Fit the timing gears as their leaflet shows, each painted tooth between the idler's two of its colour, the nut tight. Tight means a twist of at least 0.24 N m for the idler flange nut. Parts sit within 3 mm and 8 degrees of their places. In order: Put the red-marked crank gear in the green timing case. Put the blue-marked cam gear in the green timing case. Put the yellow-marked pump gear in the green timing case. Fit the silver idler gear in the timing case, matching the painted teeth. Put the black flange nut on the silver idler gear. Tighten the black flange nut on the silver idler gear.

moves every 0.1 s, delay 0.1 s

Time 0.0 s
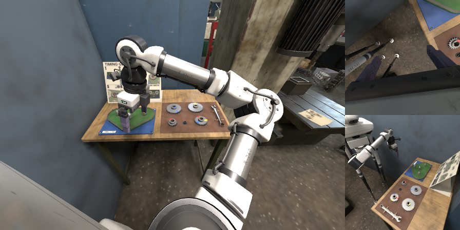C542 R467578329483599498530507595110e561553314

hold
B503500506
B511499520
B520499538
B527498551
B529498555
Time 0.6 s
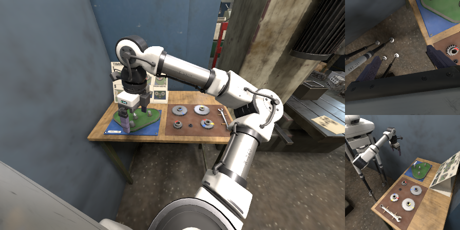C542 R467578329483599498530507595110e561553314

B526498549
B518499534
B508500515
hold
hold
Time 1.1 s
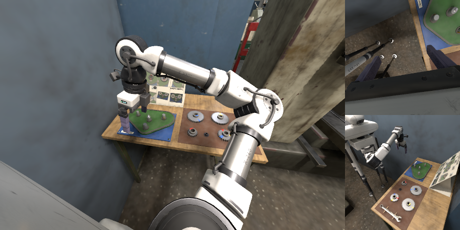C542 R467578329483599498530507595110e561553314

hold
hold
hold
hold
R504504504501503502460
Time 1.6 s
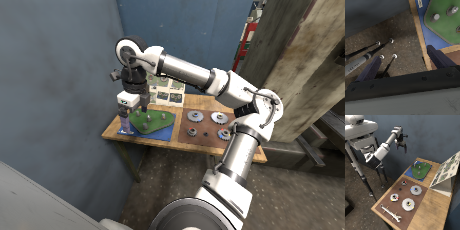C542 R467578329483599498530507595110e561553314

R509508510502506503460
R518515517503511506460
R526522524505516509500
R535528530508521511460
R541530533509523511470
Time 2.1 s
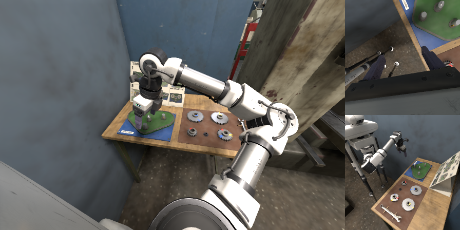C542 R478588339472595511551505586072e575564304

R545530532510524511500
R547531530511524510500
R550530527513524509500
R552529524513524508500
R554529521513524507500e517545447
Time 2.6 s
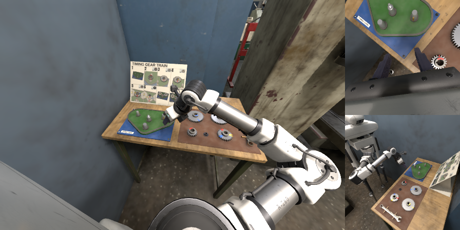C542 R504604354467584544582502557056e593585278

R554529518513523505500e512546447
R550526514512521504500
R544521510511518503500
R532515506508513501500
R520510504505508500500
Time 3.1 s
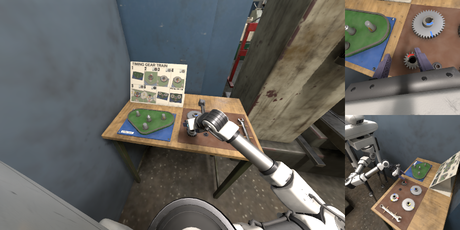C542 R528616361481570569597500526056e595605255

R510505502502504500500
hold
hold
hold
R500504501
R499509501
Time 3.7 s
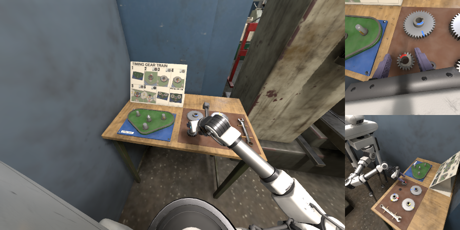C542 R531618362483569571597500523056e595607253

R499516501500501500500
R499521501
R499522501501501501500
R499520501
R499514501
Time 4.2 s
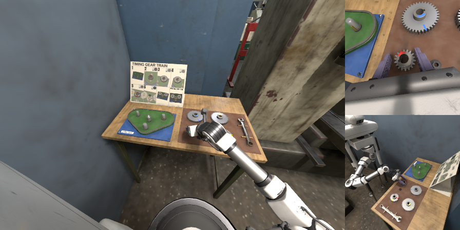C542 R530627362484568572598501522056e593612251

R500508501
R500503500
hold
hold
R501501499500501500460
R501502499500501500460
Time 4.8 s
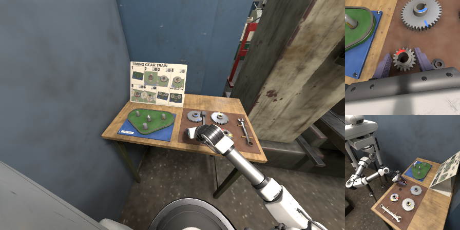C542 R530630362484568572598501521056e592615250

R500502500500500500460
R500501500
R500500500499500500460
R500500500499500500462
R500499500500500500500
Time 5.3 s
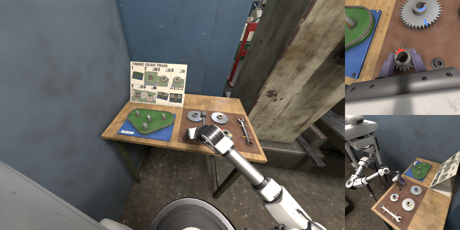C542 R531630362484568571598501521037e592615250

R500498500
R500494500
R500489500
R498482500
R495475500500501500500
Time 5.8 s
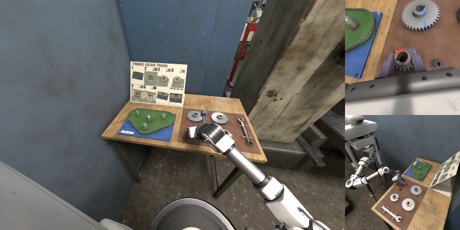C542 R530626362484568571598501521037e593613252

R487471501500504500500
R477471502500507500500
R464476504500510499500
R453481505500512499500
R445486505500514500500
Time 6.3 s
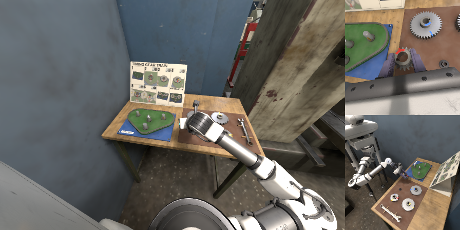C542 R515613364495569572600500507037e591602275

R441491505500516500500
R440495505500517500500e450462585
R439498505500517499500e443439577
R439498504500517499500e433428566
R440499503500516500500e427429551
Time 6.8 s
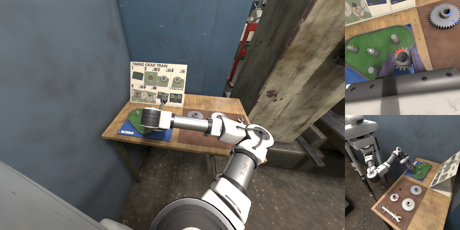C542 R484611367517569570597500477037e564578318

R446502503500514501500e428441535
R455504503500512501500e434455522
R467505502500509501500e451469512
R478507501500506500500e468487508
R489507500500503500500e484499505
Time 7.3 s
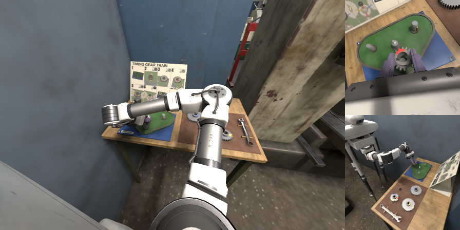C542 R462613368530569566591501458037e534557330

R497506500
R500503500
hold
hold
hold
R501499500
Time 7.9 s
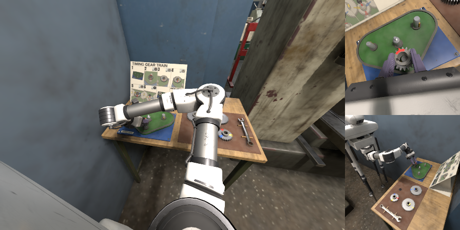C542 R461615368530569565590501457037e533557330

R501499502501499501500
R501500503
R501503502501500500500
R501504501501500500500
R500505500
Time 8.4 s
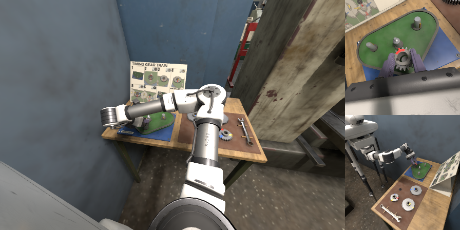C542 R462616369529569567591502458037e534558330

R500505500
R500506500
R500505500
R499506500
R499505500
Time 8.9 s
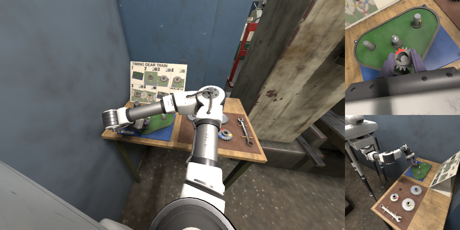C542 R462619369530569566591502458037e534560331

R499505500
R499506500
R499506500
R499506500
R499505500
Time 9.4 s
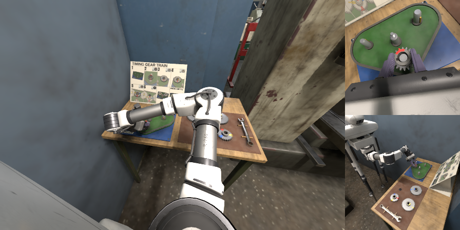C542 R462622369530569567591502458037e533561331

R499505501
R500504501
R500503501501500500519
R500503501
R499502501500500500500
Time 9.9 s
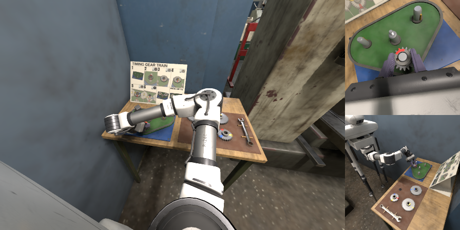C542 R462624369530568567591502458037e533562332

hold
hold
hold
hold
R501497500
R501492500
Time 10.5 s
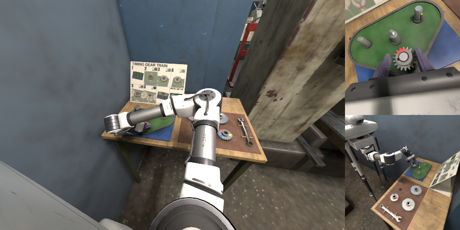C542 R462624369530568567591502458056e533562332

R503485501500499500500
R507480502500497500500
R516480506500494500500
R527483511500490500500
R540489516500485500500
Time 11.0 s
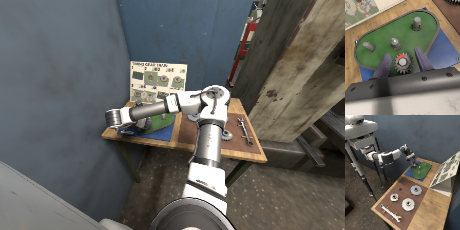C542 R467616371525568569593502464056e544557326

R549495519501481500500
R554499521501479500500
R554500521501479500500e565503443
R555500520501479500500e556504440
R555500520501478500500e547505440
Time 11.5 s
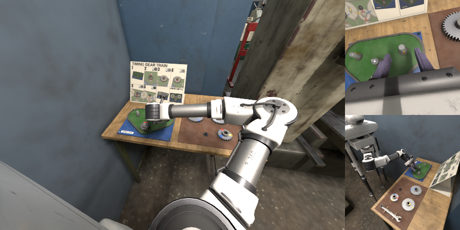C542 R493614381501567574600501498056e577557299

R555502520501478501500e537505444
R553504519501479501500e524499454
R546505516501481500500e513493467
R539505514501484500500e504486480
R537506513501485500500e504498488
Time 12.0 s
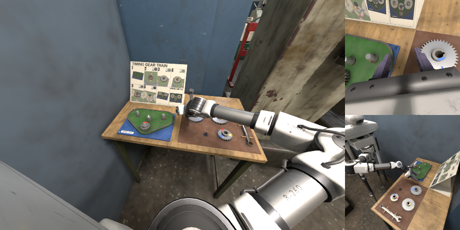C542 R520616390474567570594501534056e588555278

R537506514501485500500e512529490
R536508513501486500500
R527507509501488501500
R518505505501491500500
R509502502
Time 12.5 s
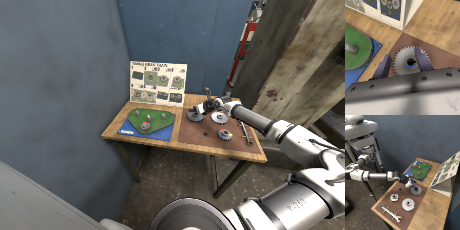C542 R538619396458565563583501555056e593573274

hold
R500500500500500500500
hold
R500501500
R500504500
R500507500
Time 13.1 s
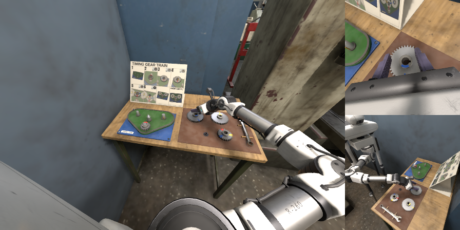C542 R539620397457565562582500557056e594574275

R500512500
R500517500
R500518500
R500517500
R500512500
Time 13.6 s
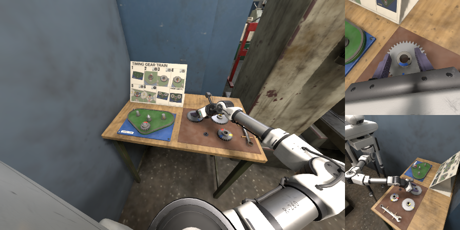C542 R539628397457565562582500557056e594578275

R500506500
R501502500
hold
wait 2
R500501500500500500460
R500502500500500500460
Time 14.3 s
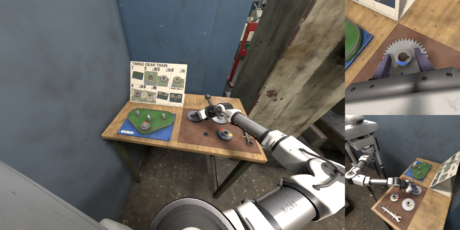C542 R539630397457565562582500557056e594579275

R500502500500500500460
hold
R500500499500499500460
R500500500500500500490
R500500500500500500490
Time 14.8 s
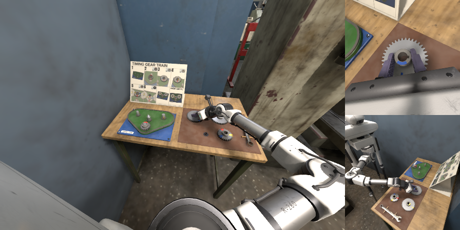C542 R539630397457565562582500557037e594580275

R500498500500500500490
R500495500
R500490500
R500481500
R500472500
R499465499501501501500
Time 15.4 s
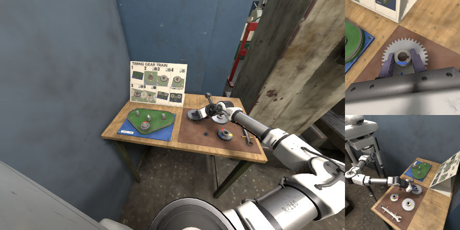C542 R539626397457566562582500557037e594578275

R497463499501503501500
R493467499501508500500
R488475499500513500500
R484485499500516500500
R482491498500517500500e482453509
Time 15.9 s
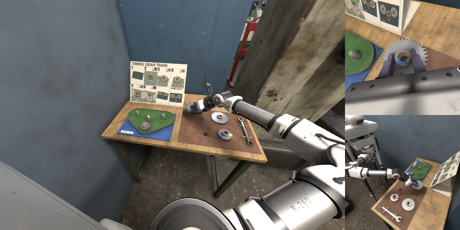C542 R536611397466566567589500545037e592562274

R480496497500519500500e487477512
R477497497500522501500e494503517
R475497497500525501500e493512525
R473496497501527501500
R472496496501527500500e482513541
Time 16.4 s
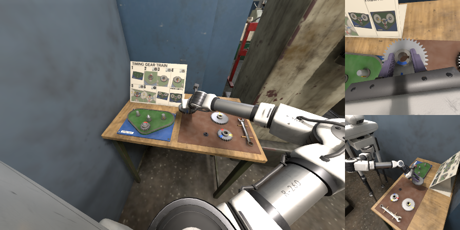C542 R524611396495566575600500507037e585552282

R472497495501528500500e477516546
R473498495501528501500e466509549
R472498495501528501500e459501548
R472497494500528500500e453498546
R472497493500528500500e449499543
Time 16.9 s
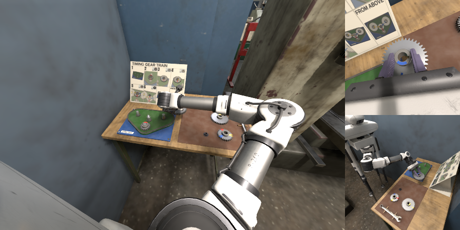C542 R509611394531566569591502458037e571556306

R472498492500528499500e445496538
R471498492501528499500e443499534
R472498492501527499500e445503529
R475501492500523500500e453502521
R480503493500519500500e459497514
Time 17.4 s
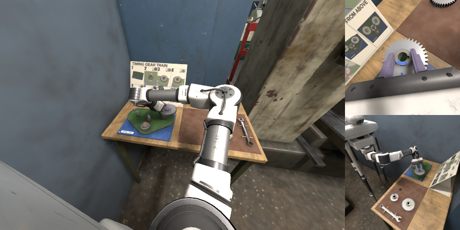C542 R493611390562566543556502417037e538556328

R486505495500513499500e470496508
R491505496501508499500e479497505
R495504497e488496502
R498501499e494494500
R500499499e497497500
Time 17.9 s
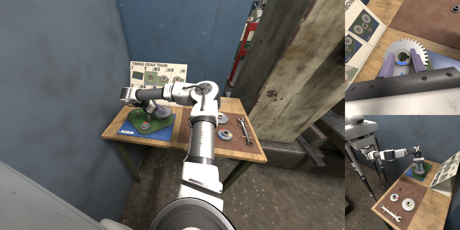C542 R488615389567565535544502410037e529555330

Re498498500
hold
R499497500500501499500
hold
R499497499
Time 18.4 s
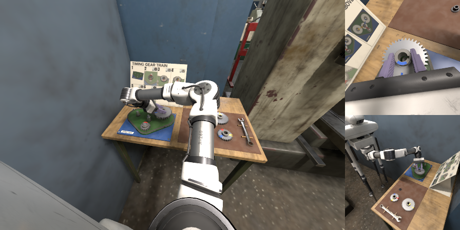C542 R489615389568565534543502410037e528555331

hold
hold
R500496499
R500496498
hold
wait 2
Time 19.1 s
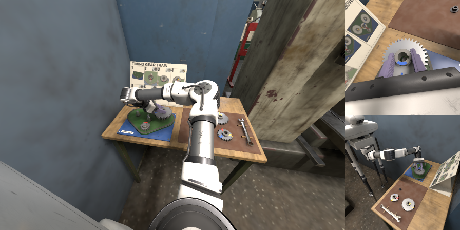C542 R489615389568565534544502410037e529555330

hold
R500498499
R500500500
R500502500
R499502499
R499502499
R500503499
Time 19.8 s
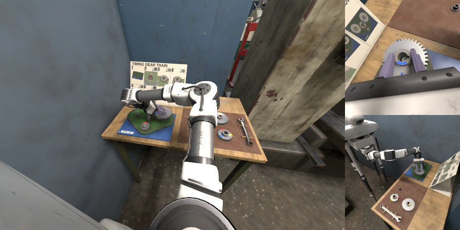C542 R489617389568565534544502410037e529556331

R500503499
R499503499500500500500
R499503500
R499503500
R499503500
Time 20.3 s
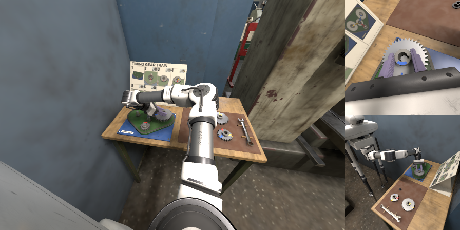C542 R489620389568565534543501410037e528558331

R499503500
R499502500
R499502500
R499503500
R499503500
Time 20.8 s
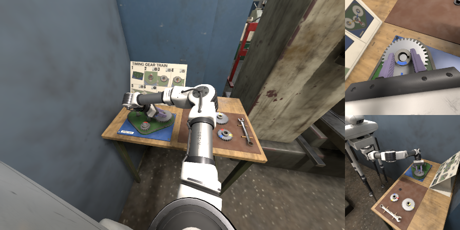C542 R489623389568565534543501410037e528559332

R499502500
R500503500500500500519
R500502500
hold
hold
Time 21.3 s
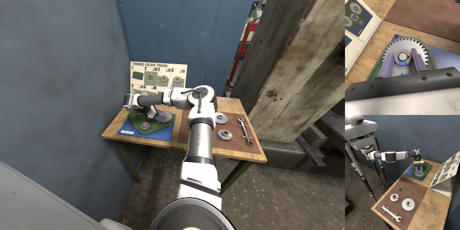C542 R489624389568565534543502410055e528560332

hold
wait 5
R500501500
R499502500
hold
R500502501
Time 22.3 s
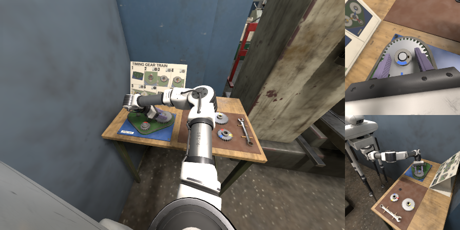C542 R489625389568565534543501410056e528560332

hold
hold
R500499500
R500495500
R502488500501499501500
R504481500501497501500
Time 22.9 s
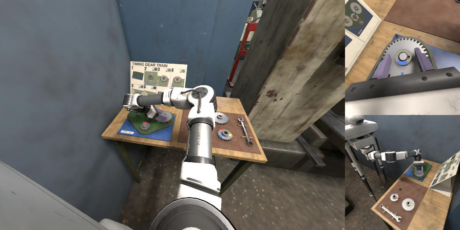C542 R489623389568565534543501410056e529559332

R511478502500493500500
R520480504499487501500
R532487505499480502500
R541494505498473502500e564489467
R546499505498468501500e578510459
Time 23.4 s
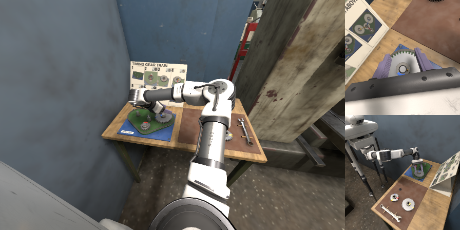C542 R500614391557567548564502423056e549550321

R548501505498467502500e580519450
R549500505498467502500
R548499505498466501500
R547501503498466501500
R548502502498466501500
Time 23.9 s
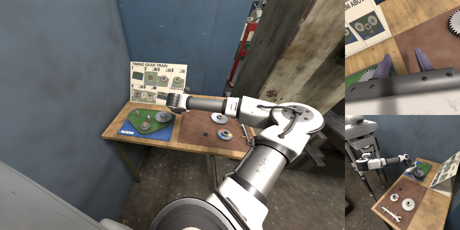C542 R525614393519570569596501473056e583557290

R545501502498469501500
R540501502498472501500
R536501501498475500500
R535502501499476500500
R534503501499476499500e512546489
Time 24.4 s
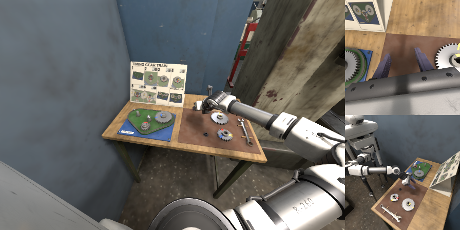C542 R546615393483573566597501525056e593563271

R535505500499474499500e509561497
R540508499499471499500e503555506
R545509498499468499500
R543509498499469498500
R537507498500473498500
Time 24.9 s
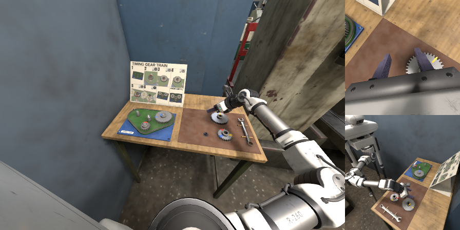C542 R568618393454575548573501569056e593586276

R527505499500481498500
R517504499500488499500
R508502500
hold
R501500500499500499500
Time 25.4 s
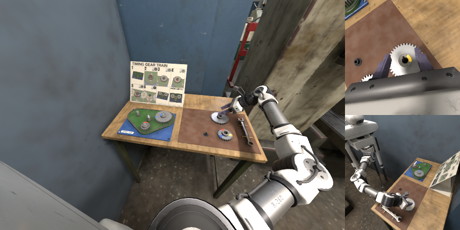C542 R578620392444575535553500585056e590587284

hold
hold
R499503500500502500500
R500507500501505500500
R501513499500508500500
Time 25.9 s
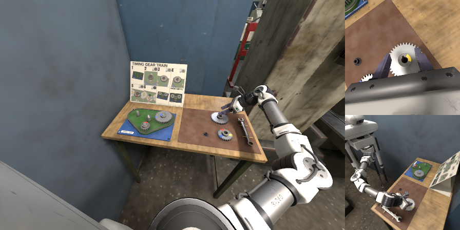C542 R578621392445576536555500584056e591587282

R501516499500510500500
R501517500500509500500
R501515500500507500500
R500510500500504500500
R500506500
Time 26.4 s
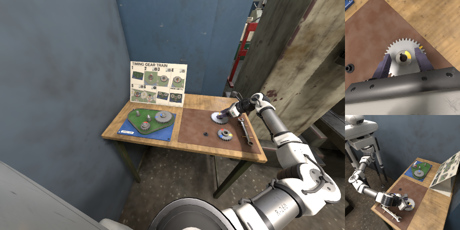C542 R579629392451576543567500575056e593591277

hold
R500501500
hold
hold
R499500499500490500500
R499501499500482500460
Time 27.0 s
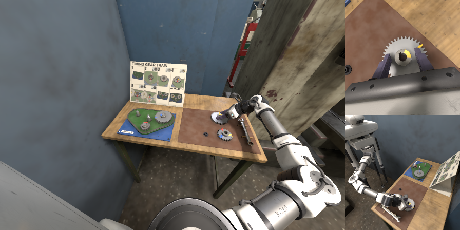C542 R579630392451576543566500575056e592591279

R499502500500486500460
R500501500500495500460
hold
hold
R500501500500500500460
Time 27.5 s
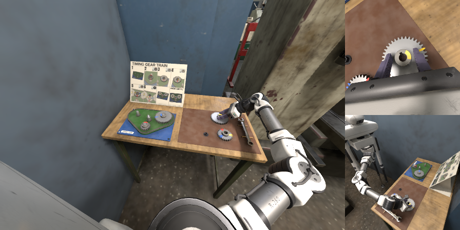C542 R579630392445576535553500585037e590591283

R500501500500500500490
R500500500500500500490
R500499500500500500490
R500495500
R500490500
R498480500500501500500
R495471500501502500500
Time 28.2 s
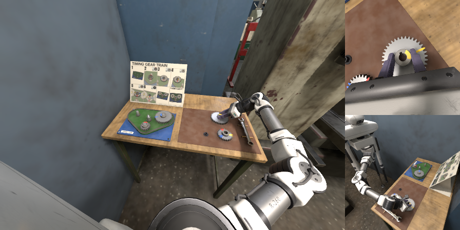C542 R579629391445576534553500585037e590590283

R488466500501505501500
R477468501500509501500
R463474503500514500500
R452482503500518500500
R444486502501521501500
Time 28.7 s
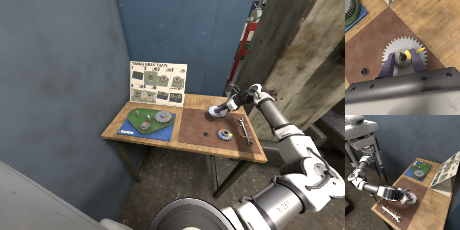C542 R566615393452576543567500574037e593582276

R441488502500523501500
R440489502500523501500
R439490503500523501500
R439492503500523501500
R439493502500524500500e475455531
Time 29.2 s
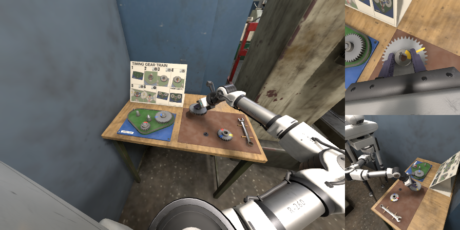C542 R535611395473576559591501540037e589561280

R440495502501524500500e471472540
R439496502501523500500e469492548
R440497502501523500500e461498554
R439496502501524501500e452494555
R439495502501524501500e445499555
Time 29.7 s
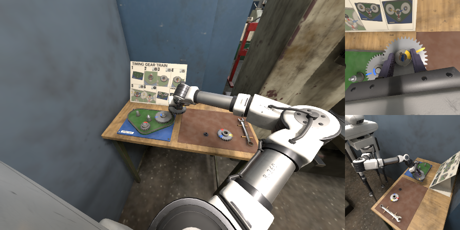C542 R503611396501576565600500498037e570553305

R439495501501523500500e440510554
R439497500501523500500
R439497499501524500500
R439496499501524500500
R440497498501523500500e418503524
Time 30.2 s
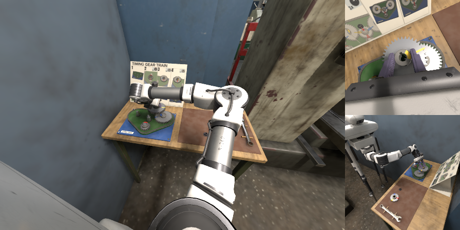C542 R471611397528576559590501456037e534557330

R446500499501520500500e424504515
R454502499501517500500e435507508
R467504498501512500500
R478505498501508500500
R490504499
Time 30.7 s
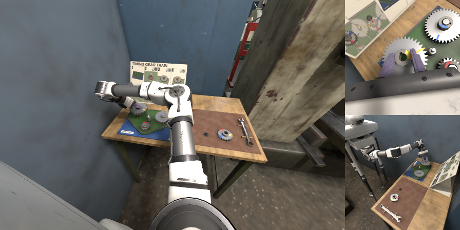C542 R447614396545575548571502430037e504561334

R497503499
hold
hold
hold
hold
hold
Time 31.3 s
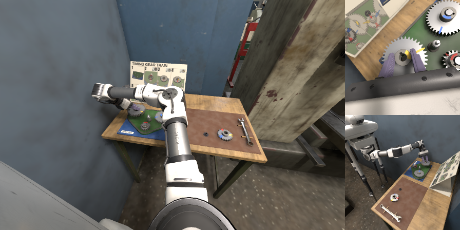C542 R446616397546575547570502429037e502562335

hold
R500496499
R500496499500501499500
hold
R499497499
hold
R500497500501500500500
R500498500
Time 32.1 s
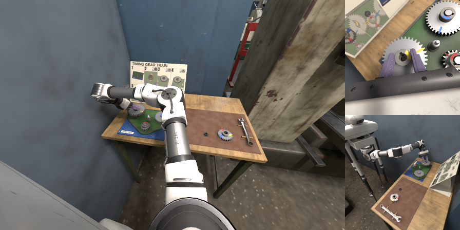C542 R446615397546575547570502428037e502562335

R500500500501500499500
R500502499
R500502499
R500502499
R499502499
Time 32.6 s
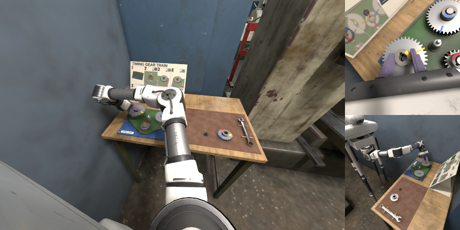C542 R446618397547575547569501428037e502563335

R499504500
R499503500
R499503500
R499503500
R499503500
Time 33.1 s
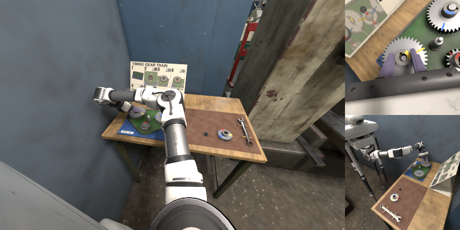C542 R446621397547575547569501428037e501565335

R499503500
R499503500
R499502500
R499501500
R500503500501499501519
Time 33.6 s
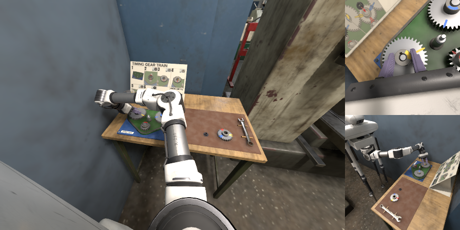C542 R446624397547575547569501428037e501566336

R500502500
R499501500500500500500
hold
hold
hold
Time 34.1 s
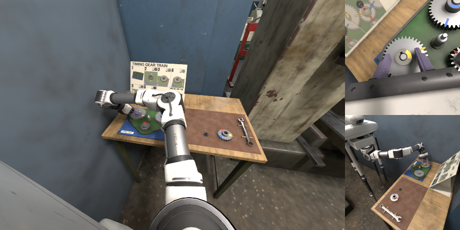C542 R445624397547575547570502428056e501567336

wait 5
R500501500
hold
hold
hold
R500496500
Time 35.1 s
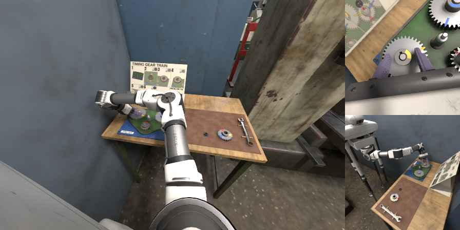C542 R446625397547575547570502428056e501567336

R501492500
R503485499
R508481498500501500500
R518481495500504500500
R529484492501506499500
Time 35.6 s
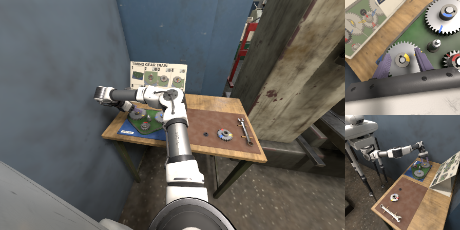C542 R449617396548575546568502427056e505563335

R542489488501508499500
R552495485501510499500
R558498483501511499500e542482491
R560499482500512498500e540478487
R561499482500512498500
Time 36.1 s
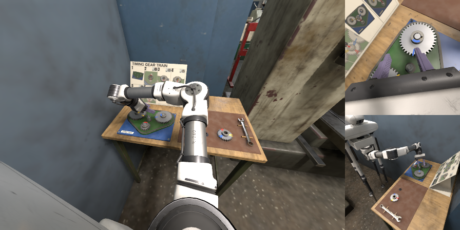C542 R476614388557573539554502416056e525554331

R561500482500512498500
R561500482500512499500
R560499482501512499500
R559499481501512498500
R559500481500512498500
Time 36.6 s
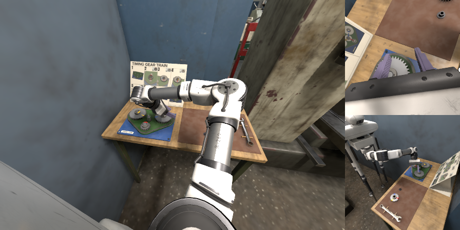C542 R508614378565571527536503407056e547549321

R560500482500512498500
R560500482500512498500
R559502482500512498500
R559504482500512498500
R559505482500512498500
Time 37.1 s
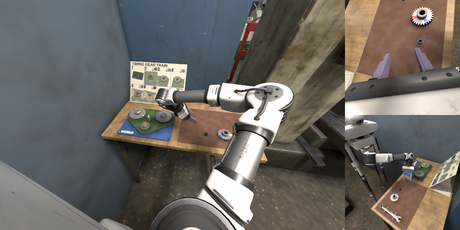C542 R540615369572569512515502401056e565547307

R558506481500512498500
R558507481500512499500e528508473
R557507482500511499500e527510473
R551507484500510499500
R542506486500508498500
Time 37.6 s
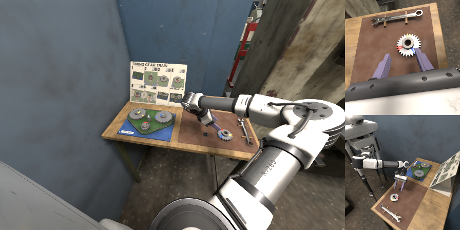C542 R569619359574567497494502400056e579550293

R530504490500506498500
R519502494500504499500
R509501498
hold
hold
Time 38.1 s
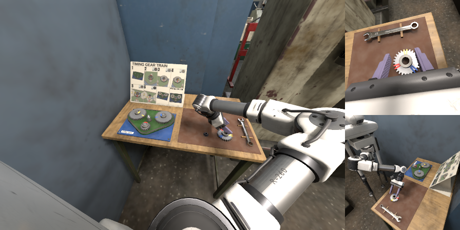C542 R579620356575566493488502401056e581550289

hold
R500503500
R500507500
R500513500
R500517500
R499518500
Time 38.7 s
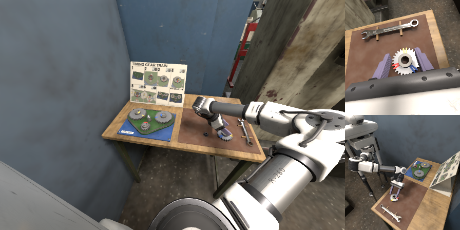C542 R579625356575566492488502401056e582553290

R499516500
R500511500
R500506500
R500502500
hold
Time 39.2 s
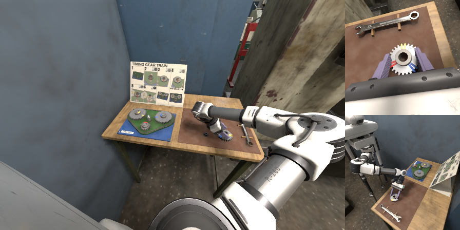C542 R579630356575566493488502401056e582556291

hold
R500501500499500500460
R500502499499500500460
R500502499500500500460
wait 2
R500500500500500500460
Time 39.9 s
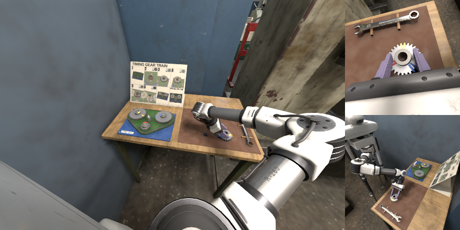C542 R579630356575566492488502401037e582556292

R500499500
R500498500
R500494500
R500489500
R499481501
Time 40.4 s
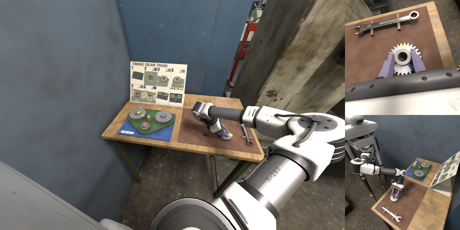C542 R579629356575566492488502401037e582555291

R496474502500498500500
R490471504500493500500
R484473506500488499500
R476479509500482499500
R469485512500477500500
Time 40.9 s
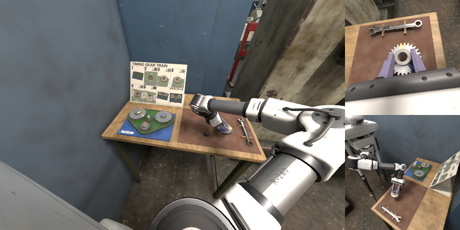C542 R572616358575566505505502400037e580546288

R464489513500473500500e504503495
R461491514500471500500e506508495
R459493514500470500500e507513497
R458493514500470500500e508513497
R458494513500470500500e507512497
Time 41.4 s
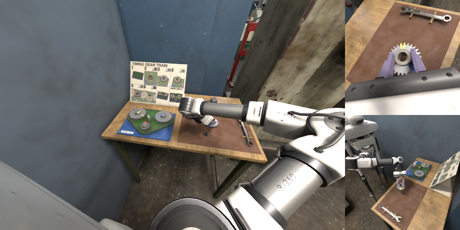C542 R552612366562566542555501416037e583550286

R458495514500470500500e508518498
R457496513500470500500e507518498
R457497513500470500500
R456498512500470500500
R456498511500470500500
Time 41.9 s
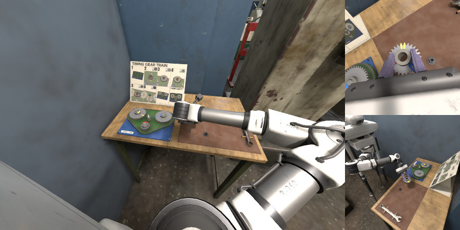C542 R529610373532566568590501457037e586556285

R456499510500470500500e502505499
R456499510501470500500e502505500
R455499510501470501500e501505502
R455499509500470501500e499505505
R456499508500470500500e497503507
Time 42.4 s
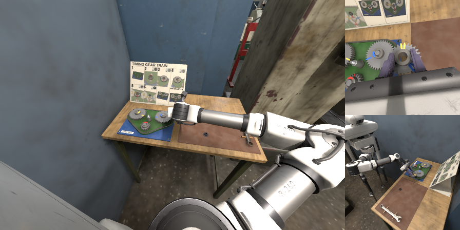C542 R505611378492566574599501511037e586560286

R456498508500470500500e495501510
R456498507500470501500e491497513
R456498507500470501500e489496516
R456498506501470501500e486497520
R457498506501470501500e486504523
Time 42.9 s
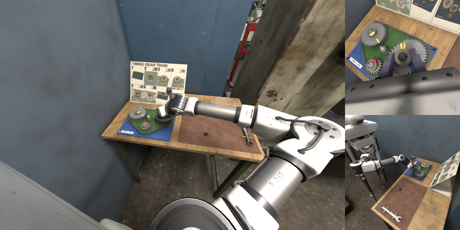C542 R482610382454567559579500561037e581559294

R460499505500471500500
R463501504500474500500
R470502503501479501500
R478503502501484501500
R488503501500490501500
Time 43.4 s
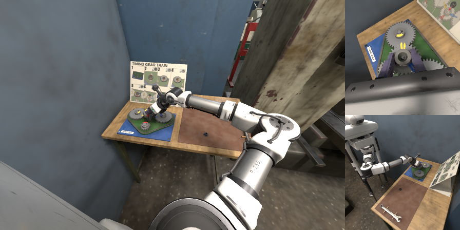C542 R465612384434566535546500589037e575571307

R494502500
hold
hold
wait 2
R500500500
R500501500501499501500
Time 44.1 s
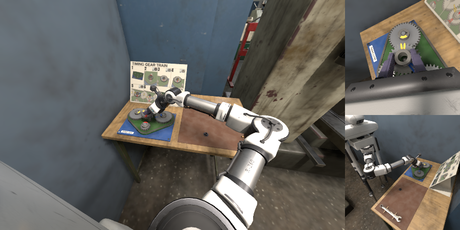C542 R463613384432566532543500590037e574573308

R499503500
R500504500
R500504499
R500504499
R500504499
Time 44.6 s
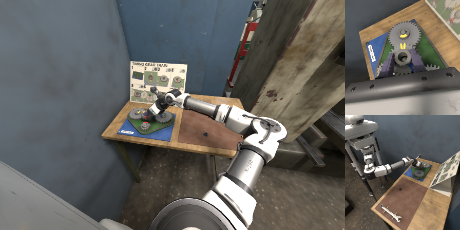C542 R463615384432566532542500591037e574575308

R500505500
R501504500
R501504500
R500505499
R500505499
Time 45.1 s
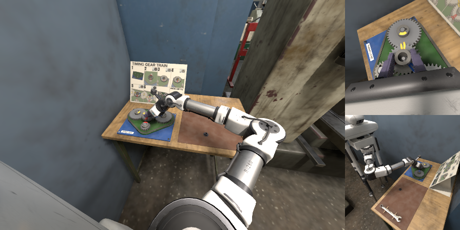C542 R463619384432566532542500591037e574577308

R500504500
R500504500
R500504500
R500504500
R500504500
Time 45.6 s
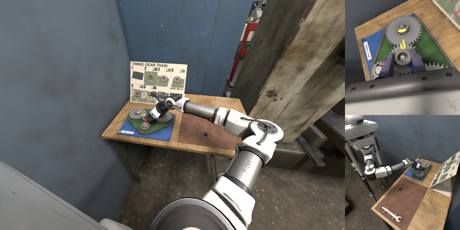C542 R463622384432566532542500591037e574578309

R500504500
R500504500
R500504500500500500519
hold
R499501500
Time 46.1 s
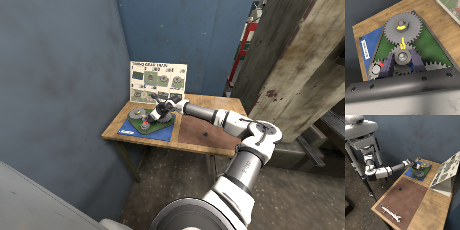C542 R463624384432566532542500591038e574579309

hold
hold
R501501499
hold
hold
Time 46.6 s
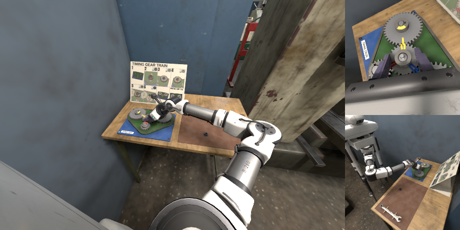C542 R463624384432566532542500591056e574579309

hold
R500496500
R500491500
R502484500500500499500
R507480498499499498474
R518480494498497496500
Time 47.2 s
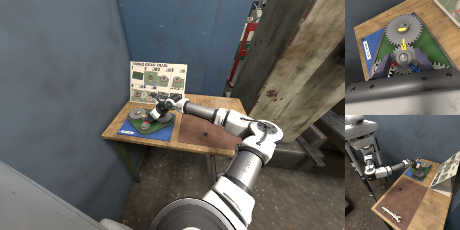C542 R463620384432566532542500591056e574576308

R530484491497495492500
R544491487495493488500
R554497483494492486500
R561501480494491484500
R564502480495490483500
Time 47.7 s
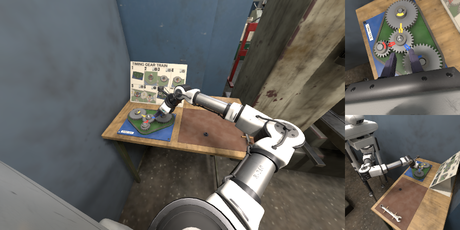C542 R484614377443580520532500595030e581569298

R564503480495489482500
R564503481496490482500
R565505481497490482500
R565508481497490482500
R565512482497490481500
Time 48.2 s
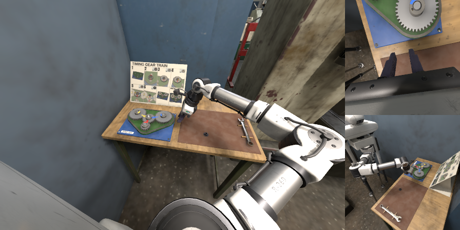C542 R518616367469595506515499599030e587561286

R563515483498490482500
R557515484499491484500e505487480
R548513486500493486500
R535509491500495489500
R522506495500497493500
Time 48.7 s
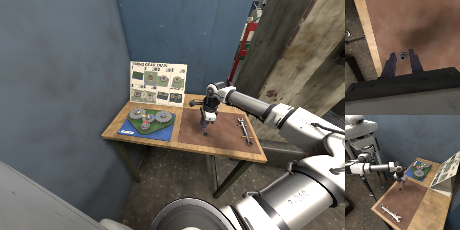C542 R547623359496600501499499600030e589556276

R511503497
R503501499
R500500500
hold
R500501500
R500503500
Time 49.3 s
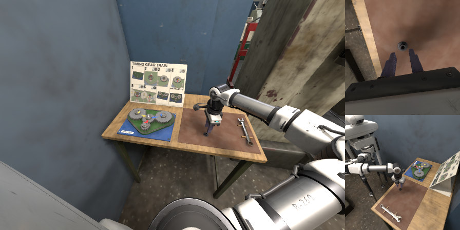C542 R551624358500600501497499600030e590556275

R500507500
R499513501
R499518501
R500519500500501500500
R500516500
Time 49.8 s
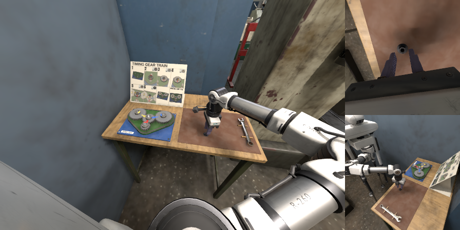C542 R551630358500600501497499600030e590559277

R500511500
R500506500
hold
hold
R500500500
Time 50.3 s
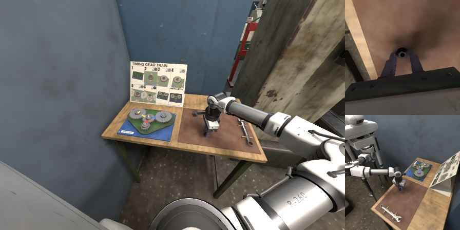C542 R551634358501600501498499600030e590560277

hold
R500501500500500500469
hold
R501502500
hold
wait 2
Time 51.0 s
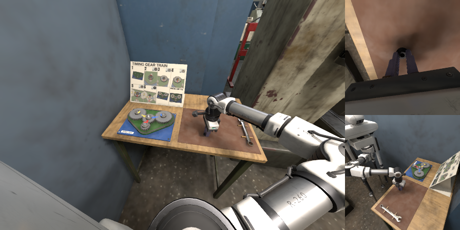C542 R551635358500600501498499600016e590561277

hold
R500499500
R500498500
R500494500
R499490501
R498483501
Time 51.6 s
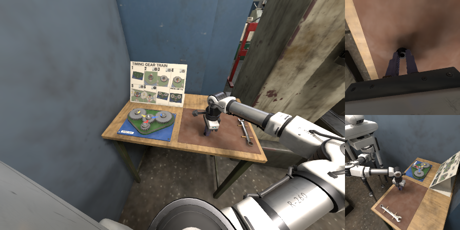C542 R551633358500600501498499600016e590560277

R495477501500498500500
R488473503500494500500
R478473507499489500500
R464477511499483500500
R453482514500478500500
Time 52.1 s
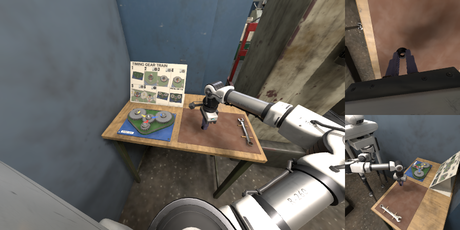C542 R542620361500600500483500599016e586554282

R446487516500475500500
R442491517500473500500
R439494518500472500500
R439497518500472500500
R439499518500472501500
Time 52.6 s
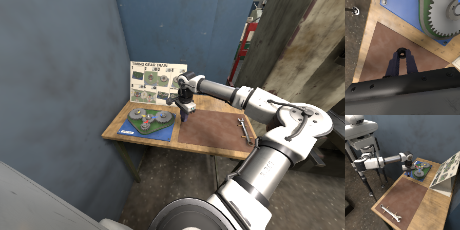C542 R514615369501600500442500582016e576554299

R440500518501471501500
R440500518501471500500
R440500517501472500500
R442501517500474500500
R447502516500476500500
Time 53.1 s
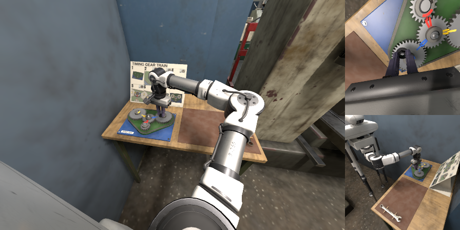C542 R479615379500600500407500538016e551559323

R457504512501480500500
R469505509501485501500
R482504506501491501500
R492503503500496500500
R497502501500499500500
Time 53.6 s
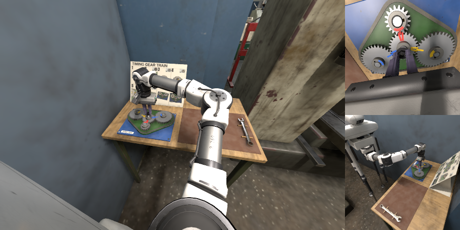C542 R465617384500600501401500515016e539561329

R499501500
hold
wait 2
R500501500
R500503500
R500505500
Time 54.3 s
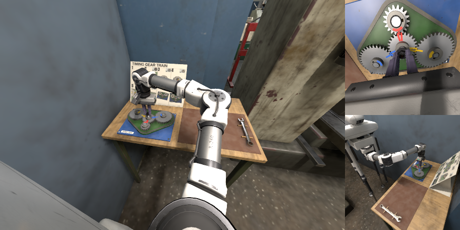C542 R465618384500600501401500514016e538562330

R500505500
R501505500
R501504500
R500503500
R500503500
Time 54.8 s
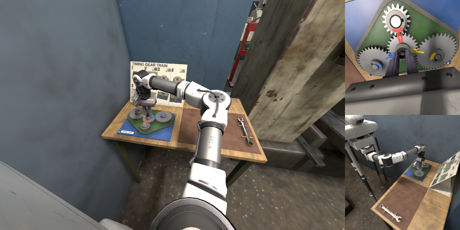C542 R465620384500600501401500514016e538563330

hold
hold
R500501500499513499500
R500501500500527499500
R500501500500540500500
R500501500500549500500
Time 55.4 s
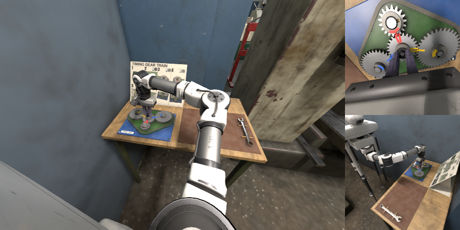C542 R465620384500600501408500539016e538562330

R500501500500553500500
R500501500500553500500
R500501500500553500500e497488498
R499501500500553500500
R499500501501554499500
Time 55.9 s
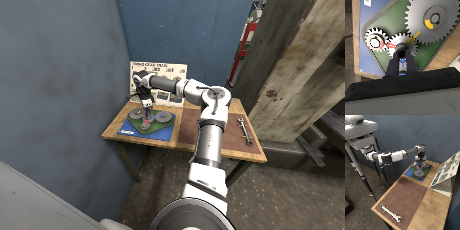C542 R465620384500600500479500598016e537557329

R499500501501554499500
R499500501501553500500
R499500501501553500500
R500500502501554500500
R500500502501554500500e501501500
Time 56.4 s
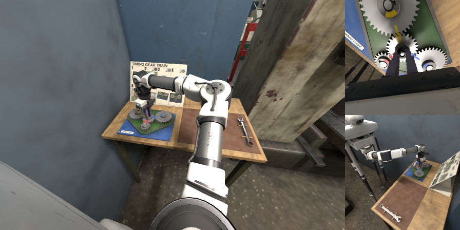C542 R465621383501600500570499572016e535552328

R500500502501553500500
R500500502501553500500e500499500
R500500502501554500500e501503501
R500499502501554500500
R501499502501554499500e499499500
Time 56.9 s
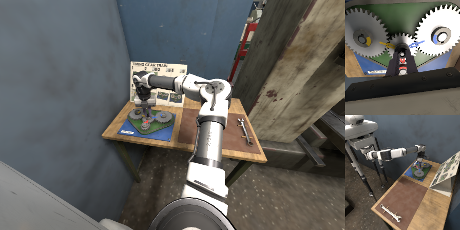C542 R465621383500600500598500482016e536553328

R501499502501553499500e500503501
R501499502501553499500
R501499502500554500500
R502499502501554500500e502501500
R502499502501552499500
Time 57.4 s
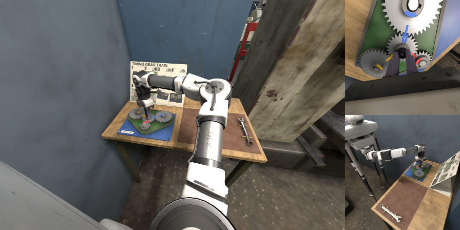C542 R464621383500600500540500409016e536552328

R502499502500545499500
R502499501500535499515
R502499501500521499509
hold
R502499501500502500500
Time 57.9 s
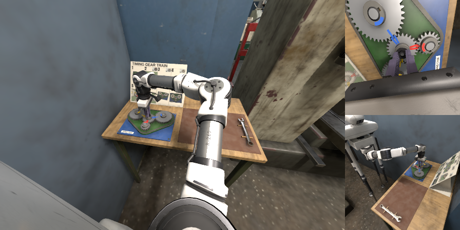C542 R464621384500600500480500402018e535551327

hold
hold
hold
hold
hold
R500500500500487500500
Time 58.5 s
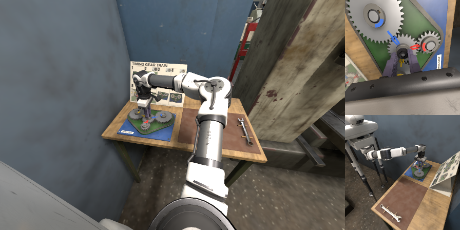C542 R465620384500600500479500402025e535551327

R500500500500472500500
R500500500500459500500
R500500500500451500500
R500500500500447500500
R500500500500446500500
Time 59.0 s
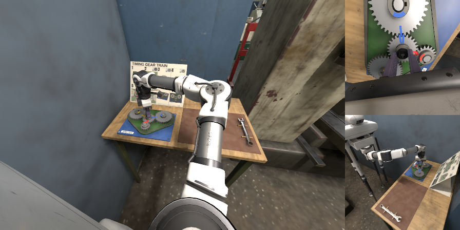C542 R465620384500600500551500414025e536555328

R500500500500446500500
R500500500500445500500
R500500500500445500500
R500500500500446500500
R500500500500446500500
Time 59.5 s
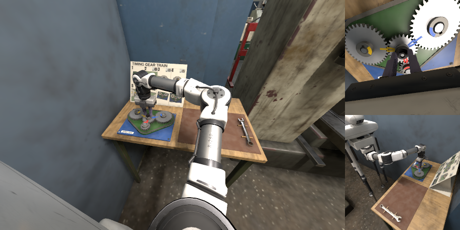C542 R465620384501600501600499495025e537559329

R500500500500446501500
R500501500499446500500
R500500500500446500500
R499500500500446500500
R500500500500446500500
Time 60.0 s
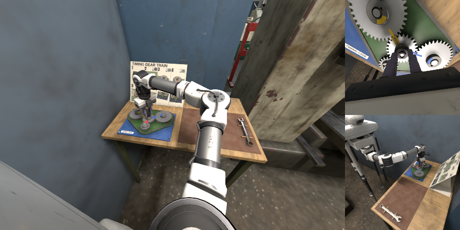C542 R465620384500600501559499581025e538563330

R500500500500446500500
R500500500500446500500
R500500500499446500500
R500500500499445500500
R500500500500445500500
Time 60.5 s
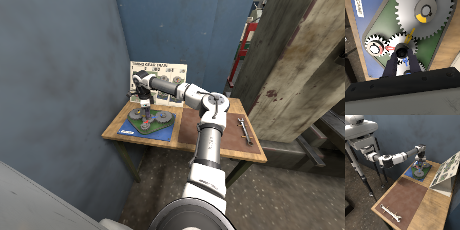C542 R465620384500600500464500593025e538567331

R500500500500446500500
R500500500499446500500
R500500500499446500500
R500500500500446500500
R500500500500447500475
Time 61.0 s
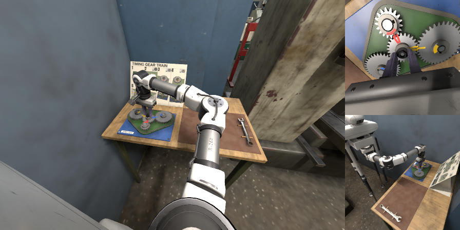C542 R465620384501600501402500521025e538569331

R500500500500455500500
R500501500500465500500
R500500500500480500500
hold
R501500500500499500500
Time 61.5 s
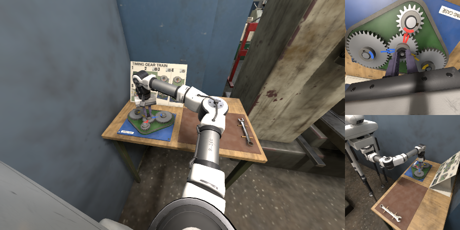C542 R465620384500600501405501469016e538570331

hold
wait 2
R501500500500514500500
R501500500500528500500
R501500500500541500500
R501500500500550500500
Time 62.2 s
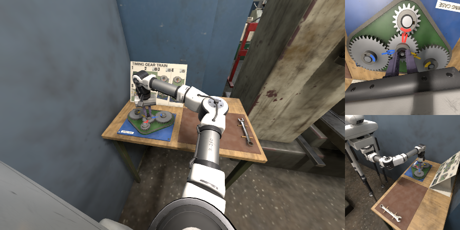C542 R465620384500600501400500494016e539569331

R500500500500554500500e500500500
R500500500500554500500
R500500500500554500500
R500500500500554500500
R500500500500554500500
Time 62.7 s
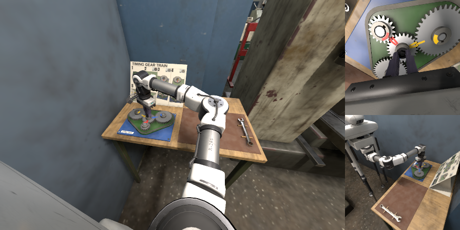C542 R465621384500600500439500580016e538568331

R500500500500554500500
R500500501500554500500
R500500501501554499500
R500500501501554499500
R500500501500554500500
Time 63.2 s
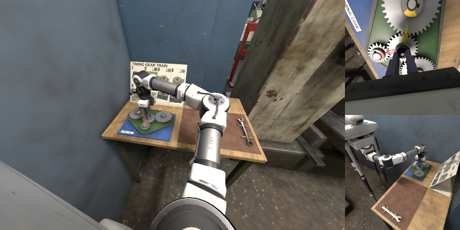C542 R465621384500600500523500597016e538566331

R500500501501554500500
R500500502501555499500
R500500502501555500500
R500500502501554500500
R500500502501554499500
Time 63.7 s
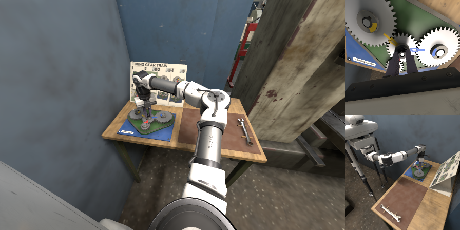C542 R465621384500600500597500524016e538561330

R500500502501554499500
R501500502501554500500
R501500502501554500500
R501500502500554499500
R501500502500554499500
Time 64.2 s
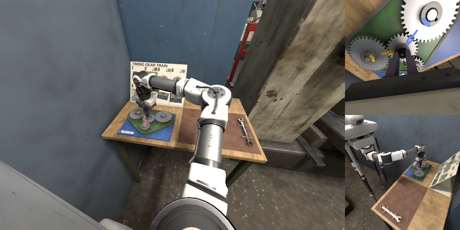C542 R464621383500600500574500433016e537557329

R501500502501554499500e498493498
R501500502501553499500
R501500501500546499500
R502500501500536500515
R502500501500521500509
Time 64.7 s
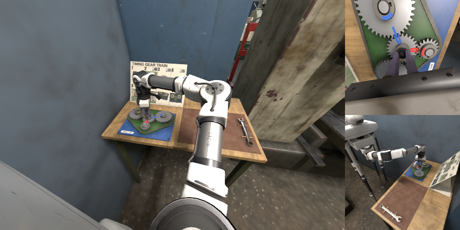C542 R464621384500600500493500400016e536553328

R502500501500508499500
hold
R500500500500500500500
hold
hold
hold
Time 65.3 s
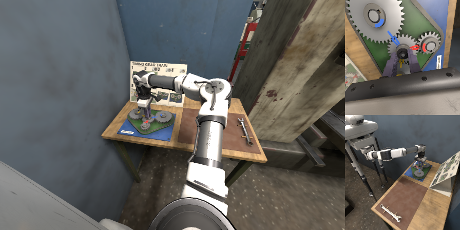C542 R465621384500600500480500402025e535552328

hold
R500500500500487500500
R500500500500472500500
R500500500500459500500
R500500500500451500500
R500500500500447500500
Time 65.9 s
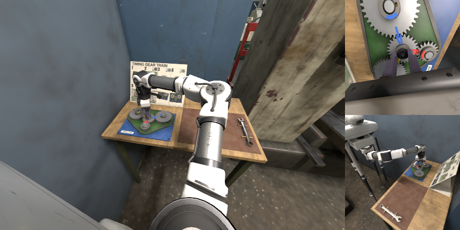C542 R465621384500600500534500406025e536555328

R500500500500446500500
R500500500500446500500
R500500500500446500500
R500500500500445500500
R500501500500445500500
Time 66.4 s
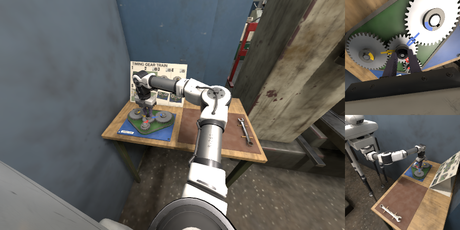C542 R465621384501600501597500477025e537560329

R499500500500446500500
R500500500499446500500
R500500500499446500500
R500500500500446501500
R500500500500446501500
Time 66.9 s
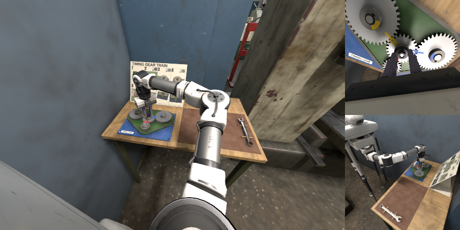C542 R465621384500600500573500569025e538564330

R500500500500446500500
R499500500500446500500
R499501500500446500500
R500500500500446500500
R500500500500445500500
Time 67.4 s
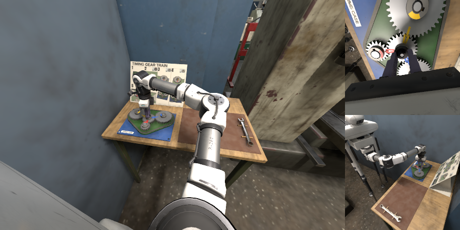C542 R465621384500600501483499598025e538567331

R500500500500445500500
R500500500499446500500
R500500500499446500500
R500500500500446500500
R500500500500446500500
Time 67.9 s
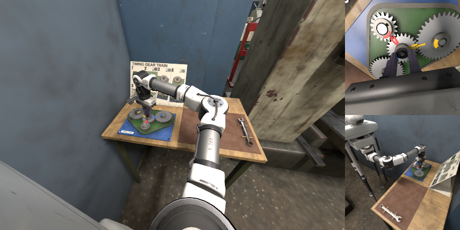C542 R465621384500600501408500539025e538569331

R501500500500447500475
R500500500500455500500
R500500500500465500500
R500500500500480500500
hold
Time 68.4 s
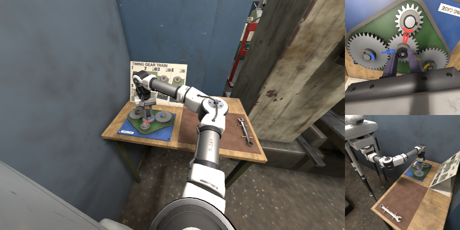C542 R465621384500600501404501471025e538570331

R500500500500499500500
hold
hold
hold
hold
R501500500500513500500
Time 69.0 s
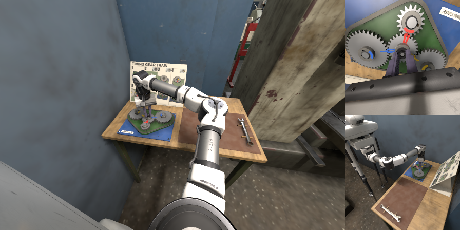C542 R465621384500600501405500468016e538571331

R501500500500528500500
R501500500500541500500
R500500500500550500500
R500500500500554499500
R500500500500554500500
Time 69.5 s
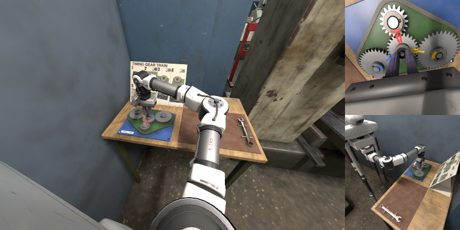C542 R465621384500600501409500541016e538569331

R500500500500554500500
R500500500500554500500e500499500
R500500500500554500500
R500500500500554500500
R500500501501554499500
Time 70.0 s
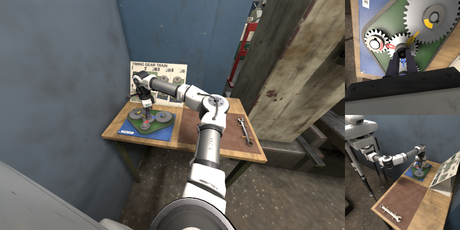C542 R465621384500600500484500599016e538567331

R500500501501554499500
R500500501501554500500
R500500501501555500500
R500500501501555500500
R500500501501554500500
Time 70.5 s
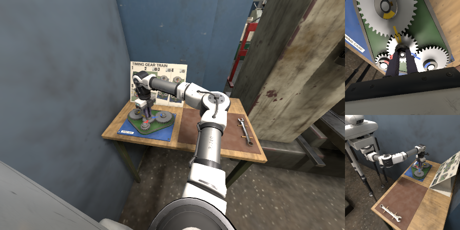C542 R465621384500600500574500568016e538564330

R500500502500554500500
R500500502500554499500
R500500502501554499500
R500500502501554499500
R501500502501555499500
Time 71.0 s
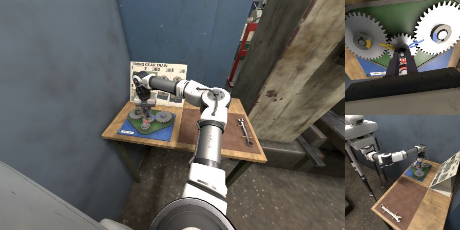C542 R464621383500600500597500476016e537560329

R501500502501555499500e499495499
R501500502501554499500
R501500502501554499500
R501500502501554499500
R501500502501553500500
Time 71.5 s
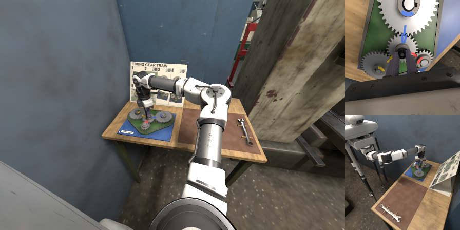C542 R464621384500600500533500406016e536556329

R501500501501546500500
R502500501500536499515
R502500501500521499509
hold
R501500501501502500500
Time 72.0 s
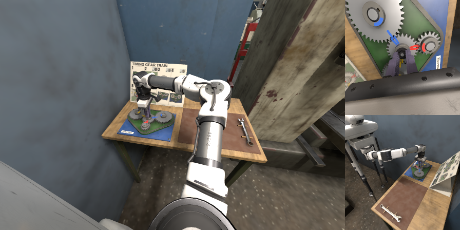C542 R465621384500600500480500402024e536553328

hold
hold
hold
hold
R500500500500486500500
R500500500499472500500
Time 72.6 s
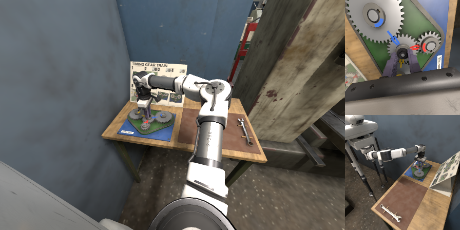C542 R465621384500600501482501402025e536553328

R500500500499459500500
R500500500500451500500
R500500500500447500500
R500500500500446500500
R500501500500445500500
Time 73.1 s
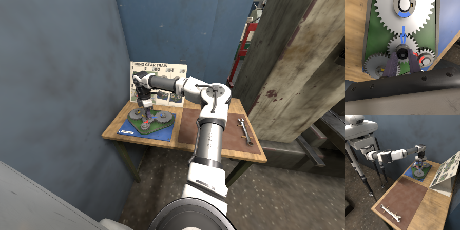C542 R465621384500600500560500420025e537558329

R500501500500446500500
R500500500500446500500
R500499500500446500500
R500500499500446500500
R500501500500446500500
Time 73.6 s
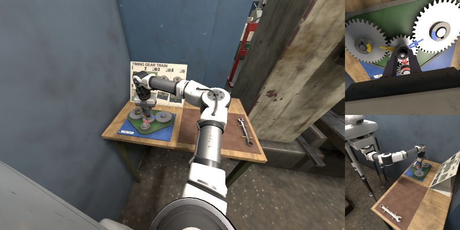C542 R465621384500600501600499506025e538562330

R500500500499445500500
R500500500499445500500
R500500500500446500500
R500500500500446501500
R500500500500446501500
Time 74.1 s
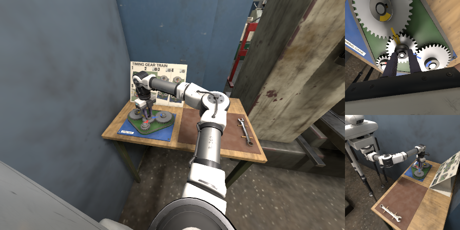C542 R465621384501600501549499587025e538565330

R500500500500446500500
R500500500500446500500
R500500500500446500500
R500500500500446500500
R500500500499446500500
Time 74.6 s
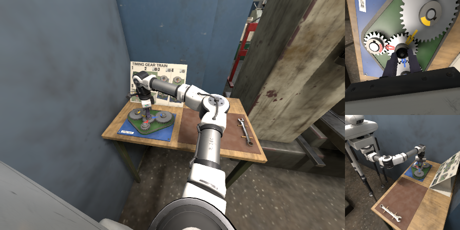C542 R465621384500600501454499589025e539568331

R500500500499446500500
R500500500500446500500
R500500500500445500500
R500500500500447500475
R499501500500455500500
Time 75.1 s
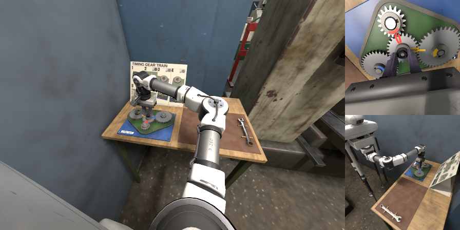C542 R465621384500600500401500510025e538570331

R500501500500465500500
R500500500500480500500
R501500500500493500500
hold
hold
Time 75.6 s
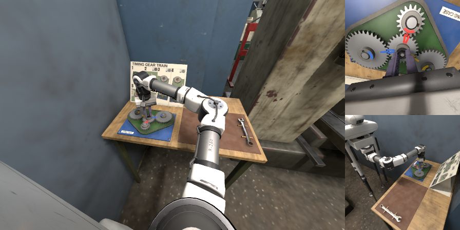C542 R465621384500600501405500468016e539571331

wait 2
R501500500500513500500
R501500500500528500500
R501500500500541499500
R501500500500550499500
R500500500500554500500
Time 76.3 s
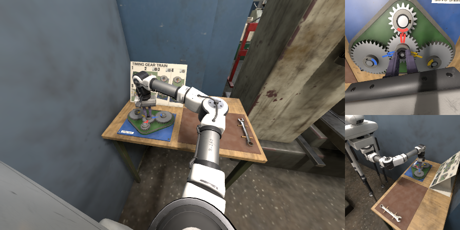C542 R465621384500600501401500511016e538570331

R500500500500555500500e500499500
R500500500500554500500
R500500500500554500500
R500500500500554499500
R500500500500554499500
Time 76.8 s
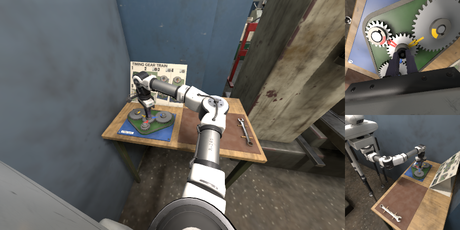C542 R465621384500600500455500590016e538568331

R500500501501554500500
R500500501501554500500
R500500501501555500500
R500500501501555500500
R500500501500554500500
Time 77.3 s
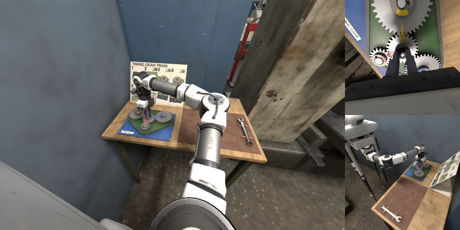C542 R465622384500600500551500586016e538565330

R500500501500554499500
R500500502501554499500
R500500502501554499500
R500500502501554500500e498496500
R500500502501554499500
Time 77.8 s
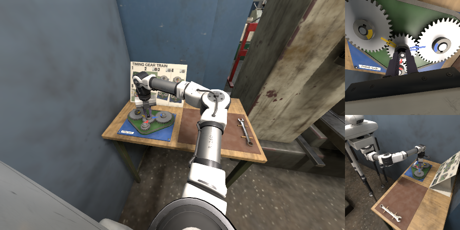C542 R465622384500600500600500506016e538562330

R501500502501554499500
R501500502501555499500
R501500502501555500500
R501500502501554499500
R501500502501554499500
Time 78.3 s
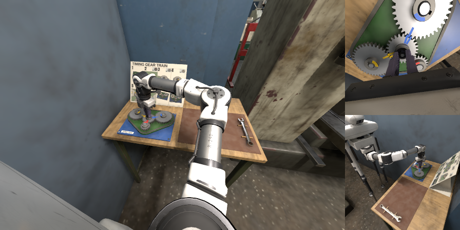C542 R464621384500600500559500419016e537557329

R501500501501553499500
R501500501500546500500
R501500501500535500515
R501500501500521499509
hold
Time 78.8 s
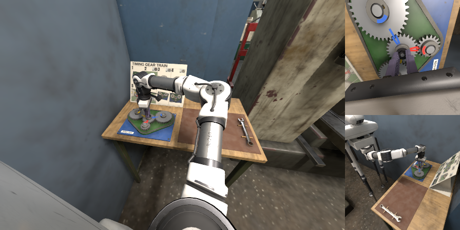C542 R464621384500600500484500401016e536553328

R501500501500502500500
hold
hold
hold
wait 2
R500500500500487500500
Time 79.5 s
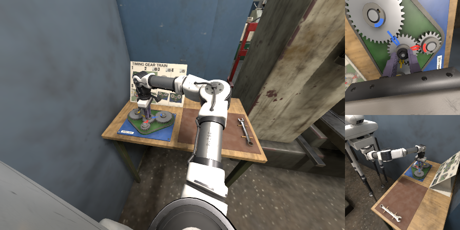C542 R465621384500600500480500402025e536553328

R500500500500472500500
R500500500500459500500
R500500500500451500500
R500500500500447500500
R500500500500446500500
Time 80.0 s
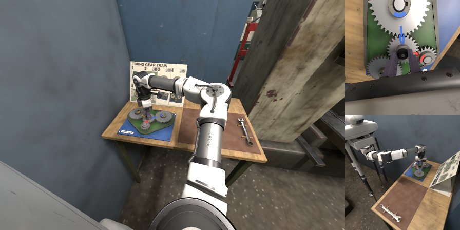C542 R465621384500600500552500414025e537557329

R500500499500445500500
R500500500500445500500
R500500500500446500500
R500500500500446500500
R500500500499446500500
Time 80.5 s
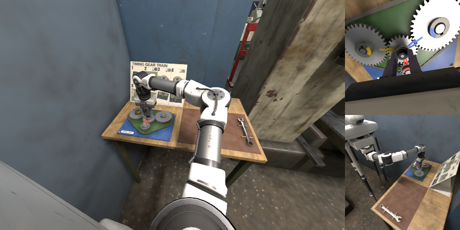C542 R465621384501600501600500497025e538561330

R500500500499446500500
R500500500500446501500
R500501500500446501500
R500501500500446500500
R499500500500445500500
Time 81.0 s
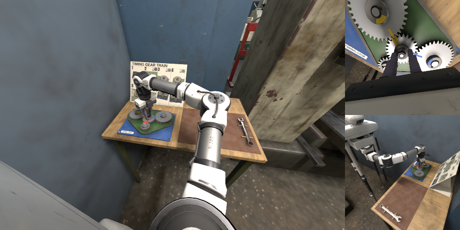C542 R465622384500600501558499582025e538565330

R499500500500445500500
R500500500500446500500
R500500500500446500500
R500500500499446500500
R500500500499446500500
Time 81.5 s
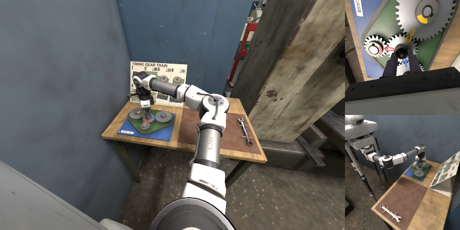C542 R465621384500600501463500593025e538568331

R500500500500446500500
R500500500500446500500
R500500500500446500500
R500500500500446500500
R500500500500447500496
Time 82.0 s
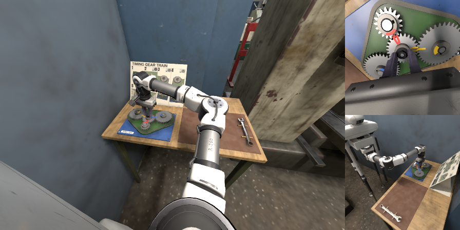C542 R465621384500600501402500520025e538570331

R500500500499454500500
R500501500499465500500
R500502500500480500500
R500503500
R500503500
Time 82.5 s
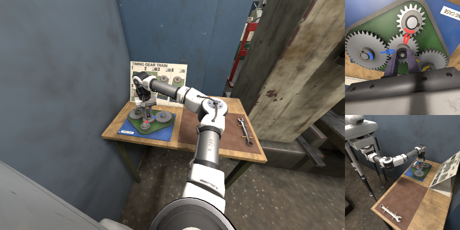C542 R465622384500600501405500468021e538571331

R500505500
R500505500500500500479
hold
hold
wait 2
R501505500
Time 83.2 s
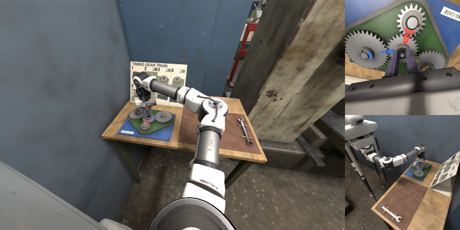C542 R464622384500600501405500467016e539571332

hold
hold
R501505500499514499500
R501505500499529499500
R501505500500543500500
R501505500500552500500e501502500
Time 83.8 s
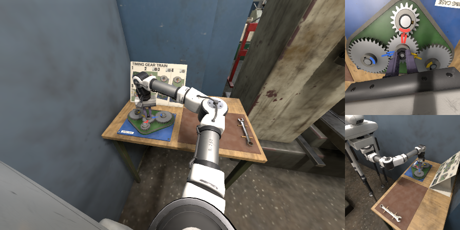C542 R465622384500600501400500503016e539571331

R501505500500556499500
R500505500500557499500
R500505500500557500500
R500505500500557500500
R500505500500557500500
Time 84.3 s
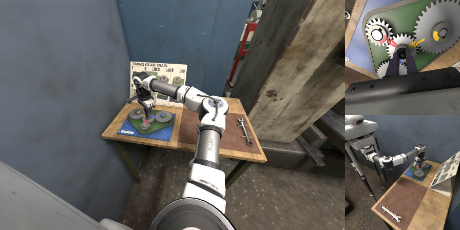C542 R465622384500600501449499586016e539569331

R500505500500557500500
R500505501500557500500
R500505501500557500500
R500505501500557500500
R500505501500557500500
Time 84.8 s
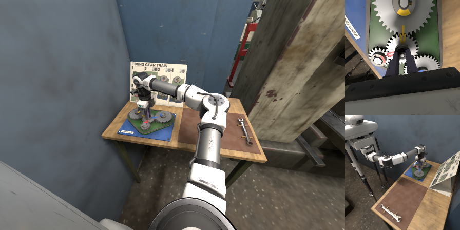C542 R465622384500600501547499588016e539566331

R500504501500557499500e499499500
R500504502500557499500e499499500
R500504502500557500500
R500504502500557500500
R500504502500557499500
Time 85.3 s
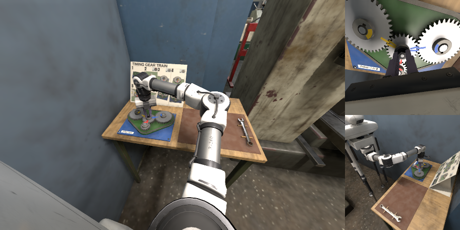C542 R465622384500600500600500507016e538564330

R500504502500555499500
R501504502500548500500
R501504502500539499500
R501504502500531499500
R501504502500525500500
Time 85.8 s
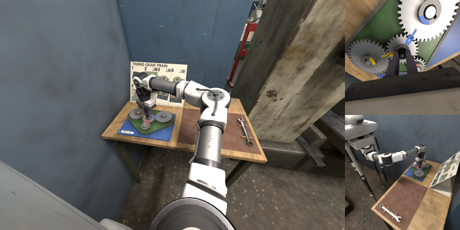C542 R464622384500600500575500434016e538561330

R501504502500522500500
R501504502500521499500
R501504502500522499500
R501504502500521500500
R502504502500514500500
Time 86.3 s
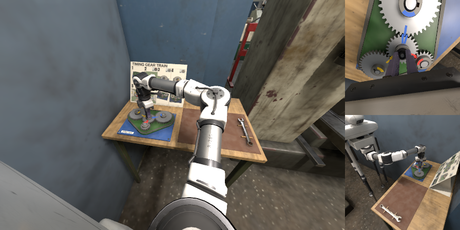C542 R464622384500600500547500412016e537559330

R502504502500507499500
hold
hold
R501503501500502500515
R501502501500502500509
hold
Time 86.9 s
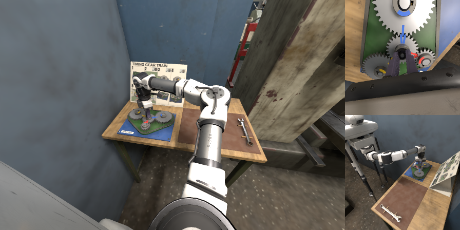C542 R464622384500600500544500410016e537559329

R501501502
R501500502
R500498500
R500495500
R500491499
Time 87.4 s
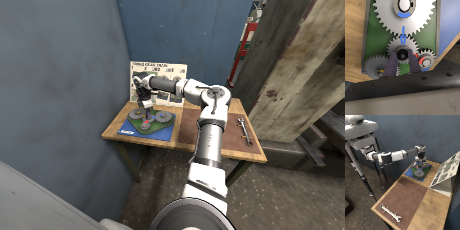C542 R465622384500600500542500409025e537558329

R501484497
R502477495500500500540
R503469490500500500540
R504465486500500500540
R506466484500500500540e510488492
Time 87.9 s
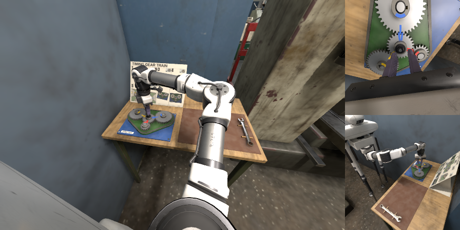C542 R466610381500600501542501409036e539551326

R505471484500500500526e511499495
R504480488e507502498
R502488492
R501494497
hold
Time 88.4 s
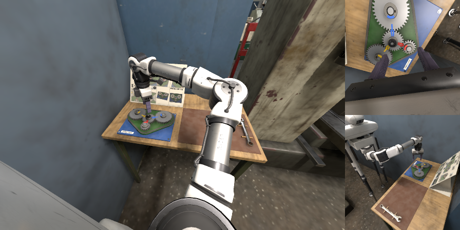C542 R468598374500600501542501409069e543550324

R500500500
hold
hold
hold
hold
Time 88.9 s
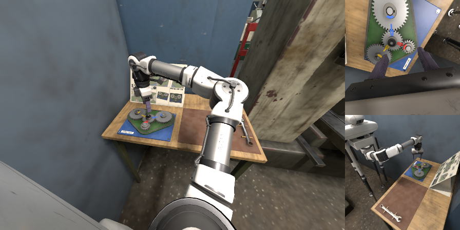C542 R468598374500600501542501409069e543550324

hold
hold
hold
hold
hold
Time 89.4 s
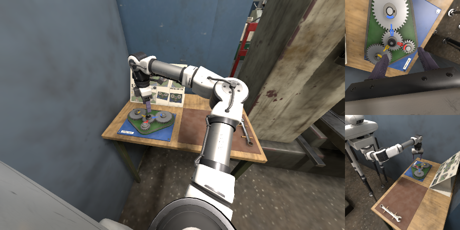C542 R468598374500600501542501409069e543550324

done
